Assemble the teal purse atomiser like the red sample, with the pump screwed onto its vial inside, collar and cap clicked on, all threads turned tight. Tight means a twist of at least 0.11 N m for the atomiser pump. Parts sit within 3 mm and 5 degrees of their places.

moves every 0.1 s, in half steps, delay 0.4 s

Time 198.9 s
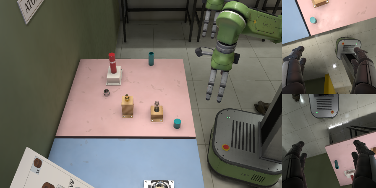C545 R573638495500600500470500405126t518426647i518574647m482574647r482426647e641594524 L563648412500600500531500595126t518574647i518426647m482426647r482574647e631606439

R502498501 L502498501
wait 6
B501501502
B504505509
B509511520
B514517533
B518524545
B522530556
B526535565
B529539573
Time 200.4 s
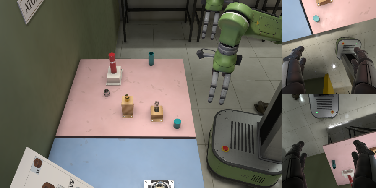C545 R570638490500600500473500404126t518426647i518574647m482574647r482426647e638594522 L563648407500600500527500596126t518574647i518426647m482426647r482574647e630606437

B530542578
B531544581
B532544582
B532543581
B530542578
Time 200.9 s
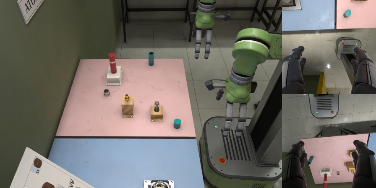C545 R553638454500600500495500400126t518426647i518574647m482574647r482426647e615594503 L565648371500600500505500600126t518574647i518426647m482426647r482574647e625606418

B528539573
B526536566
B523531557
Le499518496 B519525547
B515518536
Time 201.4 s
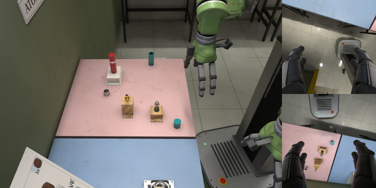C545 R545638404500600500524500403126t518426647i518574647m482574647r482426647e590594469 L580648328500600500477500597126t518574647i518426647m482426647r482574647e624606390

B510512524
hold
hold
hold
hold
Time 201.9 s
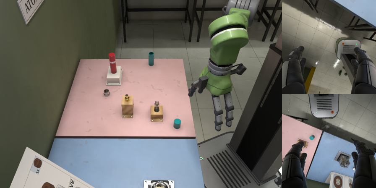C545 R547638373500600501540501408126t518426647i518574647m482574647r482426647e580594443 L595649304500600501460499592126t518574647i518426647m482426647r482574647e628607372

hold
hold
hold
hold
hold
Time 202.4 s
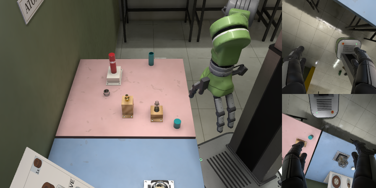C545 R548638373500600500541500409126t518426647i518574647m482574647r482426647e579594440 L596648305500600500459500591126t518574647i518426647m482426647r482574647e628607370

hold
R485498512500486500500t500505500i500495500m500495500r500505500 L478500510504506507500t500495500i500505500m500505500r500495500
R467498522500472500500t500510500i500490500m500490500r500510500e496498501 L450506516511516516500t500489500i500511500m500511500r500489500e493486489
R457498526500454500500t500512500i500489500m500489500r500511500e493502504 L418510527517526524500t500488500i500512500m500512500r500488500e488486480
R455498527500440500500t500510500i500489500m500489500r500511500e495504504 L396508537523532531500t500490500i500511500m500511500r500489500e483492476
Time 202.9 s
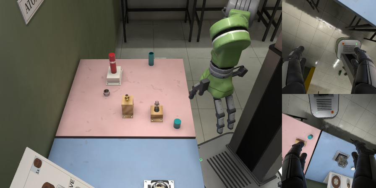C545 R547638372500600500541500409126t518426647i518574647m482574647r482426647e579594440 L596648304500600500459500591126t518574647i518426647m482426647r482574647e628607370

R456500529500434500500t500507500i500489500m500489500r500511500 L388506552527536536500t500493500i500511500m500511500r500489500
R456498529500434500500t500505500i500489500m500489500r500511500 L390502561527536538500t500495500i500511500m500511500r500489500
R458500530500432500500t500505500i500489500m500489500r500511500e489498507 L397498570526536541500t500495500i500511500m500511500r500489500
R461500531500432500500t500506500i500489500m500489500r500511500e489502507 L401494577526536543500t500494500i500511500m500511500r500489500
R461500533500432500500t500507500i500489500m500489500r500511500e489504507 L404492582527538546500t500493500i500511500m500511500r500489500e492508494
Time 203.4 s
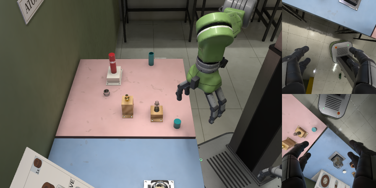C545 R539638377500600500571500429104t518440647i518560647m482560647r482440647e577594441 L577650310484597516479481596104t518560647i518440647m482440647r482560647e626605366

R460500534501434502500t500508500i500489500m500489500r500511500e489502507 L410490587526538549500t500492500i500511500m500511500r500489500e486514494
R460504534501434502500t500508500i500489500m500489500r500511500 L415490590527536553500t500491500i500512500m500512500r500488500
R460504536500432500500t500509500i500488500m500488500r500512500 L420490593525534555500t500491500i500512500m500512500r500488500
R461502538500432500500t500509500i500488500m500488500r500512500 L425490591525532560500t500491500i500512500m500512500r500488500
R461504540500434500500t500509500i500487500m500487500r500513500 L433496587523528562500t500491500i500505500m500505500r500495500
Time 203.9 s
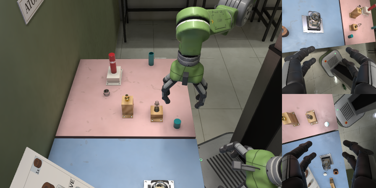C545 R528638385501600500598499482079t518449647i518544647m482544647r482456647e574593444 L551649330462580546521459589079t518551647i518456647m482456647r482544647e622606362

R461504538501434502500t500511500i500494500m500494500r500506500 L439500581522524565500t500488500i500506500m500506500r500494500
R459506540501432502500t500512500i500494500m500494500r500506500 L444504575520518565500t500488500
R459508540500432500500t500513500 L448508566517512568500t500496499i500508498m500508498r500492498
R459508540500432500500t500507498i500487496m500487496r500513496 L451512555514506567500t500488496i500521493m500521493r500479493
R457508541498432501500t500502500i500499500m500499500r500501500 L461512540510500553500t500497499i500503499m500503499r500497499
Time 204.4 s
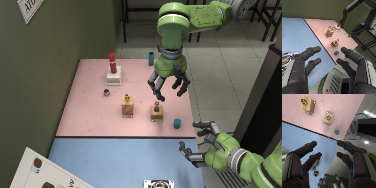C545 R517639394501600500591499540049t518462647i518527647m482527647r482473647e572591446 L531647354449545573564464567051t518537647i518470647m482470647r482530647e618612362

R456512543499432502500t500502500 L474510526506498538500t500489498i500510497m500510497r500490497
R456514545501434502500 L487506514504498522500t500502502i500489504m500489504r500511504
R458514545501434502500t500502500r500497500 L494502508503498512500
R456516543500432500500i500501500m500501500 L499500502502498506500t500505502
R455522541500432500500
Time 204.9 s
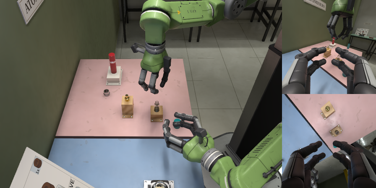C545 R506642404501600500552500585028t518475646i518519646m482519646r482481646e569589448 L518648368442506581581494558024t518524645i518484644m482484644r482516644e613619361

R455526539501432502500 L502500501i500498500m500498500r500502500
R457530539501434502500
R461536538501434502500
R465540532498436501500
R477540523498448501500
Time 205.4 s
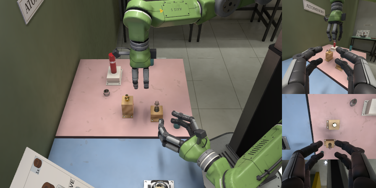C545 R494647415501600500494500600030t518477647i518523647m482523647r482477646e563587450 L517649369441500581581500559035t518526647i518475647m482475647r482525647e612620360

R489534513499464502500
R498522507501480502500
R501512504501490502500
hold
hold
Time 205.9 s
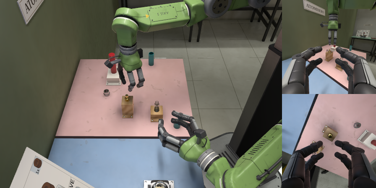C545 R485657423501600500445500583030t518477647i518523647m482523647r482476646e557588451 L517649369441500581581500559036t518526647i518474647m482474647r482526647e612620360

R500498500500500500500
hold
hold
hold
hold
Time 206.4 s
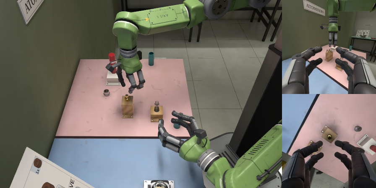C545 R485659424500600500439500579030t518477647i518523647m482523647r482476646e557589451 L517649369441500581581500559036t518526647i518474647m482474647r482526647e612620360

hold
R504496501 L504498501
hold
L502498501
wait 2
R501522504 L502498501
R499542504
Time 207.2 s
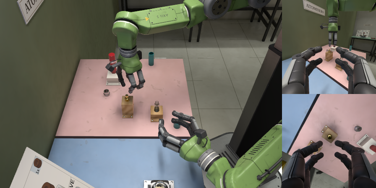C545 R485659423500600500439500579030t518477647i518523647m482523647r482476646e557589451 L517649369441500581581500559036t518526647i518474647m482474647r482526647e612620360

R499554504
R499550502
R501544502
R502534499t500503500i500497500m500497500r500502500
R502518499t500509500i500491500m500491500r500508500
R502508501t500512500i500488500m500488500r500511500
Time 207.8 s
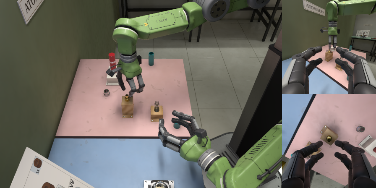C545 R485666424500600500439500579030t518477647i518523647m482523647r482476646e556592451 L517649369441500581581500559036t518526647i518474647m482474647r482526647e612620360

Rt500505500i500498499m500498499r500505500
Rt500508497i500487495m500487495r500512496
Rt500518490i500472485m500475486r500524487
Rt500527485i500460476m500463477r500535478
R502498499t500527484i500460475m500470480r500529481
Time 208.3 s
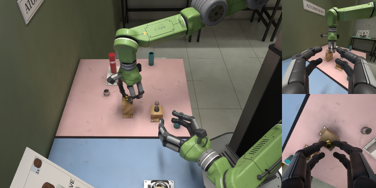C545 R484674424500600500439500579017t518484647i518517647m482517647r482482647e555595451 L517649369441500581581500559036t518526647i518474647m482474647r482526647e612620361

Rt500528484i500460474m500471481r500529481
hold
hold
R502478501t500529483i500459473m500471480r500530480
R502458501m500470479
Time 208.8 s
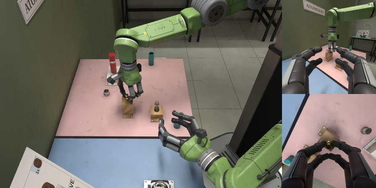C545 R484674424500600500439500579011t518487646i518514645m482504641r482494642e555595451 L517649369441500581581500559036t518526647i518474647m482474647r482526647e612620360

R501444502i500458473
R502442501
R502440501
R506440500e504486501
R532444495e524504504 Le500500500
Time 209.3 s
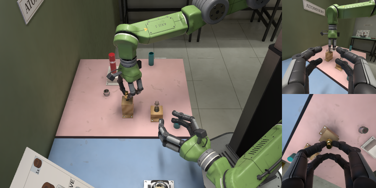C545 R484669424500600500439500579011t518487645i518514645m482503642r482494642e556594451 L517649369441500581581500559036t518526647i518474647m482474647r482526647e612620360

R561452489e546518508 Le498498499
R585466485e561528512 Le498494499
R597482484e567536517 Le498494499
R599498483
R591508485
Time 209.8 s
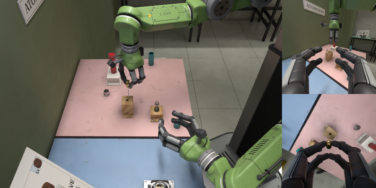C545 R488654423500600500439500579011t518487645i518514646m482503642r482494642e559591452 L517649369441500581581500559036t518526647i518474647m482474647r482526647e612620361

R566516490
R540518493
R520514497
R510508499
hold
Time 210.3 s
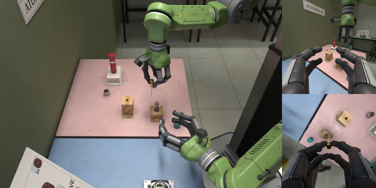C545 R511651419499600500439499579011t518487645i518514646m482503642r482494642e577597456 L517649369441500581581500559036t518526647i518474647m482474647r482526647e612619360

R504500501
hold
hold
hold
R501514502
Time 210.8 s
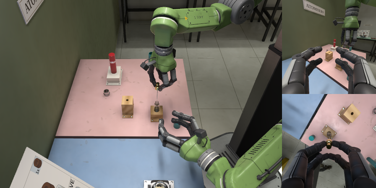C545 R514654418500600500439500579011t518487645i518514646m482503642r482494642e580599458 L517649369441500581581500559036t518526647i518474647m482474647r482526647e612619360

R501528502498500499500
R501542502
R501550502
R502556501
R502556501
R502546499
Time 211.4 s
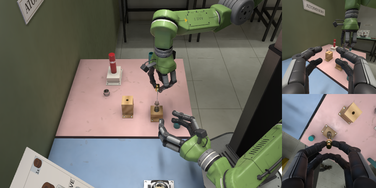C545 R515657418501600500439500579011t518487645i518514646m482503642r482494642e580600458 L517649369441500581581500559036t518526647i518474647m482474647r482526647e612619360

R501536502
R502528501
R502520501501502502500
R504510499501518502500
R507508496500538500500
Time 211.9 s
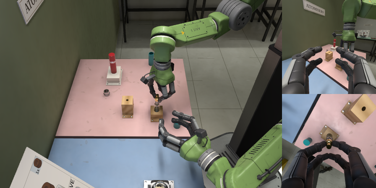C545 R515670418501600500439501579011t518487645i518514646m482503642r482494642e580605458 L517649369441500581581500559036t518526647i518474647m482474647r482526647e612619360

R508508492500564500500
R508508490499584498500
R505508488499594498500
R503506487499596498500
R503506487501596498500
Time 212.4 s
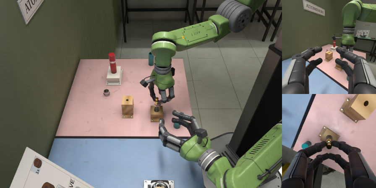C545 R515674418500600499450500586010t518487645i518514645m482503642r482494642e580607458 L517649369441500581581500559036t518526647i518474647m482474647r482526647e612619360

R501508487501596498500
R497508488499596498500
R493508491499596498500
R492506492499596498500
R490508494499594498500
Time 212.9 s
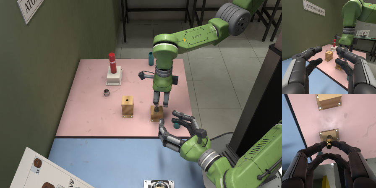C545 R515674414499600499526501597010t518488645i518514645m482503642r482494642e580610457 L517649369441500581581500559036t518526647i518474647m482474647r482526647e612619360

R491508496499596498500
R489508499499596498500
R488508501500596500500
R487508506500596500500
R488508508499596498500
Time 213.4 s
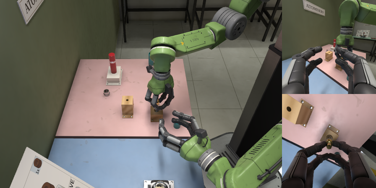C545 R512674411499600500589501545010t518488645i518514645m482503642r482494642e577613455 L517649369441500581581500559036t518526647i518474647m482474647r482526647e612619360

R488508509498596499500
R491508511500596500500
R493508512500596500500
R494508514500596500500
R497508518500596500500
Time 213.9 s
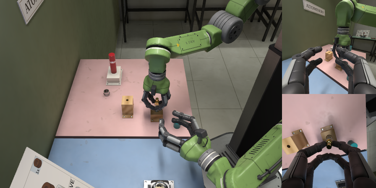C545 R509674411499600501593501464010t518488645i518514645m482503642r482494642e573615453 L517649369441500581581500559036t518526647i518474647m482474647r482526647e612619360

R498508517500596500500
R501508518500596500500
R505508517500596500500
R507508517500596500500
R509508516500596500500
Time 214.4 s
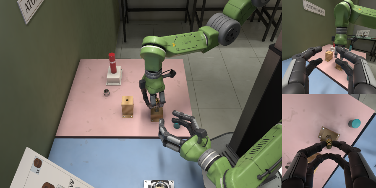C545 R506674414500600501535501406010t518488645i518514645m482503642r482494642e572618453 L517649369441500581581500559036t518526647i518474647m482474647r482526647e612619360

R511508516500592500500
R509508512500578500500
R508508508502558499500
R506508507502532499500
hold
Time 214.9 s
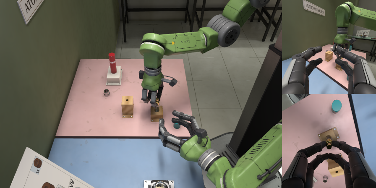C545 R506674418501600500453500412010t518487645i518514645m482503642r482494642e573620454 L517649369441500581581500559036t518526647i518474647m482474647r482526647e612619360

hold
hold
hold
R504486501
R502466501502498501500
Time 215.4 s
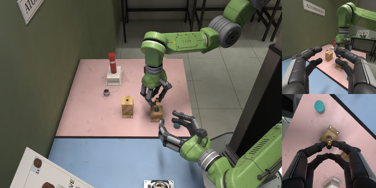C545 R508675419501600499421501439010t518487645i518514645m482503642r482494642e574622455 L517649369441500581581500559036t518526647i518474647m482474647r482526647e612619360

R499450498501482502500
R497446497500462500500
R496452493500438500500
R495462489500418500500
R496468485500408500500
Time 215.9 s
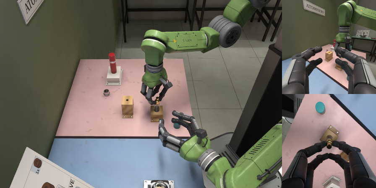C545 R508672419501600500421501438010t518488645i518514646m482503642r482494642e574621455 L517649369441500581581500559036t518526647i518474647m482474647r482526647e612619360

R495468483499408498500
R497468480499408498500
R499470480500408500500
R502470477500406500500i499458472
R504470476498406501500i499458472
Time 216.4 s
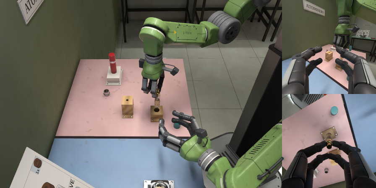C545 R506661417500600500467500406010t518488645i518514646m482503642r482494642e572615453 L517649369441500581581500559036t518526647i518474647m482474647r482526647e612619360

R505470474498406501500i499458472
R505472474500408500500i499458472
R508474475500408500500i499458472
R508474475498408499500i499458472
R508476477498406499500i499458472
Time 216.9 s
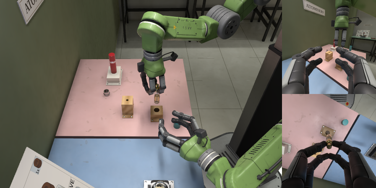C545 R506653411501600500548500412010t518488645i518514646m482503642r482494642e569608451 L517649369441500581581500559036t518526647i518474647m482474647r482526647e612619360

R508476477500406500500i499458472
R509478479500408500500i499458472
R509480479498408501500i499458472
R507482479498408501500i499458472
R505482482498406501500i499458472 L499498504
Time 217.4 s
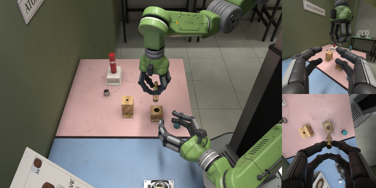C545 R507646404501600500597499476010t518488645i518514646m482503642r482494642e568601448 L517649369441500581581500559036t518526647i518474647m482474647r482526647e612619360

R504482484498406501500i499458472 L487500522
R505484486500408500500i498458472 L472502541
R501486487501408502500i498458472 L456502560
R498486486498406501500i498458472 L451502570
R496488486498406501500i498458472 L457502564
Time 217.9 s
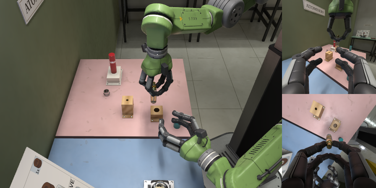C545 R508642398501600500583499555010t518488645i518514646m482503642r482494642e567595445 L517649369441500581581500559036t518526647i518474647m482474647r482526647e612619360

R494488487498412501500i498458472 L468500548
R494490487500430500500i498458472 L477500535
R494492487500452500500i498458472 L483500528
R495494491501472502500i498458472 L490498517
R498496494499484502500i498458472 L496498509
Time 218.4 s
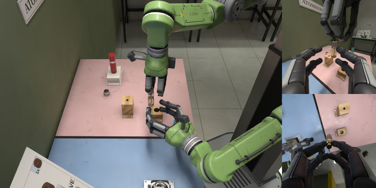C545 R508638394500600500515500599010t518488645i518514646m482503642r482494642e566588444 L507650383441500581581500559036t518526647i518474647m482474647r482526647e608619363

Ri498458472e492526494 L499498504
R502500501500498500500i498458472
Ri498458472
Ri498458472
Ri498458472
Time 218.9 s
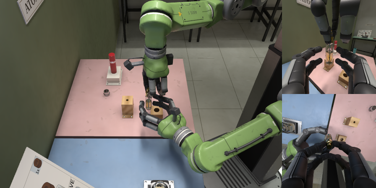C545 R506637391500600500475500597010t518488645i518514646m482503642r482494642e564585441 L502650389441500581581500559036t518526647i518474647m482474647r482526647e606619364

Ri498458472
Ri498458472
Ri498458472
Ri498458472
Ri498458472
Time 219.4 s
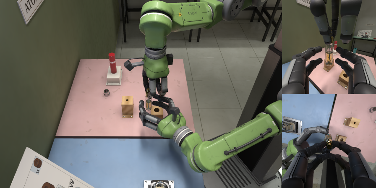C545 R506637391500600500474500596010t518488645i518514646m482503642r482494642e564586441 L502650389441500581581500559036t518526647i518474647m482474647r482526647e606619364

Ri498458472
Ri498458472
Ri498458472
Ri498458472
Ri498458472 Lt500498500i500502500m500502500r500498500
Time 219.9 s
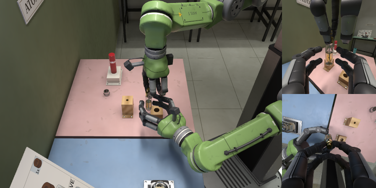C545 R506637391500600500474500596010t518488645i518514646m482503642r482494642e564586441 L502650389441500581581500559036t518526647i518474647m482474647r482526647e606619364

Ri498458472 Lt500492500i500508500m500508500r500492500
Ri498458472 Lt500488500i500512500m500512500r500488500
R502498501500502500500i498458472 L502498501t500493498i500510497m500510497r500489497
Ri498458472 Lt500499500i500501500m500501500r500498500
R502498501500502500500i498458472 Lt500497499i500503499m500503499r500497499
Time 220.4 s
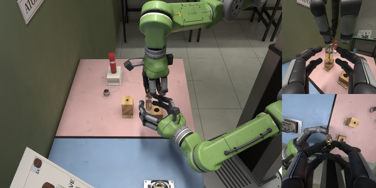C545 R506637391500600500474500596010t518488645i518514646m482503642r482494642e564586441 L502650389441500581581500559036t518526647i518474647m482474647r482526647e606619364

R501498502500504500500i498458472 Lt500486496i500518494m500518494r500483494
R501498498500520500500i498458472 Lt500475489i500534483m500534483r500467483
R503498495500538500500i498458472 Lt500470483i500541474m500541474r500459474
R502498491500562500500i498458472 Lt500473485i500537478m500537478r500463478
R499498488500584500500i498458472 Lt500475487i500534481m500534481r500466481
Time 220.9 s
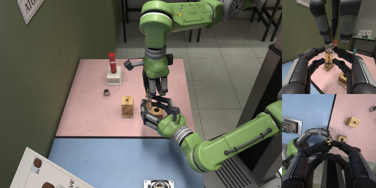C545 R506637391500600500475500597010t518488645i518514646m482503642r482494642e564586441 L502650389441500581581500559020t518518647i518482646m482482646r482518646e606619364

R498500486500598500500i498458472 Lt500477489i500532483m500532483r500469483
R496500486501600502500i498458472 Lt500478489i500531484m500531484r500470484
R493498489501600502500i498458472 Lt500479490i500530485m500530485r500471485
R491498490500600500500i498458472 Li500529485m500529485
R488498493500602500500i498458472 Lm500528486r500472486
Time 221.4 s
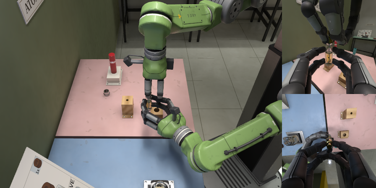C545 R506637389500600500517500599010t518487645i518514646m482503642r482494642e563588440 L502650389441500581581500559014t518515646i518485646m482485646r482515646e606619364

R486498495500602500500i498458472 Lt500480491i500528486
R485498498500600500500i498458472
R485498500500600500500i498458472
R486498504500600500500i498458472 Li500527487m500527487r500473487
R488498508501600502500i498458472 Lt500481491r500474487
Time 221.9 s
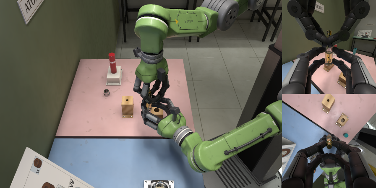C545 R504637386500600500587500549010t518488645i518514646m482503642r482494642e559593436 L502650389441500581581500559014t518515646i518484646m482485646r482515646e606619364

R488498509501600502500i498458472e492504500
R489498511500600500500e492496502 Le500500500
R489498513500600500500e493496506
R492500517500600500500e496500507 L502500501
R496496516501592502500e500498508
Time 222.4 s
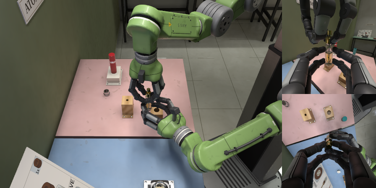C545 R500637386501600500593500462010t518488645i518514646m482503642r482494642e555597434 L502650389441500581581500559015t518515646i518485646m482484646r482515646e606619364

R498498515501582502500e500500508
R501498512500568500500e500500506
R503498510500558500500
R502498508500544500500
R502498508502532499500 Li500529485m500529485r500475489
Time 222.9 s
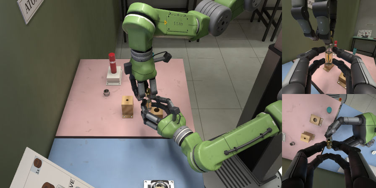C545 R497637389500600500531500405010t518488645i518514646m482503642r482494642e555596436 L502650389441500581581500559015t518515646i518484646m482484646r482515646e606619364

R502498506502518499500
R503498503500508500500
hold
hold
hold
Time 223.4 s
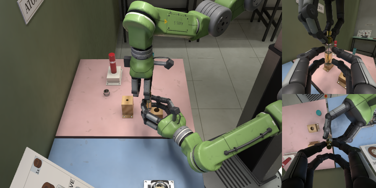C545 R497637391500600500484500401010t517488645i518514646m482503642r482494642e555598437 L502650389441500581581500559015t518514646i518483647m482483647r482514645e605619364

hold
hold
hold
hold
Li500530484m500530484r500476489
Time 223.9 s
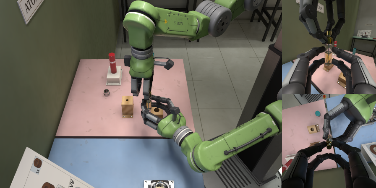C545 R497637391500600499481499402010t517488645i518514646m482503642r482494642e555598437 L502650389441500581581500559015t518514646i518483647m482483647r482514645e605619364

hold
R501498502500504500500
R501498504500512500500
R504498505502520499500e501492502 Le500502500
R504498505502516499500
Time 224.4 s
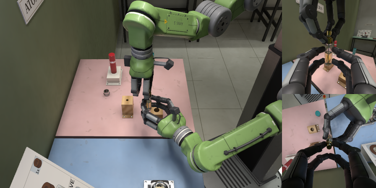C545 R497637391500600499481499402010t517488645i518514646m482503642r482494642e555598437 L502650389441500581581500559015t518514646i518483647m482483647r482514645e605619364

Ri499458472r500531479
Ri499458472
Ri499458472
Ri498458472
Rt502529483i498458472
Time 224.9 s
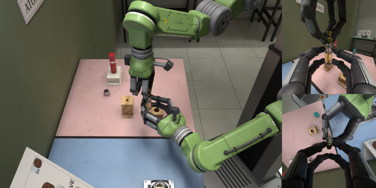C545 R497637392500600500472500404010t517488645i518514646m482503642r482494642e555597437 L502650389441500581581500559015t518514646i518483647m482483647r482514645e605619364

Ri498458472 Lt500483493i500531483m500531483r500476490
Ri498458472
Ri498458472
Ri498458472
Ri498458472 Lt500483493i500530484m500529484r500477490
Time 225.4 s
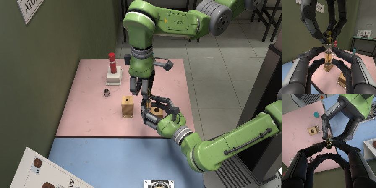C545 R497637392500600500471500404010t517488645i518514646m482503642r482494642e555597437 L502650389441500581581500559015t518514646i518483647m482483647r482514645e605619364

Ri498458472
Ri498458472
Ri498458472
Ri498458472 Lt500484493i500529484m500529485r500478491
Ri498458472 Lt500492497i500516493m500515493r500488496
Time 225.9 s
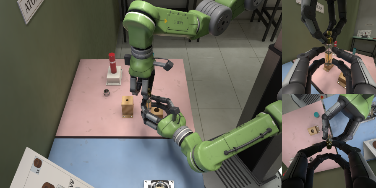C545 R497637392500600500472500404010t518488645i518514646m482503642r482494642e555597437 L502650389441500581581500559015t519514646i518484647m482484647r482514645e605619364

Ri498458472 L504500499t500499500i500501500m500501500r500499500
Ri498458472 Lt500501500i500499500m500499500r500501500
Ri498458472 Lt500502500i500499500m500499500r500502500
Ri498458472 Lt500502500i500499499m500499499r500502500
Ri498458472 Lt500502500i500498500m500498500r500502500
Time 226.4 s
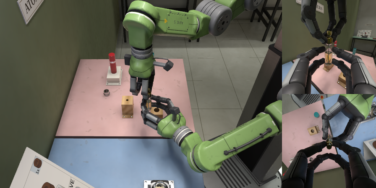C545 R497637392500600500472500404010t518488645i518514646m482503642r482494642e555597437 L502650389441500581581500559015t519514646i518483647m482483647r482514645e605619364

Ri498458472 L507498494t500509500i500492499m500492499r500509500
Ri498458472 L518498481t500511500i500491499m500491499r500510500
R502496514i498458472 L528498465t500509500
R504494538i498458472e512494522 L537498453i500496500r500505501e507502494
R506494567i498458472e523494539 L546498442m500499500e515506488
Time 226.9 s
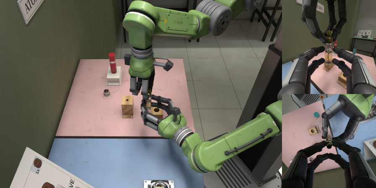C545 R497637392500600500471500404010t519488645i518514646m482503642r482494642e555597437 L503650389441500581581500559021t519517646i518481647m482480647r482517646e606619364

R507492593i498458472 L554498431
R507492610i498458472 L557498426
R507492616i498458472e536490555 L553498427e503500487
R507496616i499458472 L544498440
R505496617i499458472 L530500459
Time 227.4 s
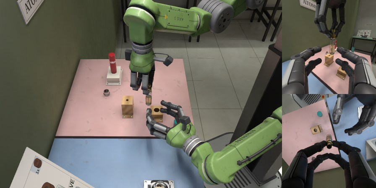C545 R497636399500600500471500404010t519488645i518514646m482503642r482494642e558596442 L510650379441500581581500559040t519528646i518472646m482472646r482527647e610620363

R505498617i499458472 L518500476
R507500616 L509500487
R507500616e522508529 L505498495
R508502618e517516524 Le497498497
R508504618
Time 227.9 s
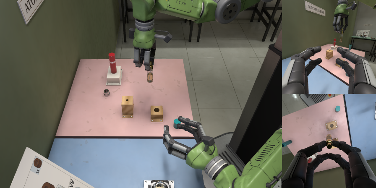C545 R499635427500600499471499404010t519488645i518514646m482503642r482494642e568595455 L521650363441500580580500559040t519528646i518472647m482472646r482528647e613620359

R507506616
R507512616
R506512614
R507518616
R506524614
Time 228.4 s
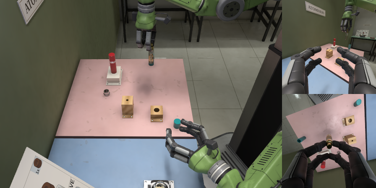C545 R501635457500600499471499404010t519488645i518514646m482503642r482494642e574597463 L522650361441500581581500559040t519528646i518472647m482472646r482528647e612620358

R507536608
R506548598e491516521
R506552573e494516516
R503546541e498514509
R503532518e501516502 Le498498499
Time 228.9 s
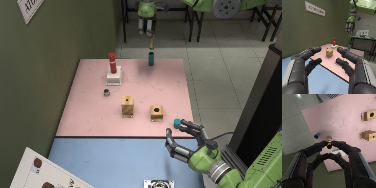C545 R503640486500600499471499404010t519488645i518514646m482503642r482494642e574598468 L522650361441500581581500559040t519528646i518472647m482472646r482528647e612620358

R502518508
R501506504
R502502499
hold
hold
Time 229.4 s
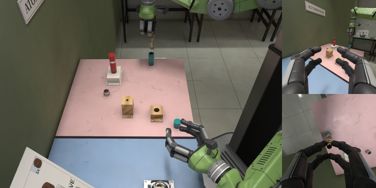C545 R504651502501600499471500404010t519488645i518514646m482503642r482494642e573602471 L522650361441500581581500559040t519528646i518472647m482472646r482528647e613620358

hold
hold
hold
hold
hold
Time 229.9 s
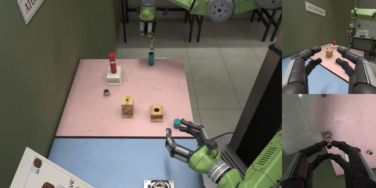C545 R504652502500600500471500404010t519488645i518514646m482503642r482494642e573603471 L522650361441500581581500559040t519528646i518472647m482472646r482528647e612620358

hold
hold
hold
hold
Rt499529483i501458472
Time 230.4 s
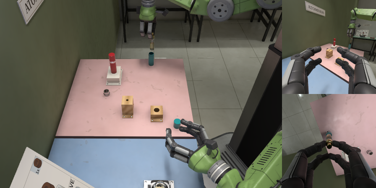C545 R504652502500600500471500404010t519488645i518514646m482503642r482494642e573603471 L522650361441500581581500559040t519528646i518472647m482472646r482528647e612620358

Ri501458472
Ri501458472
Ri501458472
R502502501i501458472
R499518502498500501500i501458472
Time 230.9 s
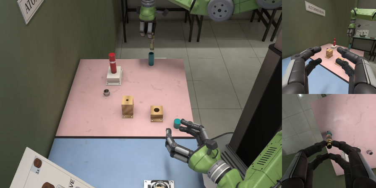C545 R504652502500600500471500404010t519488645i518514646m482503642r482494642e573603471 L522650361441500581581500559040t519528646i518472647m482472646r482528647e612620358

R497532503i501458472
R497532503i501458472
R501526502i501458472
R502526499i501458471
R504530499i501458471
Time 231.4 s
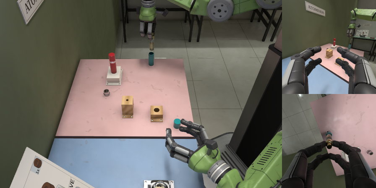C545 R503654502500600500471500404010t518488645i518514646m482503642r482494642e573604471 L522650361441500581581500559040t519528646i518472647m482472646r482528647e612620358

R502542499i501458472
R502550501i501458472
R502548501i501458472
R502538499
R502528499
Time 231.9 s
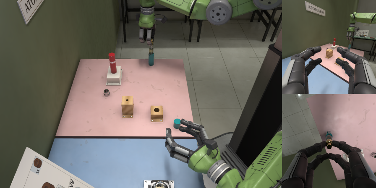C545 R503662503500600499471499404010t518488645i518514646m482503642r482494642e572607471 L522650361441500581581500559040t519528646i518472647m482472646r482528647e612620358

R502520499
R502510499
hold
hold
hold
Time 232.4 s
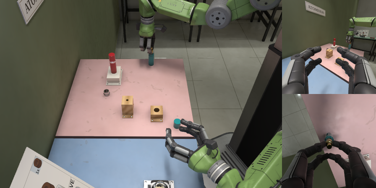C545 R503673503501600499471499404010t518488645i518514646m482503642r482494642e573611471 L522650361441500581581500559040t519528646i518472647m482472646r482528647e612620358

R502502501
hold
Rt500525486i500462476m500474483r500527483
Rt500511494i500479490m500492495r500510495
R502500501t500493500i500503499m500514503r500488503
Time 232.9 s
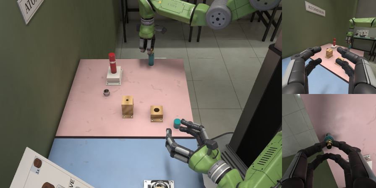C545 R503674503500600499471499404010t518488645i518514646m482503642r482494642e573612471 L522650361441500581581500559040t519528646i518472647m482472646r482528647e612620358

Rt501487501i500512501m500523505r500480504
Rt501486501i500515501
R502498499i500513502
Rt500497501i500505501
hold
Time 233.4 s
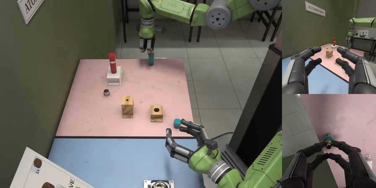C545 R503674503500600499471499404012t518485645i518514645m482506642r482493642e573612471 L522650361441500581581500559040t519528646i518472647m482472646r482528647e612620358

Ri500499500
Rt500501500
hold
hold
hold
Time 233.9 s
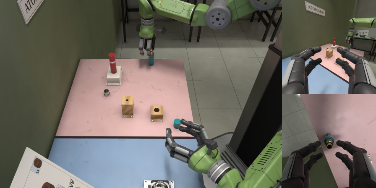C545 R503674503500600499471499404039t519472647i518527647m482526647r482474646e573612471 L522650361441500581581500559040t519528646i518472647m482472646r482528647e612620358

hold
hold
hold
hold
hold
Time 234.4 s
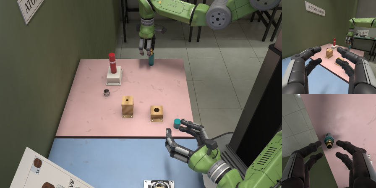C545 R503674503500600499471499404037t519473647i518527647m482526647r482474646e573612471 L522650361441500581581500559040t519528646i518472647m482472646r482528647e612620358

R502476499
R502454499500498500500
R496436493500488500500
R488430480500474500500
R465430456500458500500
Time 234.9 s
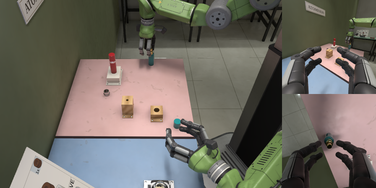C545 R503674503500600499471499404037t519473647i518527647m482526647r482474646e573612471 L522650361441500581581500559040t519528646i518472647m482472646r482528647e612620358

R446442432499444498500
R432456417500438500500
R428470412498438501500
R428482410498438501500e441472483 Le500502500
R430492409498438501500e440474479
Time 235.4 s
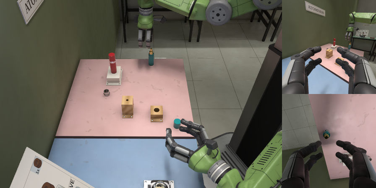C545 R499659499500600500488500401037t519473647i518527647m482526647r482474646e571606471 L522650361441500581581500559040t519528646i518472647m482472646r482528647e612620358

R431500409499436502500
R431508409499436502500
R432516411499438502500
R433526415499438502500
R439538419499438502500
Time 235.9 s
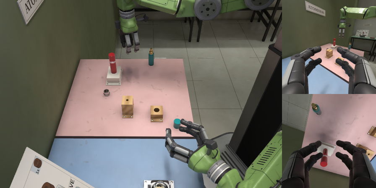C545 R481653476501600500542499409037t519473647i518527647m482526647r482474646e556599468 L522650361441500581581500559040t519528646i518472647m482472646r482528647e613620358

R444550424499438502500
R453566436499438504500
R466574451499440504500
R484564471499452502500
R495544489497468503500
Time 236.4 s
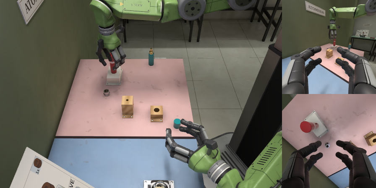C545 R463658454502600500584499446037t519473647i518527647m482526647r482474646e539595460 L522650361441500581581500559040t519528646i518472647m482472646r482528647e613620358

R502526499497482505500
R505516503499490502500
R502506501
hold
hold
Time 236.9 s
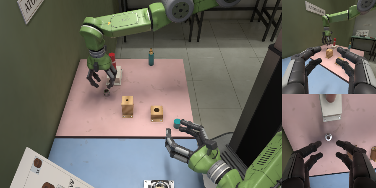C545 R455674443502600500599498489037t519473647i518527647m482526647r482474646e528593454 L522650361441500581581500559040t519528646i518472647m482472646r482528647e613620358

hold
hold
hold
hold
hold
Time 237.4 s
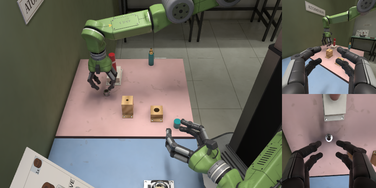C545 R455676443501600500600499494037t519473647i518527647m482526647r482474646e529594454 L522650361441500581581500559040t519528646i518472647m482472646r482528647e613620358

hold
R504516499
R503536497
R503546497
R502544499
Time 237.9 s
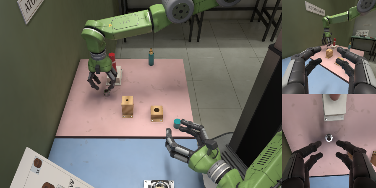C545 R455676443501600500600499493037t519473647i518527647m482526647r482474646e529594454 L522650361441500581581500559040t519528646i518472647m482472646r482528647e613620358

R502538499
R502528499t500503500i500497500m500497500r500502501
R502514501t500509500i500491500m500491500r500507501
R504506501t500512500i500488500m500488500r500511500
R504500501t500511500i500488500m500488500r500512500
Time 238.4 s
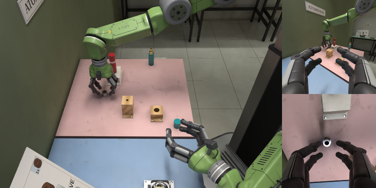C545 R455685442501600500600499493037t519473647i518527647m482526647r482474646e526595454 L522650361441500581581500559040t519528646i518472647m482472646r482528647e613620358

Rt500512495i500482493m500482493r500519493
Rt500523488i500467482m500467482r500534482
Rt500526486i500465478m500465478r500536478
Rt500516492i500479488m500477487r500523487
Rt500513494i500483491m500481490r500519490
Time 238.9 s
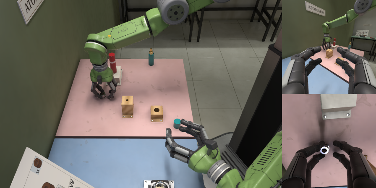C545 R455689442501600500600499493016t519484647i518517647m482516647r482483647e524595453 L522650361441500581581500559040t519528646i518472647m482472646r482528647e613620358

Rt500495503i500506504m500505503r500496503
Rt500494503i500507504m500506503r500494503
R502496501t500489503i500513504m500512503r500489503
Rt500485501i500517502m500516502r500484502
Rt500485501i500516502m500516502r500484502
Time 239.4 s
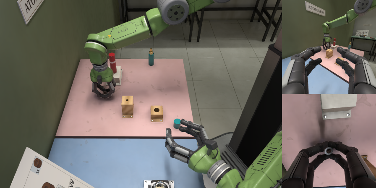C545 R455689442501600500600499493000t519494643i518504642m482505642r482495642e525595453 L522650361441500581581500559040t519528646i518472647m482472646r482528647e613620358

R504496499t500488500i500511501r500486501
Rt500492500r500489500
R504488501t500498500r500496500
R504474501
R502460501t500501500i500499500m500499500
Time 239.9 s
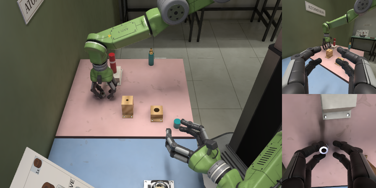C545 R455689442501600500600499493026t519478646i518520646m482520646r482480646e524595453 L522650361441500581581500559040t519528646i518472647m482472646r482528647e613620358

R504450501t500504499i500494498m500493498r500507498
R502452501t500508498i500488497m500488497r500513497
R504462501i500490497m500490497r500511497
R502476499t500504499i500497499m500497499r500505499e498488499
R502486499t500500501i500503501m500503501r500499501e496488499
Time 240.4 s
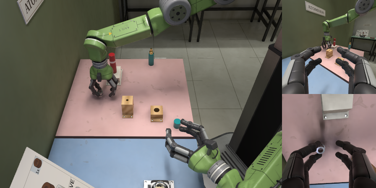C545 R455684442500600500600500493038t519472647i518526647m482526647r482472647e527596454 L522650361441500581581500559040t519528646i518472647m482472646r482528647e613620358

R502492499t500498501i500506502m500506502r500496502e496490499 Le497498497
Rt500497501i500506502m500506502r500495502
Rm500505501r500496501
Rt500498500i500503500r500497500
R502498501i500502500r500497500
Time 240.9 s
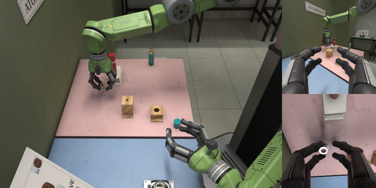C545 R455676442500600500600500493022t519479645i518517644m482517644r482482644e529594454 L522650361441500581581500559040t519528646i518472647m482472646r482528647e613620358

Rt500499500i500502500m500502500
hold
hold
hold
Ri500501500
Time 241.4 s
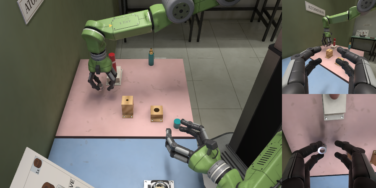C545 R455676442501600500600499493031t519476646i518523646m482523646r482477646e529594454 L522650361441500581581500559040t519528646i518472647m482472646r482528647e613620358

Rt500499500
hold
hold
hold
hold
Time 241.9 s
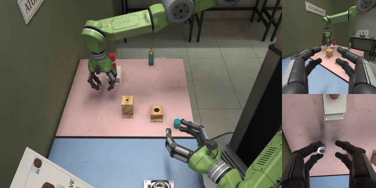C545 R455676442501600500600499493033t519475646i518524646m482525646r482476646e529594454 L522650361441500581581500559040t519528646i518472647m482472646r482528647e613620358

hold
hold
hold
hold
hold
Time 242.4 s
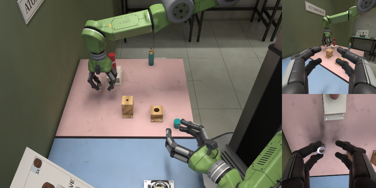C545 R455676442501600500600499493034t519474646i518525646m482525646r482475646e529594454 L522650361441500581581500559040t519528646i518472647m482472646r482528647e613620358

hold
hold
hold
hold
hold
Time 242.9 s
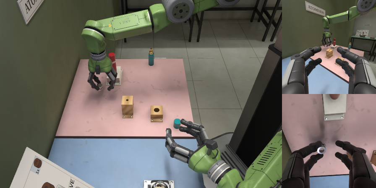C545 R455676442501600500600499493034t519474646i518525646m482525646r482475646e529594454 L522650361441500581581500559040t519528646i518472647m482472646r482528647e613620358

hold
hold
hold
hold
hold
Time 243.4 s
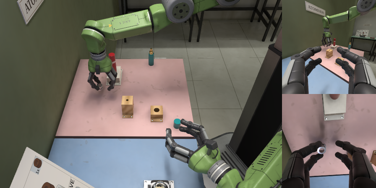C545 R455676442501600500600499493034t519474646i518525646m482525646r482475646e529594454 L522650361441500581581500559040t519528646i518472647m482472646r482528647e613620358

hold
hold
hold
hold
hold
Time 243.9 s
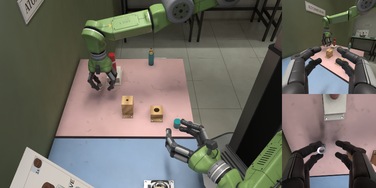C545 R455676442501600500600499493034t519474646i518525646m482525646r482475646e529594454 L522650361441500581581500559040t519528646i518472647m482472646r482528647e613620358

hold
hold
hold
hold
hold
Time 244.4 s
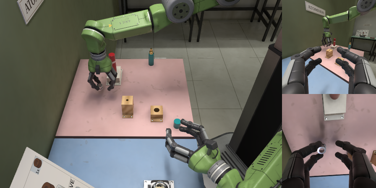C545 R455676442501600500600499493034t519474646i518525646m482525646r482475646e529594454 L522650361441500581581500559040t519528646i518472647m482472646r482528647e613620358

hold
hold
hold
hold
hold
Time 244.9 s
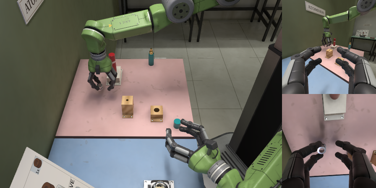C545 R455676442501600500600499493034t519474646i518525646m482525646r482475646e529594454 L522650361441500581581500559040t519528646i518472647m482472646r482528647e613620358

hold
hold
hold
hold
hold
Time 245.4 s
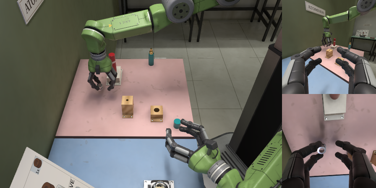C545 R455676442501600500600499493034t519474646i518525646m482525646r482475646e529594454 L522650361441500581581500559040t519528646i518472647m482472646r482528647e613620358

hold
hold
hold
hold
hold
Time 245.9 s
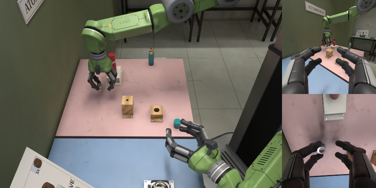C545 R455676442501600500600499493034t519474646i518525646m482525646r482475646e529594454 L522650361441500581581500559040t519528646i518472647m482472646r482528647e613620358

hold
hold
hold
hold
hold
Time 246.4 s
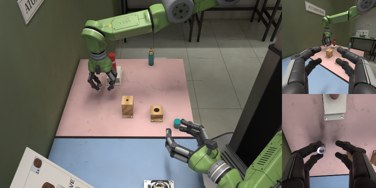C545 R455676442501600500600499493034t519474646i518525646m482525646r482475646e529594454 L522650361441500581581500559040t519528646i518472647m482472646r482528647e613620358

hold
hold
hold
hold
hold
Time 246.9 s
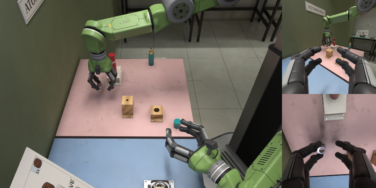C545 R455676442501600500600499493034t519474646i518525646m482525646r482475646e529594454 L522650361441500581581500559040t519528646i518472647m482472646r482528647e613620358

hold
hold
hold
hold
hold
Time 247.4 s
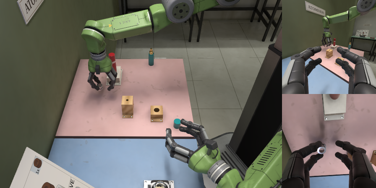C545 R455676442501600500600499493034t519474646i518525646m482525646r482475646e529594454 L522650361441500581581500559040t519528646i518472647m482472646r482528647e613620358

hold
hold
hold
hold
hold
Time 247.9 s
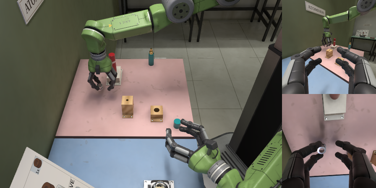C545 R455676442501600500600499493034t519474646i518525646m482525646r482475646e529594454 L522650361441500581581500559040t519528646i518472647m482472646r482528647e613620358

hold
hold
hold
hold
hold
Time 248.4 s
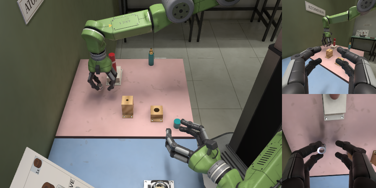C545 R455676442501600500600499493034t519474646i518525646m482525646r482475646e529594454 L522650361441500581581500559040t519528646i518472647m482472646r482528647e613620358

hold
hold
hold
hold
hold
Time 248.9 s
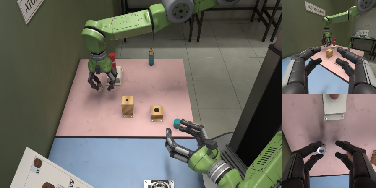C545 R455676442501600500600499493034t519474646i518525646m482525646r482475646e529594454 L522650361441500581581500559040t519528646i518472647m482472646r482528647e613620358

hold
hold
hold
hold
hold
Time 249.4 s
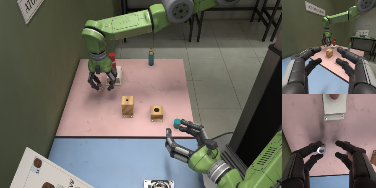C545 R455676442501600500600499493034t519474646i518525646m482525646r482475646e529594454 L522650361441500581581500559040t519528646i518472647m482472646r482528647e613620358

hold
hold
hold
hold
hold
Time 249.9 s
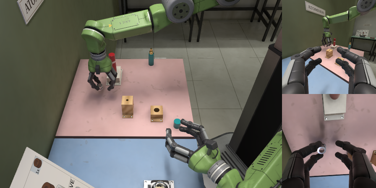C545 R455676442501600500600499493034t519474646i518525646m482525646r482475646e529594454 L522650361441500581581500559040t519528646i518472647m482472646r482528647e613620358

hold
hold
hold
hold
hold
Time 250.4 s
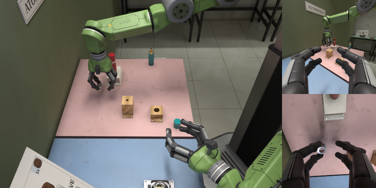C545 R455676442501600500600499493034t519474646i518525646m482525646r482475646e529594454 L522650361441500581581500559040t519528646i518472647m482472646r482528647e613620358

hold
hold
hold
hold
hold
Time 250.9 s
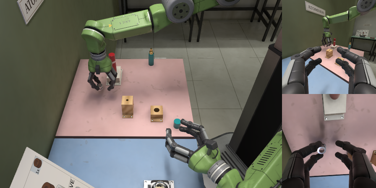C545 R455676442501600500600499493034t519474646i518525646m482525646r482475646e529594454 L522650361441500581581500559040t519528646i518472647m482472646r482528647e613620358

hold
hold
hold
hold
hold
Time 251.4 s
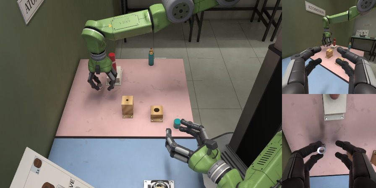C545 R455676442501600500600499493034t519474646i518525646m482525646r482475646e529594454 L522650361441500581581500559040t519528646i518472647m482472646r482528647e613620358

hold
hold
hold
hold
hold
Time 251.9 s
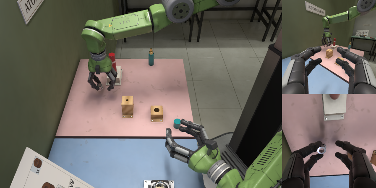C545 R455676442501600500600499493034t519474646i518525646m482525646r482475646e529594454 L522650361441500581581500559040t519528646i518472647m482472646r482528647e613620358

hold
hold
hold
hold
hold
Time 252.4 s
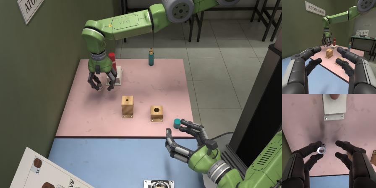C545 R455676442501600500600499493034t519474646i518525646m482525646r482475646e529594454 L522650361441500581581500559040t519528646i518472647m482472646r482528647e613620358

hold
hold
hold
hold
hold
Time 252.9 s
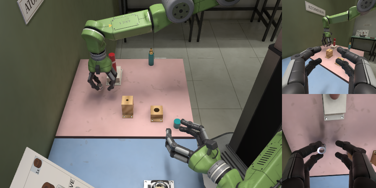C545 R455676442501600500600499493034t519474646i518525646m482525646r482475646e529594454 L522650361441500581581500559040t519528646i518472647m482472646r482528647e613620358

hold
hold
hold
hold
hold
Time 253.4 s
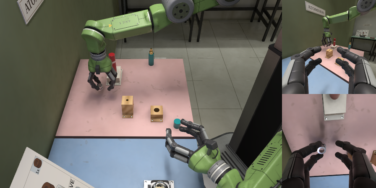C545 R455676442501600500600499493034t519474646i518525646m482525646r482475646e529594454 L522650361441500581581500559040t519528646i518472647m482472646r482528647e613620358

hold
hold
hold
hold
hold
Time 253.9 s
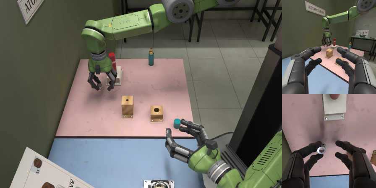C545 R455676442501600500600499493034t519474646i518525646m482525646r482475646e529594454 L522650361441500581581500559040t519528646i518472647m482472646r482528647e613620358

hold
hold
hold
hold
hold
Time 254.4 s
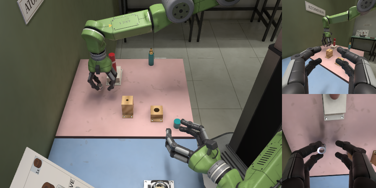C545 R455676442501600500600499493034t519474646i518525646m482525646r482475646e529594454 L522650361441500581581500559040t519528646i518472647m482472646r482528647e613620358

hold
hold
hold
hold
hold
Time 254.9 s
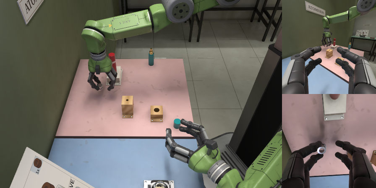C545 R455676442501600500600499493034t519474646i518525646m482525646r482475646e529594454 L522650361441500581581500559040t519528646i518472647m482472646r482528647e613620358

hold
hold
hold
hold
hold
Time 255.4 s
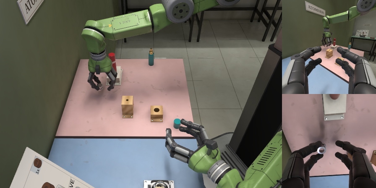C545 R455676442501600500600499493034t519474646i518525646m482525646r482475646e529594454 L522650361441500581581500559040t519528646i518472647m482472646r482528647e613620358

hold
hold
hold
hold
hold
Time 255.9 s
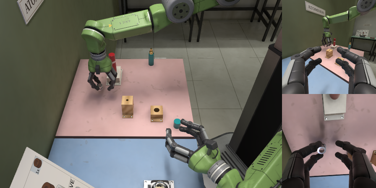C545 R455676442501600500600499493034t519474646i518525646m482525646r482475646e529594454 L522650361441500581581500559040t519528646i518472647m482472646r482528647e613620358

hold
hold
hold
hold
hold
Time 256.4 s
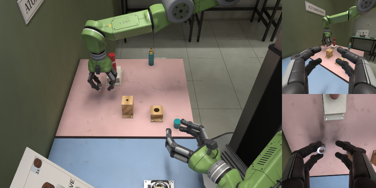C545 R455676442501600500600499493034t519474646i518525646m482525646r482475646e529594454 L522650361441500581581500559040t519528646i518472647m482472646r482528647e613620358

hold
hold
hold
hold
hold
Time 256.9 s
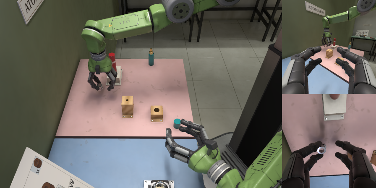C545 R455676442501600500600499493034t519474646i518525646m482525646r482475646e529594454 L522650361441500581581500559040t519528646i518472647m482472646r482528647e613620358

hold
hold
hold
hold
hold
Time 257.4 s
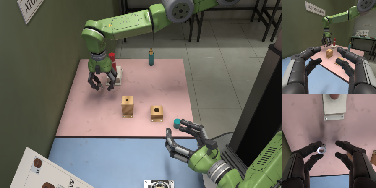C545 R455676442501600500600499493034t519474646i518525646m482525646r482475646e529594454 L522650361441500581581500559040t519528646i518472647m482472646r482528647e613620358

hold
hold
hold
hold
hold
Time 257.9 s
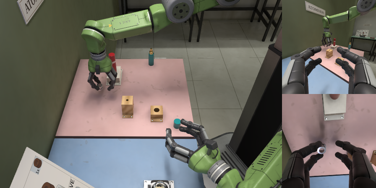C545 R455676442501600500600499493034t519474646i518525646m482525646r482475646e529594454 L522650361441500581581500559040t519528646i518472647m482472646r482528647e613620358

hold
hold
hold
hold
hold
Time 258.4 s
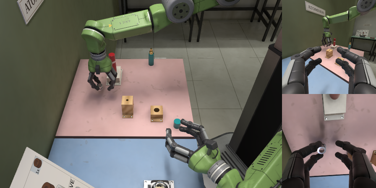C545 R455676442501600500600499493034t519474646i518525646m482525646r482475646e529594454 L522650361441500581581500559040t519528646i518472647m482472646r482528647e613620358

hold
hold
hold
hold
hold
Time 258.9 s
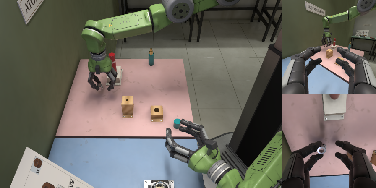C545 R455676442501600500600499493034t519474646i518525646m482525646r482475646e529594454 L522650361441500581581500559040t519528646i518472647m482472646r482528647e613620358

hold
hold
hold
hold
hold
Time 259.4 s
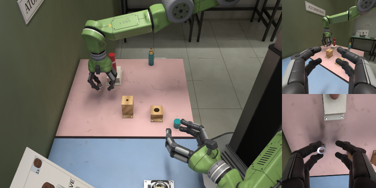C545 R455676442501600500600499493034t519474646i518525646m482525646r482475646e529594454 L522650361441500581581500559040t519528646i518472647m482472646r482528647e613620358

hold
hold
hold
hold
hold
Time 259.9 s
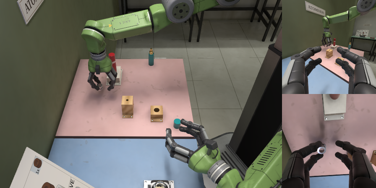C545 R455676442501600500600499493034t519474646i518525646m482525646r482475646e529594454 L522650361441500581581500559040t519528646i518472647m482472646r482528647e613620358

hold
hold
hold
hold
hold
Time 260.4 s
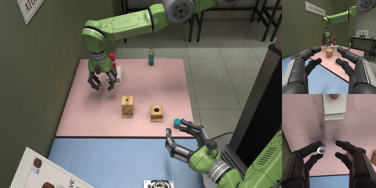C545 R455676442501600500600499493034t519474646i518525646m482525646r482475646e529594454 L522650361441500581581500559040t519528646i518472647m482472646r482528647e613620358

hold
hold
hold
hold
hold
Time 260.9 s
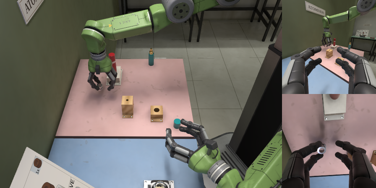C545 R455676442501600500600499493034t519474646i518525646m482525646r482475646e529594454 L522650361441500581581500559040t519528646i518472647m482472646r482528647e613620358

hold
hold
hold
hold
hold
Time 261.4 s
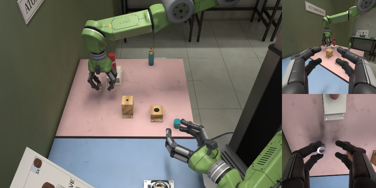C545 R455676442501600500600499493034t519474646i518525646m482525646r482475646e529594454 L522650361441500581581500559040t519528646i518472647m482472646r482528647e613620358

hold
hold
hold
hold
hold
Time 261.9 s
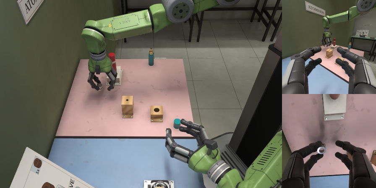C545 R455676442501600500600499493034t519474646i518525646m482525646r482475646e529594454 L522650361441500581581500559040t519528646i518472647m482472646r482528647e613620358

hold
hold
hold
hold
hold
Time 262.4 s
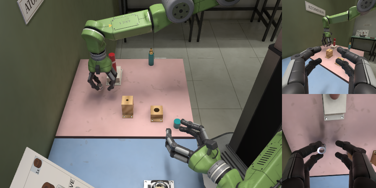C545 R455676442501600500600499493034t519474646i518525646m482525646r482475646e529594454 L522650361441500581581500559040t519528646i518472647m482472646r482528647e613620358

R508476498500494500500 Lr500499500
R512454492501486498500 Lt500496499i500506498m500506499r500493498
R527434478501478496500 Lt500499500i500502500m500501500r500499500
R542428464502474493500 Lt500497500i500506499m500505500r500494499
R557432451502470493500 Lt500501501i500499501m500499501r500503501
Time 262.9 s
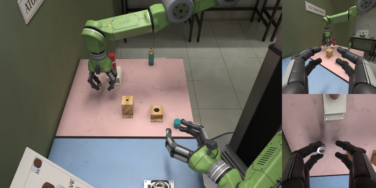C545 R455676442501600500600499493034t519474646i518525646m482525646r482475646e529594454 L522650361441500581581500559040t519528646i518472647m482472646r482528647e613620358

R563440443502470493500
R568448438502470491500
R567452436502470491500
R569458435504468491500 Li500499500m500499500
R571462433504468491500 L499498504
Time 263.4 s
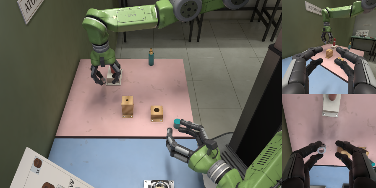C545 R462661435503600501599497512034t519474646i518525646m482525646r482475646e536591452 L522650361441500581581500559033t519526646i518476646m482476646r482523646e613620358

R571466433502470491500 L489498520
R573468432502470491500 L475498538
R573470432502470491500 L463498554
R571472433502470491500 L455498564
R569474433502470491500 L452498567
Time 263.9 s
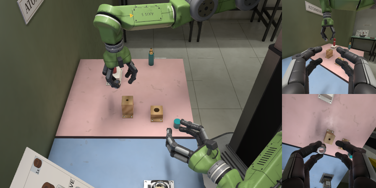C545 R479649419508600505592490538034t519474646i518525646m482525646r482475646e546588445 L522650361441500581581500559037t519527647i518474647m482474647r482526647e613620358

R562478439502470491500 L453500565
R547484454502476493500 L462498552
R531490471501484496500e503498482 L475498536
R519494485499492496500e499506490 L485498523e492498502
R511496493499496498500 L494498514e494496502
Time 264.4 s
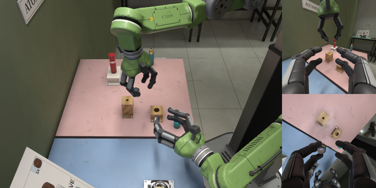C545 R497642401512599510578484561034t519474646i518525646m482525646r482475646e553583439 L513650374441500581581500559037t519527647i518474647m482474647r482527647e610620361

R504496499499498498500 Le496494499
R502500501
hold
hold
hold
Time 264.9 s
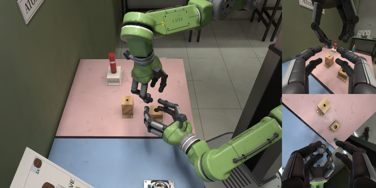C545 R504639394514598512568481571034t519474646i518525646m482525646r482475646e555582435 L506649383441500581581500559037t519527647i518474647m482474647r482527647e608620363

hold
hold
hold
hold
hold
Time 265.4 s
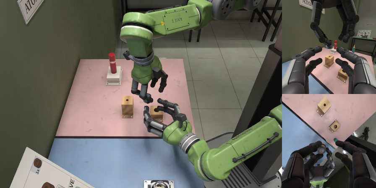C545 R504639394515598512568481571034t519474646i518525646m482525646r482475646e554582435 L506650383441500581581500559037t519527647i518474647m482474647r482527647e608620363

hold
hold
hold
hold
hold
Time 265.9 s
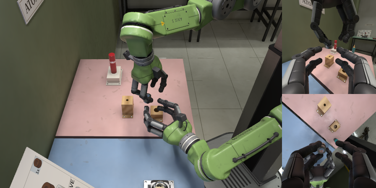C545 R504639394515598512568481571034t519474646i518525646m482525646r482475646e555582435 L506650383441500581581500559037t519527647i518474647m482474647r482527647e608620363

hold
hold
hold
hold
hold
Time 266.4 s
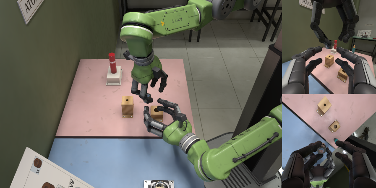C545 R504639394515598512568481571034t519474646i518525646m482525646r482475646e555582435 L506650383441500581581500559037t519527647i518474647m482474647r482527647e608620363

hold
hold
hold
hold
hold
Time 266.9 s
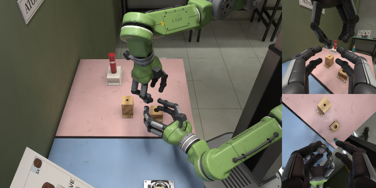C545 R504639394515598512568481571034t519474646i518525646m482525646r482475646e555582435 L506650383441500581581500559037t519527647i518474647m482474647r482527647e608620363

hold
hold
hold
hold
hold
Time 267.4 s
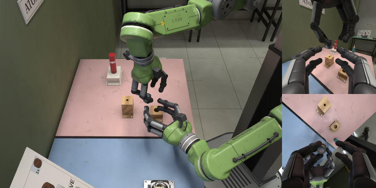C545 R504639394515598512568481571034t519474646i518525646m482525646r482475646e555582435 L506650383441500581581500559037t519527647i518474647m482474647r482527647e608620363

hold
hold
hold
hold
hold
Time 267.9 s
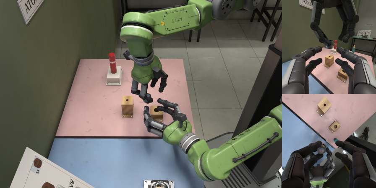C545 R504639394515598512568481571034t519474646i518525646m482525646r482475646e555582435 L506650383441500581581500559037t519527647i518474647m482474647r482527647e608620363

hold
hold
hold
hold
L496500507
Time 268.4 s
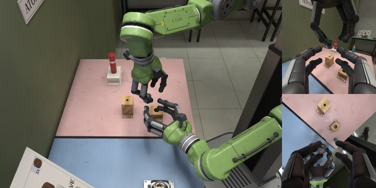C545 R504639394515598512568481571034t519474646i518525646m482525646r482475646e555582435 L506650383441500581581500559037t519527647i518474647m482474647r482527647e608620363

L490500515
L487500520
L485500523
L487500520
L490498517
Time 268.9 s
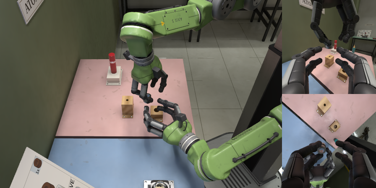C545 R504639394515598512568481571034t519474646i518525646m482525646r482475646e555582435 L506650383441500581581500559037t519527647i518474647m482474647r482527647e608620363

L496498509
L498498507
hold
Lt500494500i500505500m500506500r500494500
Lt500489500i500511500m500511500r500488500
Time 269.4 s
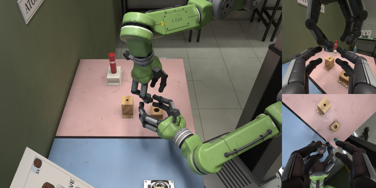C545 R504639394515598512568481571034t519474646i518525646m482525646r482475646e555582435 L502650388441500581581500559037t519527647i518474647m482474647r482527647e605620364

Lt500496499i500504499m500505499r500495499
Lt500487495i500520493m500519493r500480493
Lt500476489i500534483m500532483r500468483
Lt500468483i500543474m500540475r500460475
Lm500528482r500473482
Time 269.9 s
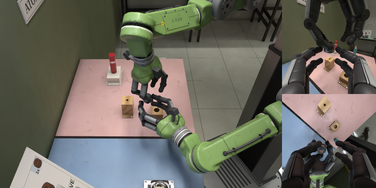C545 R504639394515598512568481571034t519474646i518525646m482525646r482475646e555582435 L501650389441500581581500559029t519522647i518477647m482478647r482522647e605620364

Lt500469483i500543474m500527483r500473482
Rt500501500i500499500
Rm500499500 Lt500469484
Rr500501500
hold
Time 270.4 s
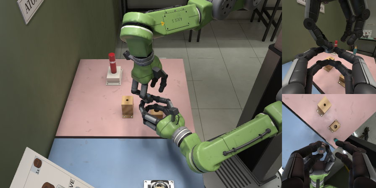C545 R504639393515598512568481571035t519474646i518525646m482525646r482476646e555582435 L501650389441500581581500559021t519518646i518481645m482495640r482505641e605620364

Rr500500501
Ri500501500m500501500
hold
hold
hold
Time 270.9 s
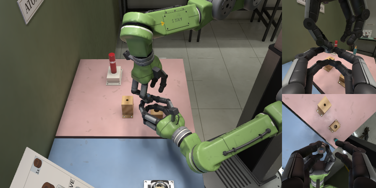C545 R504639393515598512568481571033t519475646i518524646m482524646r482476646e555582435 L501650389441500581581500559021t519518645i518481646m482495641r482505641e605620364

Rr500499500
hold
hold
hold
hold
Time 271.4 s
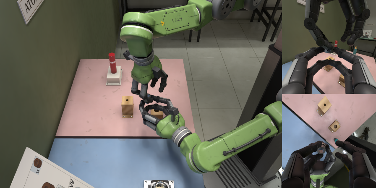C545 R504639393515598512568481571034t519475646i518525646m482525646r482475647e555582435 L501650389441500581581500559021t519518645i518481646m482495641r482505641e605620364

hold
Rt500499500
hold
hold
hold
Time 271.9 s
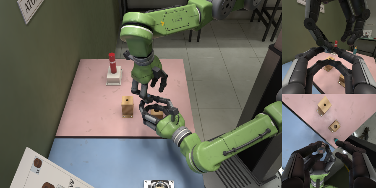C545 R504639394515598512568481571034t519475646i518525646m482525646r482475646e555582435 L501650389441500581581500559021t519518645i518481646m482495641r482505641e605620364

hold
Rt500501500
hold
hold
hold
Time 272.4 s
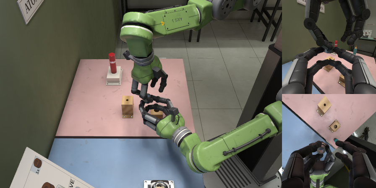C545 R504639394515598512568481571035t519474646i518525646m482525646r482475646e555582435 L501650389441500581581500559021t519518645i518481646m482495641r482505641e605620364

hold
hold
hold
hold
hold
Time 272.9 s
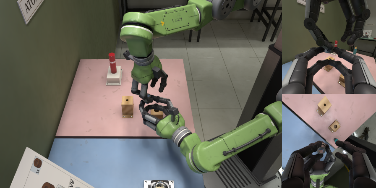C545 R504639394515598512568481571034t519475646i518525646m482525646r482475646e555582435 L501650389441500581581500559021t519518645i518481646m482495641r482505641e605620364

hold
hold
hold
hold
hold
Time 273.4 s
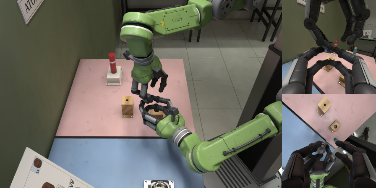C545 R504639394515598512568481571034t519475646i518525646m482525646r482475646e555582435 L501650389441500581581500559021t519518645i518481646m482495641r482505641e605620364

hold
hold
hold
hold
hold
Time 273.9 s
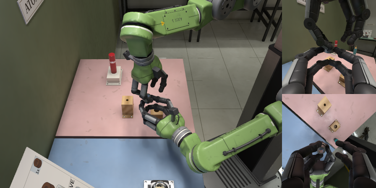C545 R504639394515598512568481571034t519475646i518525646m482525646r482475646e555582435 L501650389441500581581500559021t519518645i518481646m482495641r482505641e605620364

hold
hold
R500498500
R499496498
R497494497
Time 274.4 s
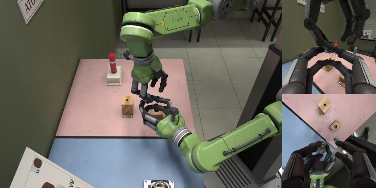C545 R504639394515598512568481571034t519475646i518525646m482525646r482475646e555582435 L501650389441500581581500559021t519518645i518481646m482495641r482505641e605620364

R496490495t500499500
R494484493
R496480493501504502500i500501500m500502500r500498500
R496476493501518504500r500499500
R498476494502534508500r500499500
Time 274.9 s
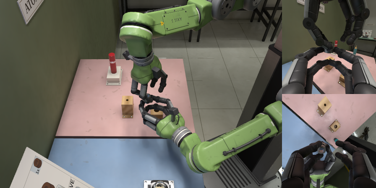C545 R504639393515598513568480571034t519475646i518525646m482525646r482476646e554581434 L501650389441500581581500559021t519518645i518481646m482495641r482505641e605620364

R496478493505556511500
R495482491506576513500
R492486492506584513500e493512496
R492490492506584513500e495506497
R490496494503584512500e496504499
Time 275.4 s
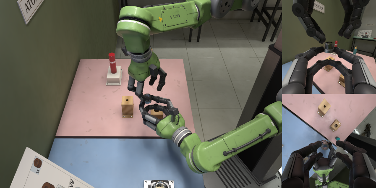C545 R502634391514598512576482562036t519474646i518526646m482527646r482474647e553579433 L501650389441500581581500559021t519518645i518481646m482495641r482505641e605620364

R493498496503586512500e498512501 Le495496497
R492500500503586512500e499512502
R492498502503586512500
R493498504501586510500
R495498504500586508500e501518504 L501498502
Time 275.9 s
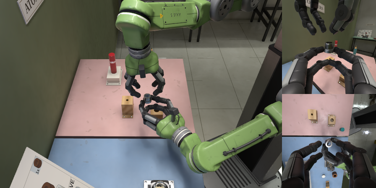C545 R499631388510599508599490496036t519474646i518526646m482527646r482474647e552582432 L501650389441500581581500559021t519518645i518481646m482495641r482505641e605620364

R496498507500586508500
R498498507498586509500e504514507
R500498508498586507500
R500498508498584507500
R502498508497566505500e503516503
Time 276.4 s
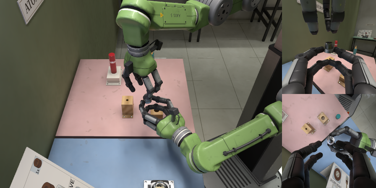C545 R497631388505600504569499427036t519474646i518526646m482527646r482474647e552586433 L501650389441500581581500559021t519518645i518481646m482495641r482505641e605620364

R504498505499546502500e503504503
R503498503498526501500
R503500503500514500500e501496502 Le498500499
hold
R502498501
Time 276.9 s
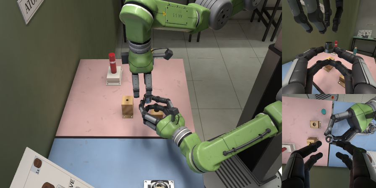C545 R496631390501600500504500400036t519474646i518526646m482527646r482474647e554591435 L501650389441500581581500559021t519518645i518481646m482495641r482505641e605619364

hold
hold
hold
hold
hold
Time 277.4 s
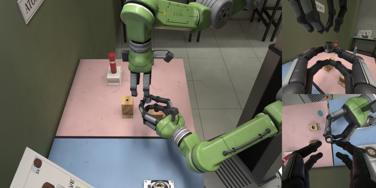C545 R496631390500600500490500400036t519474646i518526646m482527646r482474647e555590436 L501650389441500581581500559021t519518645i518481646m482495641r482505641e605619364

hold
hold
hold
hold
hold
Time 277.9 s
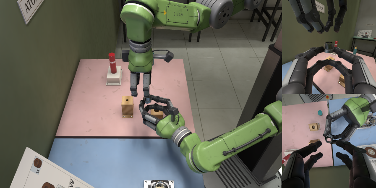C545 R496631390500600500491500400036t519474646i518526646m482527646r482474647e555590436 L501650389441500581581500559021t519518645i518481646m482495641r482505641e605619364

Lt500470485i500544473
hold
hold
hold
hold
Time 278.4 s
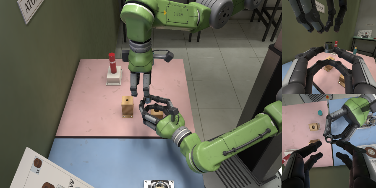C545 R496631390500600500491500400036t519474646i518526646m482527646r482474647e555590436 L501650389441500581581500559021t519518645i518481646m482495641r482505641e605619364

Lt500471485i500543474m500526483r500474483
hold
hold
hold
hold
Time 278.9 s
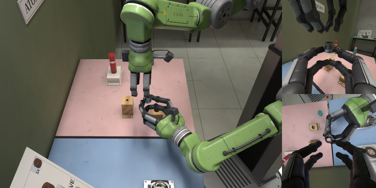C545 R496631390500600500491500400036t519474646i518526646m482527646r482474647e555590436 L501650389441500581581500559021t519518646i518481646m482495641r482505641e605619364

hold
hold
hold
hold
hold
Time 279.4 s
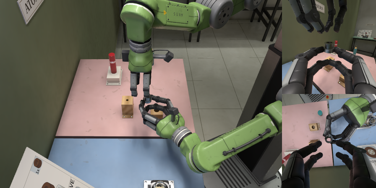C545 R496631390500600500491500400036t519474646i518526646m482527646r482474647e555590436 L501650389441500581581500559021t519518646i518481646m482495641r482505641e605619364

hold
hold
hold
hold
hold
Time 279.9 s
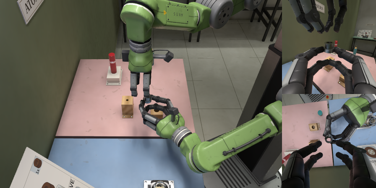C545 R496631390500600500491500400036t519474646i518526646m482527646r482474647e555590436 L501650389441500581581500559021t519518646i518481646m482495641r482505641e605619364

hold
hold
hold
hold
hold
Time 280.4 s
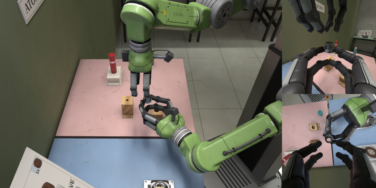C545 R496631390500600500491500400036t519474646i518526646m482527646r482474647e555590436 L501650389441500581581500559021t519518646i518481646m482495641r482505641e605619364

hold
hold
R501512502
R500526500
R500532500
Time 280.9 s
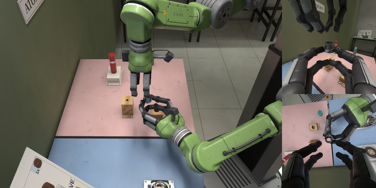C545 R496631390500600500491500400036t519474646i518526646m482527646r482474647e555590436 L501650389441500581581500559021t519518646i518481646m482495641r482505641e605619364

R500528500
R502524501
R503520503t500501500i500498500m500498500r500503500
R503512503t500507500i500493500m500492500r500508500
R502506501t500511500i500489500m500489500r500512500
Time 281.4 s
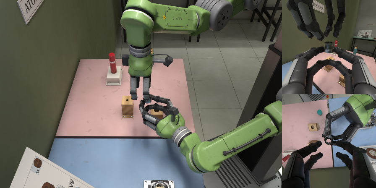C545 R496635390501600500491500400036t519474646i518526646m482527646r482474647e554593436 L501650389441500581581500559021t519518646i518481646m482495641r482505641e605619364

Rt500511500i500489500m500489500r500511500
Rt500502500i500496499m500496499r500505499
Rt500511495i500482493m500483493r500517492
Rt500523488i500467482m500470483r500530482
Rt500530483i500460474m500463476r500536475
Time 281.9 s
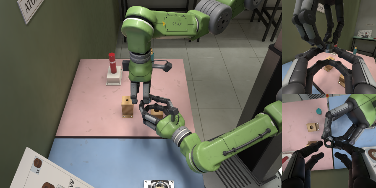C545 R496640390501600500491500400025t519480646i518521646m482521646r482480647e555596436 L501650389441500581581500559021t519518646i518481646m482495641r482505641e605619364

Rm500472481r500527481
Rt500530483i500459474m500471481r500529481
hold
Rt499530484
hold
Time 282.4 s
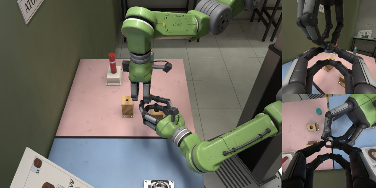C545 R496640390500600500491500400016t519483645i518516646m482506641r482496641e555596436 L501650389441500581581500559021t519518646i518481646m482495641r482505641e605619364

hold
hold
hold
hold
hold
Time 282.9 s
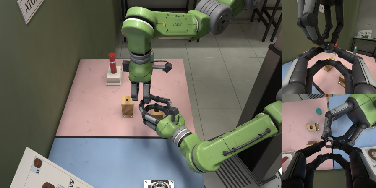C545 R496640390500600500491500400016t518484645i518516645m482506642r482496641e555596436 L501650389441500581581500559021t519518646i518481646m482495641r482505641e605619364

hold
hold
hold
hold
hold
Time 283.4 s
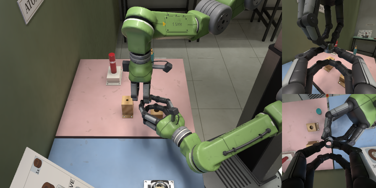C545 R496640390500600500491500400016t518484645i518516645m482506642r482496641e555596436 L501650389441500581581500559021t519518646i518481646m482495641r482505641e605619364

hold
hold
hold
hold
hold
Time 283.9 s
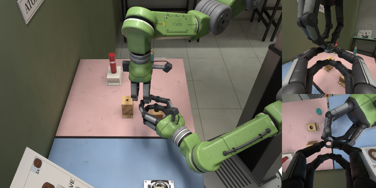C545 R496640390500600500491500400016t518484645i518516645m482506642r482496641e555596436 L501650389441500581581500559021t519518646i518481646m482495641r482505641e605619364

hold
hold
hold
hold
hold
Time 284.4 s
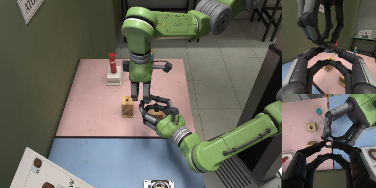C545 R496640390500600500491500400016t518484645i518516645m482506642r482496641e555596436 L501650389441500581581500559021t519518646i518481646m482495641r482505641e605619364

hold
Li501542475m500525484r500474484
hold
hold
hold
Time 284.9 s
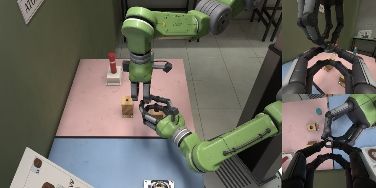C545 R496640390500600500491500400016t518484645i518516645m482506642r482496641e555596436 L501650389441500581581500559021t519518646i518481646m482495641r482505641e605619364

hold
Rt501530484i499459474
Ri499459474 Lt499472486i501541476r500475484
Ri499459474
Ri499459474
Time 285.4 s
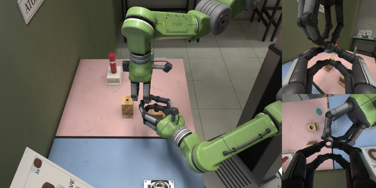C545 R496640390500600500491500400016t518484645i518516645m482506642r482496641e555596436 L501650389441500581581500559021t519518646i518481646m482495641r482505641e605619364

Ri499459474
Ri499459474
hold
Li501541476m500524485
hold
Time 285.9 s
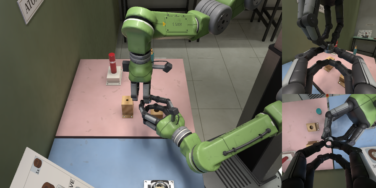C545 R496640390500600500491500400016t519484645i518516645m482506642r482496641e555596436 L501650389441500581581500559021t518518646i518481646m482495641r482505641e605619364

hold
hold
Lt501473487i501539478m500523486r500477485
Lt500487495i500521492m500512494r500488494
Lt499500500i500501500m500501500r500499500
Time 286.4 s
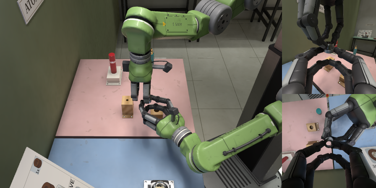C545 R496640390500600500491500400016t519484645i518516645m482506642r482496641e555596436 L501650389441500581581500559021t518518646i518481646m482495641r482505641e605619364

Lt499501500i500499500m500499500r500501500
Lt500501500i500499500m500499500r500501500
Lt500502499i500499499m500499499r500501499
Lt500503500i500498500m500498500r500502500
Lt500509500i500492500m500486503r500515503
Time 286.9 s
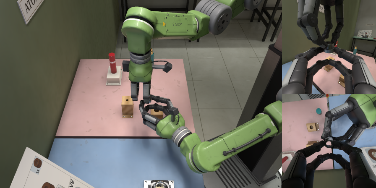C545 R496640390500600500491500400016t519484645i518516645m482506642r482496641e555596436 L501650389441500581581500559023t518519646i518480646m482494642r482506642e605619364

Lm500483504r500517504
Lt501504501i500495501m500484504r500516504
Li500499500m500490502r500510502
Lm500494501
Li500501500
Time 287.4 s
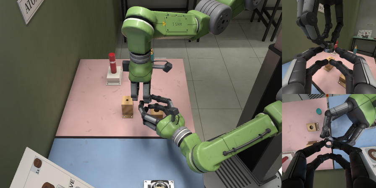C545 R496640390500600500491500400016t519484645i518516645m482506642r482496641e555596436 L501650389441500581581500559031t518523646i518476646m482490642r482510642e605619364

Lr500502500
hold
R501486504
R502468506
R502464531 L509500493
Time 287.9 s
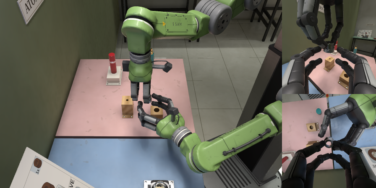C545 R496640390500600500491500400016t519484645i518516645m482506642r482496641e555596436 L501650389441500581581500559040t519528647i518472646m482473646r482527646e605619364

R506478569 L519500478
R509492599500500500500 L532498464
R508496614 L539496454
R507498616 L548496441
R507500616 L555498429
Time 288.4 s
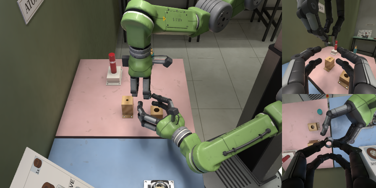C545 R496635392500600500491500400016t519484645i518516645m482506642r482496641e555594437 L502650388441500581581500559040t519528647i518472647m482473646r482528646e605619364

R506502614 L558498424
R506504614 L555500427
R509506616 L544500442
R509508616e525510532 L531498460
R507510616 L519498478
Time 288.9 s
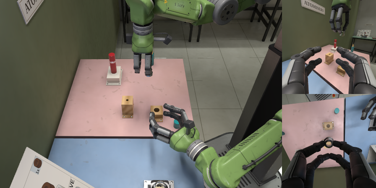C545 R498634420500600499491499400016t519484645i518516645m482506642r482496641e564595452 L512650375441500580580500559040t519527647i518472647m482472646r482528646e610620361

R507512616 L511498489
R507512616
R507516616e508516521 Le498498499
R508522614e505516517 L502500499
R508526612e501514518
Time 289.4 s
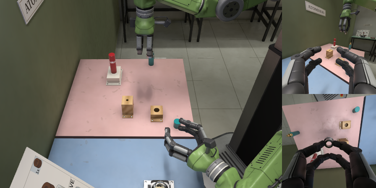C545 R500636448500600499491499400016t519484645i518516645m482506642r482496641e572597461 L522650362441500580580500559040t519527647i518472647m482472646r482528646e613620358

R507534610e497510519 Le497494497
R507542608e493512521
R506554598
R506568583
R506564559
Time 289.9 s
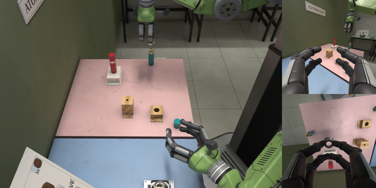C545 R501640477500600499491499400016t519484645i518516645m482506642r482496641e575599466 L522650361441500581581500559040t519527647i518472647m482472646r482528646e612620358

R505550532
R503532512
R501518504
R502508501
hold
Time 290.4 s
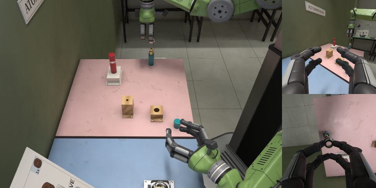C545 R503655500501600499491499400016t519484645i518516645m482506642r482496641e573604471 L522650361441500581581500559040t519527647i518472647m482472646r482528646e612620358

Rt499529484i501459474
Ri501459474
Ri501459474
Ri501459474
Ri501459474
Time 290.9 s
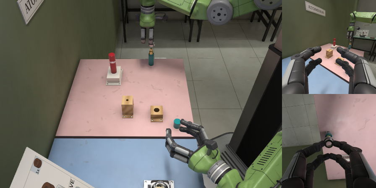C545 R503660501500600500491500400016t519484645i518516645m482506642r482496641e573607471 L522650361441500581581500559040t519527647i518472647m482472646r482528646e612620358

Ri501459474
Ri501459474
Ri501459474
Ri501459474
Ri501459474
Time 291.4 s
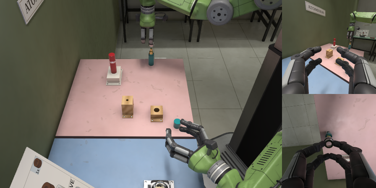C545 R503660502500600500491500400016t518484645i518516645m482506642r482496641e573607471 L522650361441500581581500559040t519527647i518472647m482472646r482528646e612620358

Ri501459474
hold
hold
hold
hold
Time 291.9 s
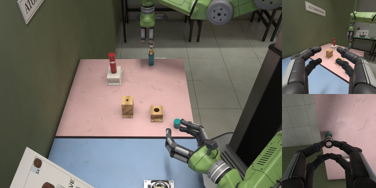C545 R503660502500600500491500400016t518484645i518516645m482506642r482496641e573607471 L522650361441500581581500559040t519527647i518472647m482472646r482528646e612620358

hold
hold
hold
hold
hold
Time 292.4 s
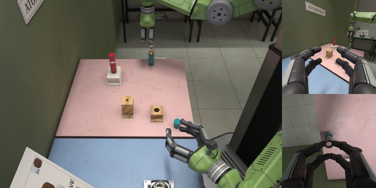C545 R503660502500600500491500400016t518484645i518516645m482506642r482496641e573607471 L522650361441500581581500559040t519527647i518472647m482472646r482528646e612620358

hold
hold
hold
hold
hold
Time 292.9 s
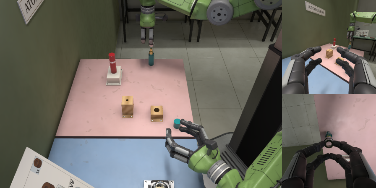C545 R503660502500600500491500400016t518484645i518516645m482506642r482496641e573607471 L522650361441500581581500559040t519527647i518472647m482472646r482528646e612620358

hold
hold
hold
hold
hold
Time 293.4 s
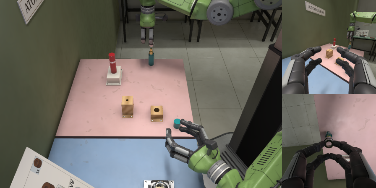C545 R503660502500600500491500400016t518484645i518516645m482506642r482496641e573607471 L522650361441500581581500559040t519527647i518472647m482472646r482528646e612620358

hold
hold
hold
hold
hold
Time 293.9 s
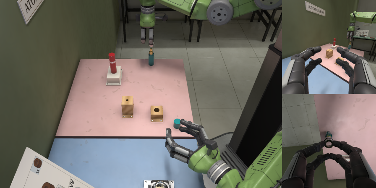C545 R503660502500600500491500400016t518484645i518516645m482506642r482496641e573607471 L522650361441500581581500559040t519527647i518472647m482472646r482528646e612620358

hold
hold
hold
hold
hold
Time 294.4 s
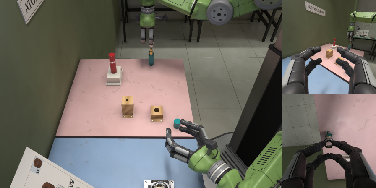C545 R503660502500600500491500400016t518484645i518516645m482506642r482496641e573607471 L522650361441500581581500559040t519527647i518472647m482472646r482528646e612620358

hold
hold
hold
hold
hold
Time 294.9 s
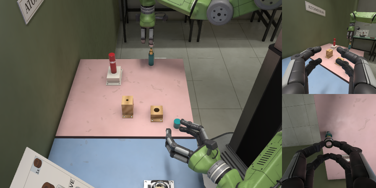C545 R503660502500600500491500400016t518484645i518516645m482506642r482496641e573607471 L522650361441500581581500559040t519527647i518472647m482472646r482528646e612620358

hold
hold
hold
R501518502497500497500
R501536502496500495500
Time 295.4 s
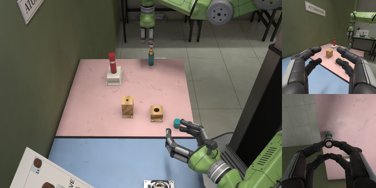C545 R503660502500600500491500400016t518484645i518516645m482506642r482496641e573607471 L522650361441500581581500559040t519527647i518472647m482472646r482528646e612620358

R501544502498500494500
R500540500
R500532500
R502526499
R504522499
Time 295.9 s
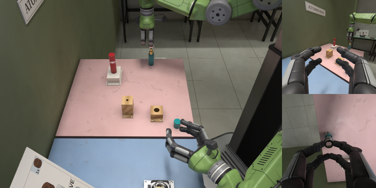C545 R503663502502600498491499400016t518484645i518516645m482506642r482496641e572607472 L522650361441500581581500559040t519527647i518472647m482472646r482528646e612620358

R504522499
R502520501
R501520502
R504522501
R504526499
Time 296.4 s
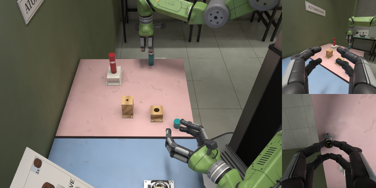C545 R503672502504600498491499400016t518484645i518516645m482506642r482496641e571610472 L522650361441500581581500559040t519527647i518472647m482472646r482528646e612620358

hold
hold
R506512500
R506502500
R504494501
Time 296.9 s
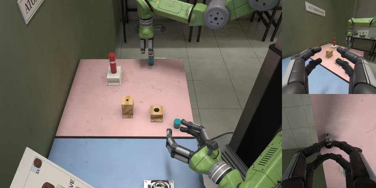C545 R502675502503600499491499400016t518484645i518516645m482506642r482496641e570611472 L523650361441500581581500559040t519527647i518472647m482472646r482528646e612620357

R502486501
R502484501
R504486499
hold
hold
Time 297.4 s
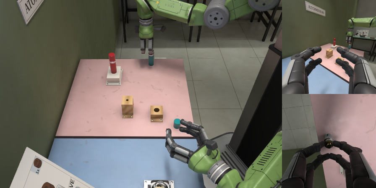C545 R503674502504600499491499400016t518484645i518516645m482506642r482496641e571611472 L522650361441500581581500559040t519527647i518472647m482472646r482528646e612620357

hold
hold
hold
hold
hold
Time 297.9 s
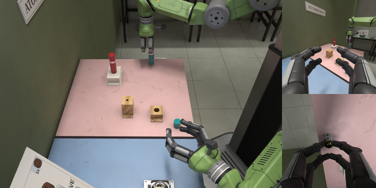C545 R503672502504600499491499400016t518484645i518516645m482506642r482496641e571611472 L522650361441500581581500559040t519527647i518472647m482472646r482528646e612620358

hold
hold
hold
hold
hold
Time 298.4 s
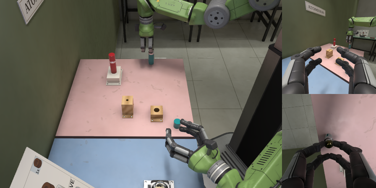C545 R503672502504600499491499400016t518484645i518516645m482506642r482496641e571611472 L522650361441500581581500559040t519527647i518472647m482472646r482528646e612620358

R502504501
R502508501
R502510499
R502506499t500523489i500467482m500477486r500522486
Rt500508497i500488496m500491496r500508496
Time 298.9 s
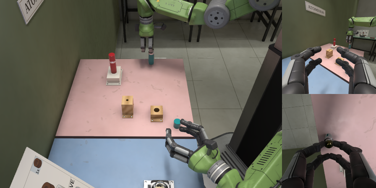C545 R503672502504600499491499400016t518484645i518516645m482506642r482496641e571611472 L522650361441500581581500559040t519527647i518472647m482472646r482528646e612620358

Rt500499500i500500501m500500501r500500501
R502498499t500499500i500501500m500501500r500499500
Rt500498500i500501500m500501500r500499500
Ri500501499m500502499r500499499
Rt500494500i500505500m500508501r500492501
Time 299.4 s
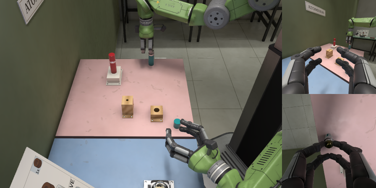C545 R503674502504600498491499400017t518484645i518517645m482506642r482496641e571611472 L522650361441500581581500559040t519527647i518472647m482472646r482528646e612620358

Rt500488500i500512500m500516502r500482503
Rt500490501m500517504r500480504
Rt500495501i500507501m500514503r500484503
Rr500491502
Rm500504501r500495501
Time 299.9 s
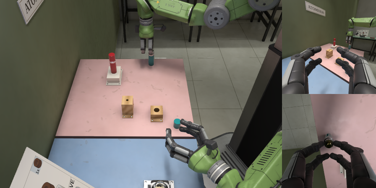C545 R503674502504600499491499400023t518480646i518520646m482510642r482493642e571611472 L522650361441500581581500559040t519527647i518472647m482472646r482528646e612620358

R502496501
R502480501
R502458499m500501500
R502440485
R504434468500502500500
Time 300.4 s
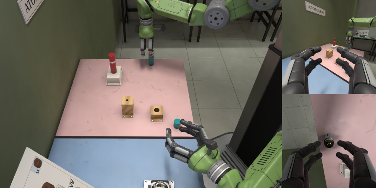C545 R503674502504600499491499400043t518471647i518530647m482528646r482472646e571611472 L522650361441500581581500559040t519527647i518472647m482472646r482528646e612620358

R504442439500504500500
R505456412500506500500
R509470396500506500500 L502498499
R512480391498506501500
R515488388498506501500e524498481
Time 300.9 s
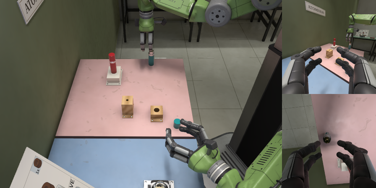C545 R503663499503600499490499400043t518471647i518530647m482529647r482471646e572608471 L522650361441500581581500559040t519527647i518472647m482472646r482528646e612620358

R515494390e521500484
R520498391498504501500e517504487
R522502390498506501500e516508489
R526504391498506501500
R529508393498506501500
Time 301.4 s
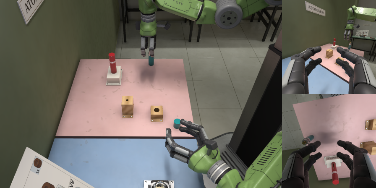C545 R504656474502600499485500401043t518471647i518530647m482529647r482471647e578607465 L522650361441500581581500559040t519527647i518472647m482472646r482528646e612619357

R531512394498506501500
R533514393498506501500
R535516395498506501500
R538522398498506501500
R541526400498506501500
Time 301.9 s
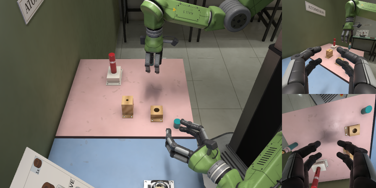C545 R509656446501600500480500402043t518471647i518530647m482529647r482471647e582609462 L522650361441500581581500559040t519527647i518472647m482472646r482528646e612620358

R543532401
R543542407498504501500
R540552419498506501500
R530550442
R518540468498504501500t500499500
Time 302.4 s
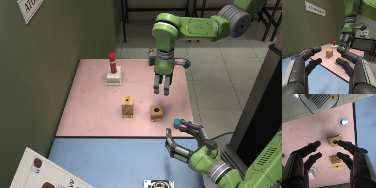C545 R518661419501600500475501403043t518471647i518530647m482529647r482471647e582614459 L522650361441500581581500559040t519527647i518472647m482472646r482528646e612620358

R509528487
R505516496
hold
hold
R501500502
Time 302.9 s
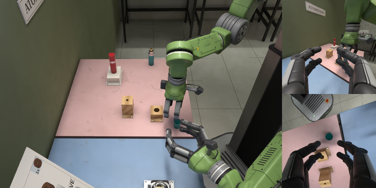C545 R526672401500600501471501404043t518471647i518530647m482529647r482471647e580618455 L522650361441500581581500559040t519527647i518472647m482472646r482528646e612620358

hold
hold
hold
hold
hold
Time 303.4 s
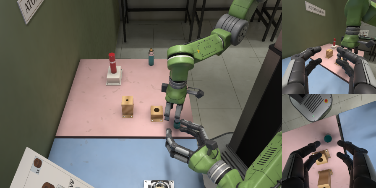C545 R526675401500600500471500404043t518470647i518530647m482529647r482471647e581619455 L522650361441500581581500559040t519527647i518472647m482472646r482528646e612620358

hold
R501518504
R502538506
R502548506
R499544504
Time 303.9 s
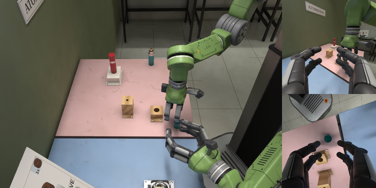C545 R526675401500600500471500404043t518470647i518530647m482529647r482471647e581619455 L522650361441500581581500559040t519527647i518472647m482472646r482528646e612620358

R501538504
R501528502t500503500i500497500m500497500r500503500
R502516501t500509500i500491500m500491500r500508500
R502508501t500512500i500487500m500488500r500512500
Rt500512500i500487500m500488500r500512500
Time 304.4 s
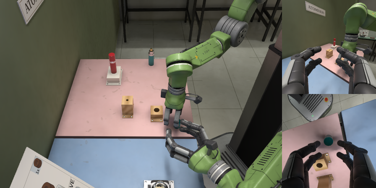C545 R526683401500600500471500404043t518470647i518530647m482529647r482471647e581621455 L522650361441500581581500559040t519527647i518472647m482472646r482528646e612620358

Rt500504498i500493498m500494498r500506498
R501498502t500515493i500477490m500480491r500520491
Rt500526487i500463479m500467481r500532482
Rt500530484i500459475m500465478r500534479
Rt500530484i500459475m500474484r500525484
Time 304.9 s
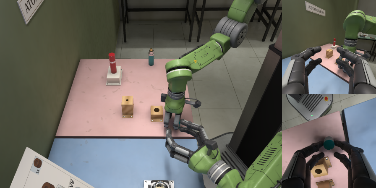C545 R526688401500600500471500404025t518480647i518521647m482519647r482481647e581622455 L522650361441500581581500559040t519527647i518472647m482472646r482528646e612620358

Rt500532483i500457474m500473483r500527483
hold
Rt500531484
hold
hold
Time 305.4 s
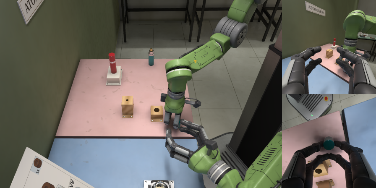C545 R526688401500600500471500404021t518482645i518519646m482505640r482495640e581622455 L522650361441500581581500559040t519527647i518472647m482472646r482528646e612620358

hold
R501474502
R498448507
R491426521e502476506 Le499502498
R484418540
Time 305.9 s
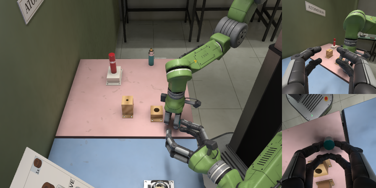C545 R526688401500600500471500404021t518482645i518519646m482505641r482495641e581622455 L522650361441500581581500559040t519527647i518472647m482472646r482528646e612620358

R473418561
R467430575
R464440587
R463450593
R464458597
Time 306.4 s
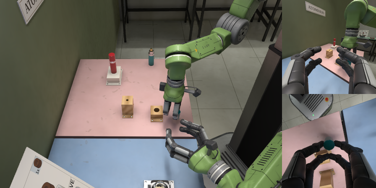C545 R524674405500600499471499404021t518482645i518519646m482505641r482495641e582618457 L522650361441500581581500559040t519527647i518472647m482472646r482528646e612620358

R467464598
R469468600
R470472604
R473478607
R473482607
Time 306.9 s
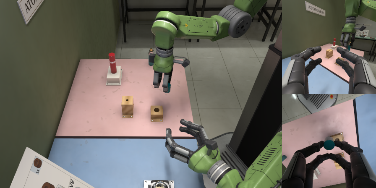C545 R515660427500600499471499404021t518482645i518519646m482505641r482495641e583613460 L522650361441500581581500559040t519527647i518472647m482472646r482528646e612620358

R478484608e488480509 Le500502500
R480488609e486480510 Le500504500
R485492610
R487496611
R489502613
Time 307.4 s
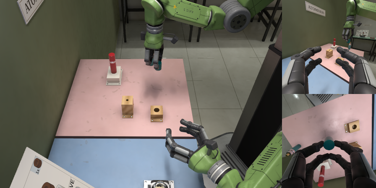C545 R508653453500600499471499404021t518482645i518519646m482505641r482495641e582609463 L522650361441500581581500559040t519527647i518472647m482472646r482528646e612620358

R491506612
R494516607
R498524598
R501528570
R503526541
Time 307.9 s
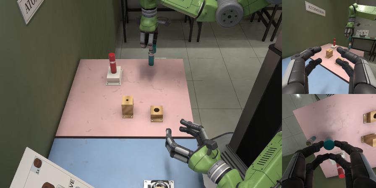C545 R504651481500600499471499404021t518482645i518519646m482505641r482495641e577606466 L522650361441500581581500559040t519527647i518472647m482472646r482528646e613621358

R503520518
R503510510
R503504503
hold
hold
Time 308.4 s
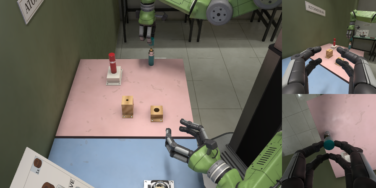C545 R503657501500600499471499404021t518482645i518519646m482505641r482495641e573607471 L522650361441500581581500559040t519527647i518472647m482472646r482528646e613621358

hold
hold
hold
hold
hold
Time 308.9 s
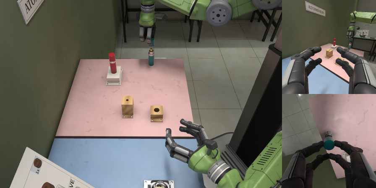C545 R503659502500600500471500404021t518482645i518519646m482505641r482495641e573608471 L522650361441500581581500559040t519527647i518472647m482472646r482528646e613621358

hold
Rt500530485i500457474m500474483r500526483
hold
hold
hold
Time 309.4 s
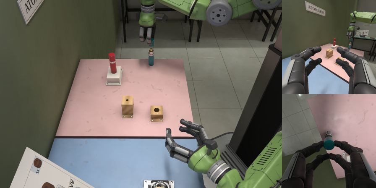C545 R503659502500600500471500404021t518482645i518519646m482505641r482495641e573608471 L522650361441500581581500559040t519527647i518472647m482472646r482528646e613621358

hold
R502520501
R502540501
R504544499
R502534499
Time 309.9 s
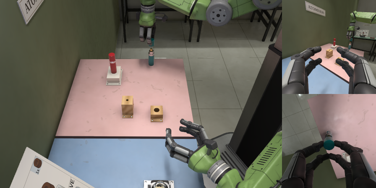C545 R503659502500600500471500404021t518482646i518519646m482505641r482495641e573608471 L522650361441500581581500559040t519527647i518472647m482472646r482528646e613621358

R502530499
R502524501
R502518499
R502514499
R504514499
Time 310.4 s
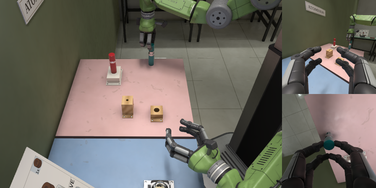C545 R503667502500600500471500404021t518482646i518519646m482505641r482495641e573611471 L522650361441500581581500559040t519527647i518472647m482472646r482528646e613621358

R504518499
hold
hold
R504508501
R504502501
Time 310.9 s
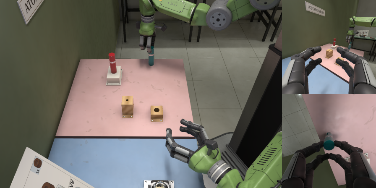C545 R503671503500600500471500404021t518482646i518519646m482505641r482495641e573612471 L523650361441500581581500559040t519527647i518472647m482472646r482528646e613621358

R504496501
R504490499
R502488499
R502488501
hold
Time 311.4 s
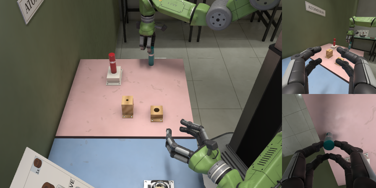C545 R503671503500600500471500404021t518482646i518519646m482505641r482495641e573612471 L522650361441500581581500559040t519527647i518472647m482472646r482528646e612621358

hold
hold
hold
Ri500458475
hold
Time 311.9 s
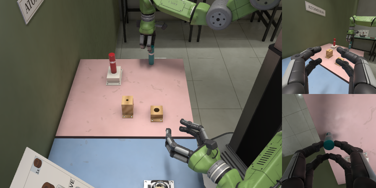C545 R503669503500600500471500404021t518482646i518519646m482505641r482495641e573612471 L522650361441500581581500559040t519527647i518472647m482472646r482528646e613621358

R502498499
hold
hold
hold
hold
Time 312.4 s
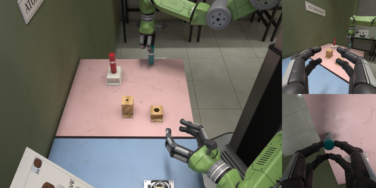C545 R503669503500600500471500404021t518482646i518519646m482505641r482495641e573612471 L522650361441500581581500559040t519527647i518472647m482472646r482528646e613621358

hold
hold
hold
hold
R502504499
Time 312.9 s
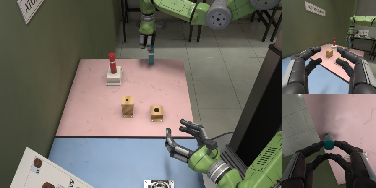C545 R503669503500600500471500404021t518482646i518519646m482505641r482495641e573612471 L522650361441500581581500559040t519527647i518472647m482472646r482528646e613621358

R502508499
R502508499
Rt500523490i500467484m500480489r500520489
Rt500508497i500488496m500493497r500507497
Rt500499500i500500501m500501500r500499500
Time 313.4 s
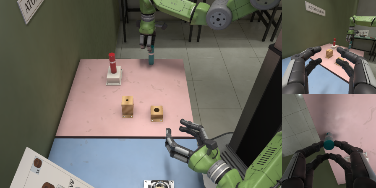C545 R503669503500600500471500404021t518482646i518519646m482505641r482495641e573612471 L522650361441500581581500559040t519527647i518472647m482472646r482528646e613621358

Rt500499500i500501500
Rt500498500i500501500m500501500r500499500
Rt500498500i500502500m500501500r500499500
Rt500495500i500505499m500508501r500492501
Rt500490500i500510499m500517503r500483503
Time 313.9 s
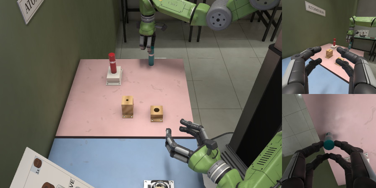C545 R503670502500600500471500404023t518480646i518520646m482506642r482494642e573612471 L522650361441500581581500559040t519527647i518472647m482472646r482528646e613621358

Rt500492501i500508500m500518504r500482504
Rt500496500i500504500m500515503r500485503
R502490499t500499500i500502501m500510502r500490502
R502472499t500494500i500506500m500512501r500489501
R501452498t500492500i500508500m500511500r500489500
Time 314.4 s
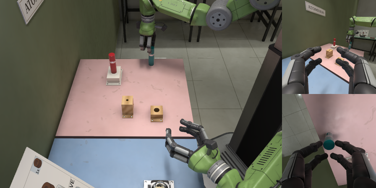C545 R503670503500600500471500404035t518474646i518525646m482513643r482487643e573612471 L522650361441500581581500559040t519527647i518472647m482472646r482528646e613621358

R502438491i500507500r500492500
R502434477m500505500r500495500
R502440454
R502456446
R502474454
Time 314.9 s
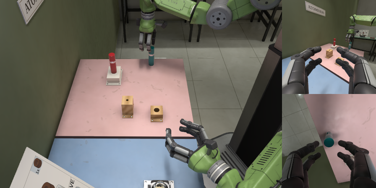C545 R503665502500600500471500404052t518465647i518534646m482533647r482467646e573611471 L522650361441500581581500559040t519527647i518472647m482472646r482528646e613621358

R500490471
R502496483
R500498492
hold
hold
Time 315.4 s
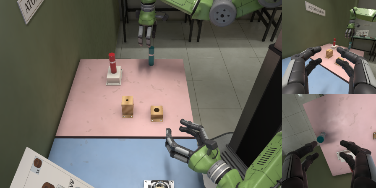C545 R503653493500600501471501404059t518462646i518538647m482538646r482462646e575607469 L522650361441500581581500559040t519527647i518472647m482472646r482528646e613621358

hold
hold
hold
hold
hold
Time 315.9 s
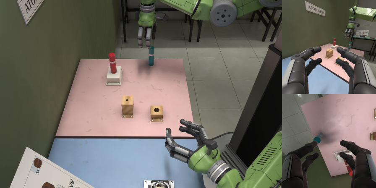C545 R503652490500600500471500404059t518462646i518538647m482538647r482462646e575607468 L522650361441500581581500559040t519527647i518472647m482472646r482528646e613621358

hold
hold
hold
hold
hold
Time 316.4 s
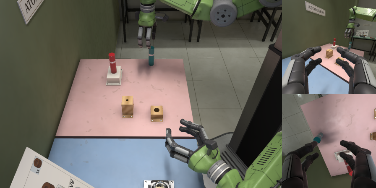C545 R503652490500600500471500404059t518462646i518538647m482538647r482462646e575606468 L522650361441500581581500559040t519527647i518472647m482472646r482528646e613621358

hold
hold
hold
hold
hold
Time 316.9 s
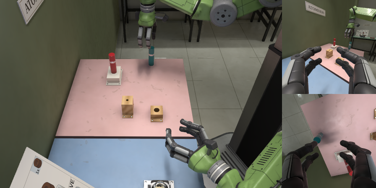C545 R503652490500600500471500404059t518462646i518538647m482538647r482462646e575606468 L522650361441500581581500559040t519527647i518472647m482472646r482528646e613621358

hold
hold
hold
hold
hold
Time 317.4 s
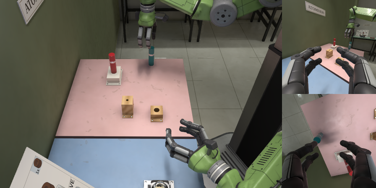C545 R503652490500600500471500404059t518462646i518538647m482538647r482462646e575606468 L522650361441500581581500559040t519527647i518472647m482472646r482528646e613621358

hold
hold
hold
hold
hold
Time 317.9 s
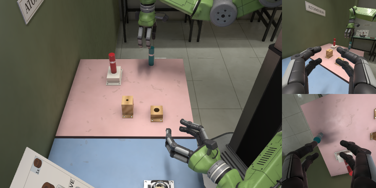C545 R503652490500600500471500404059t518462646i518538647m482538647r482462646e575606468 L522650361441500581581500559040t519527647i518472647m482472646r482528646e613621358

hold
hold
hold
hold
hold
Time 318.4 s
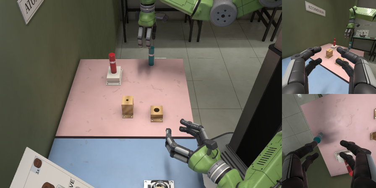C545 R503652490500600500471500404059t518462646i518538647m482538647r482462646e575606468 L522650361441500581581500559040t519527647i518472647m482472646r482528646e613621358

hold
hold
hold
hold
hold
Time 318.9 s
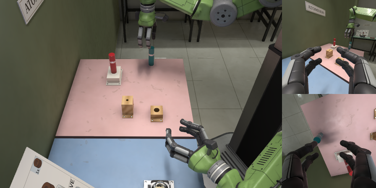C545 R503652490500600500471500404059t518462646i518538647m482538647r482462646e575606468 L522650361441500581581500559040t519527647i518472647m482472646r482528646e613621358

hold
hold
hold
hold
hold
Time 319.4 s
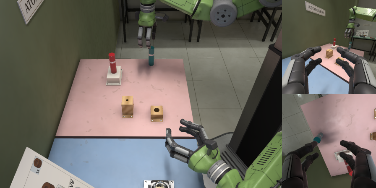C545 R503652490500600500471500404059t518462646i518538647m482538647r482462646e575606468 L522650361441500581581500559040t519527647i518472647m482472646r482528646e613621358

hold
hold
hold
hold
hold
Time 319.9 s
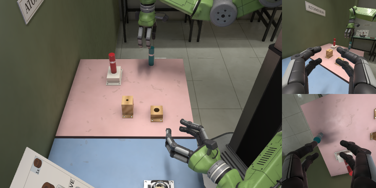C545 R503652490500600500471500404059t518462646i518538647m482538647r482462646e575606468 L522650361441500581581500559040t519527647i518472647m482472646r482528646e613621358

hold
hold
hold
hold
hold
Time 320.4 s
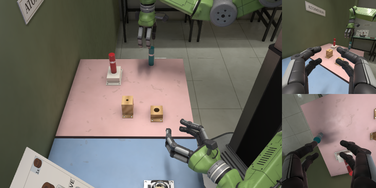C545 R503652490500600500471500404059t518462646i518538647m482538647r482462646e575606468 L522650361441500581581500559040t519527647i518472647m482472646r482528646e613621358

hold
hold
hold
hold
hold
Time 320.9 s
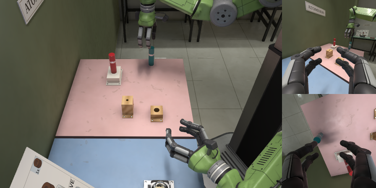C545 R503652490500600500471500404059t518462646i518538647m482538647r482462646e575606468 L522650361441500581581500559040t519527647i518472647m482472646r482528646e613621358

done
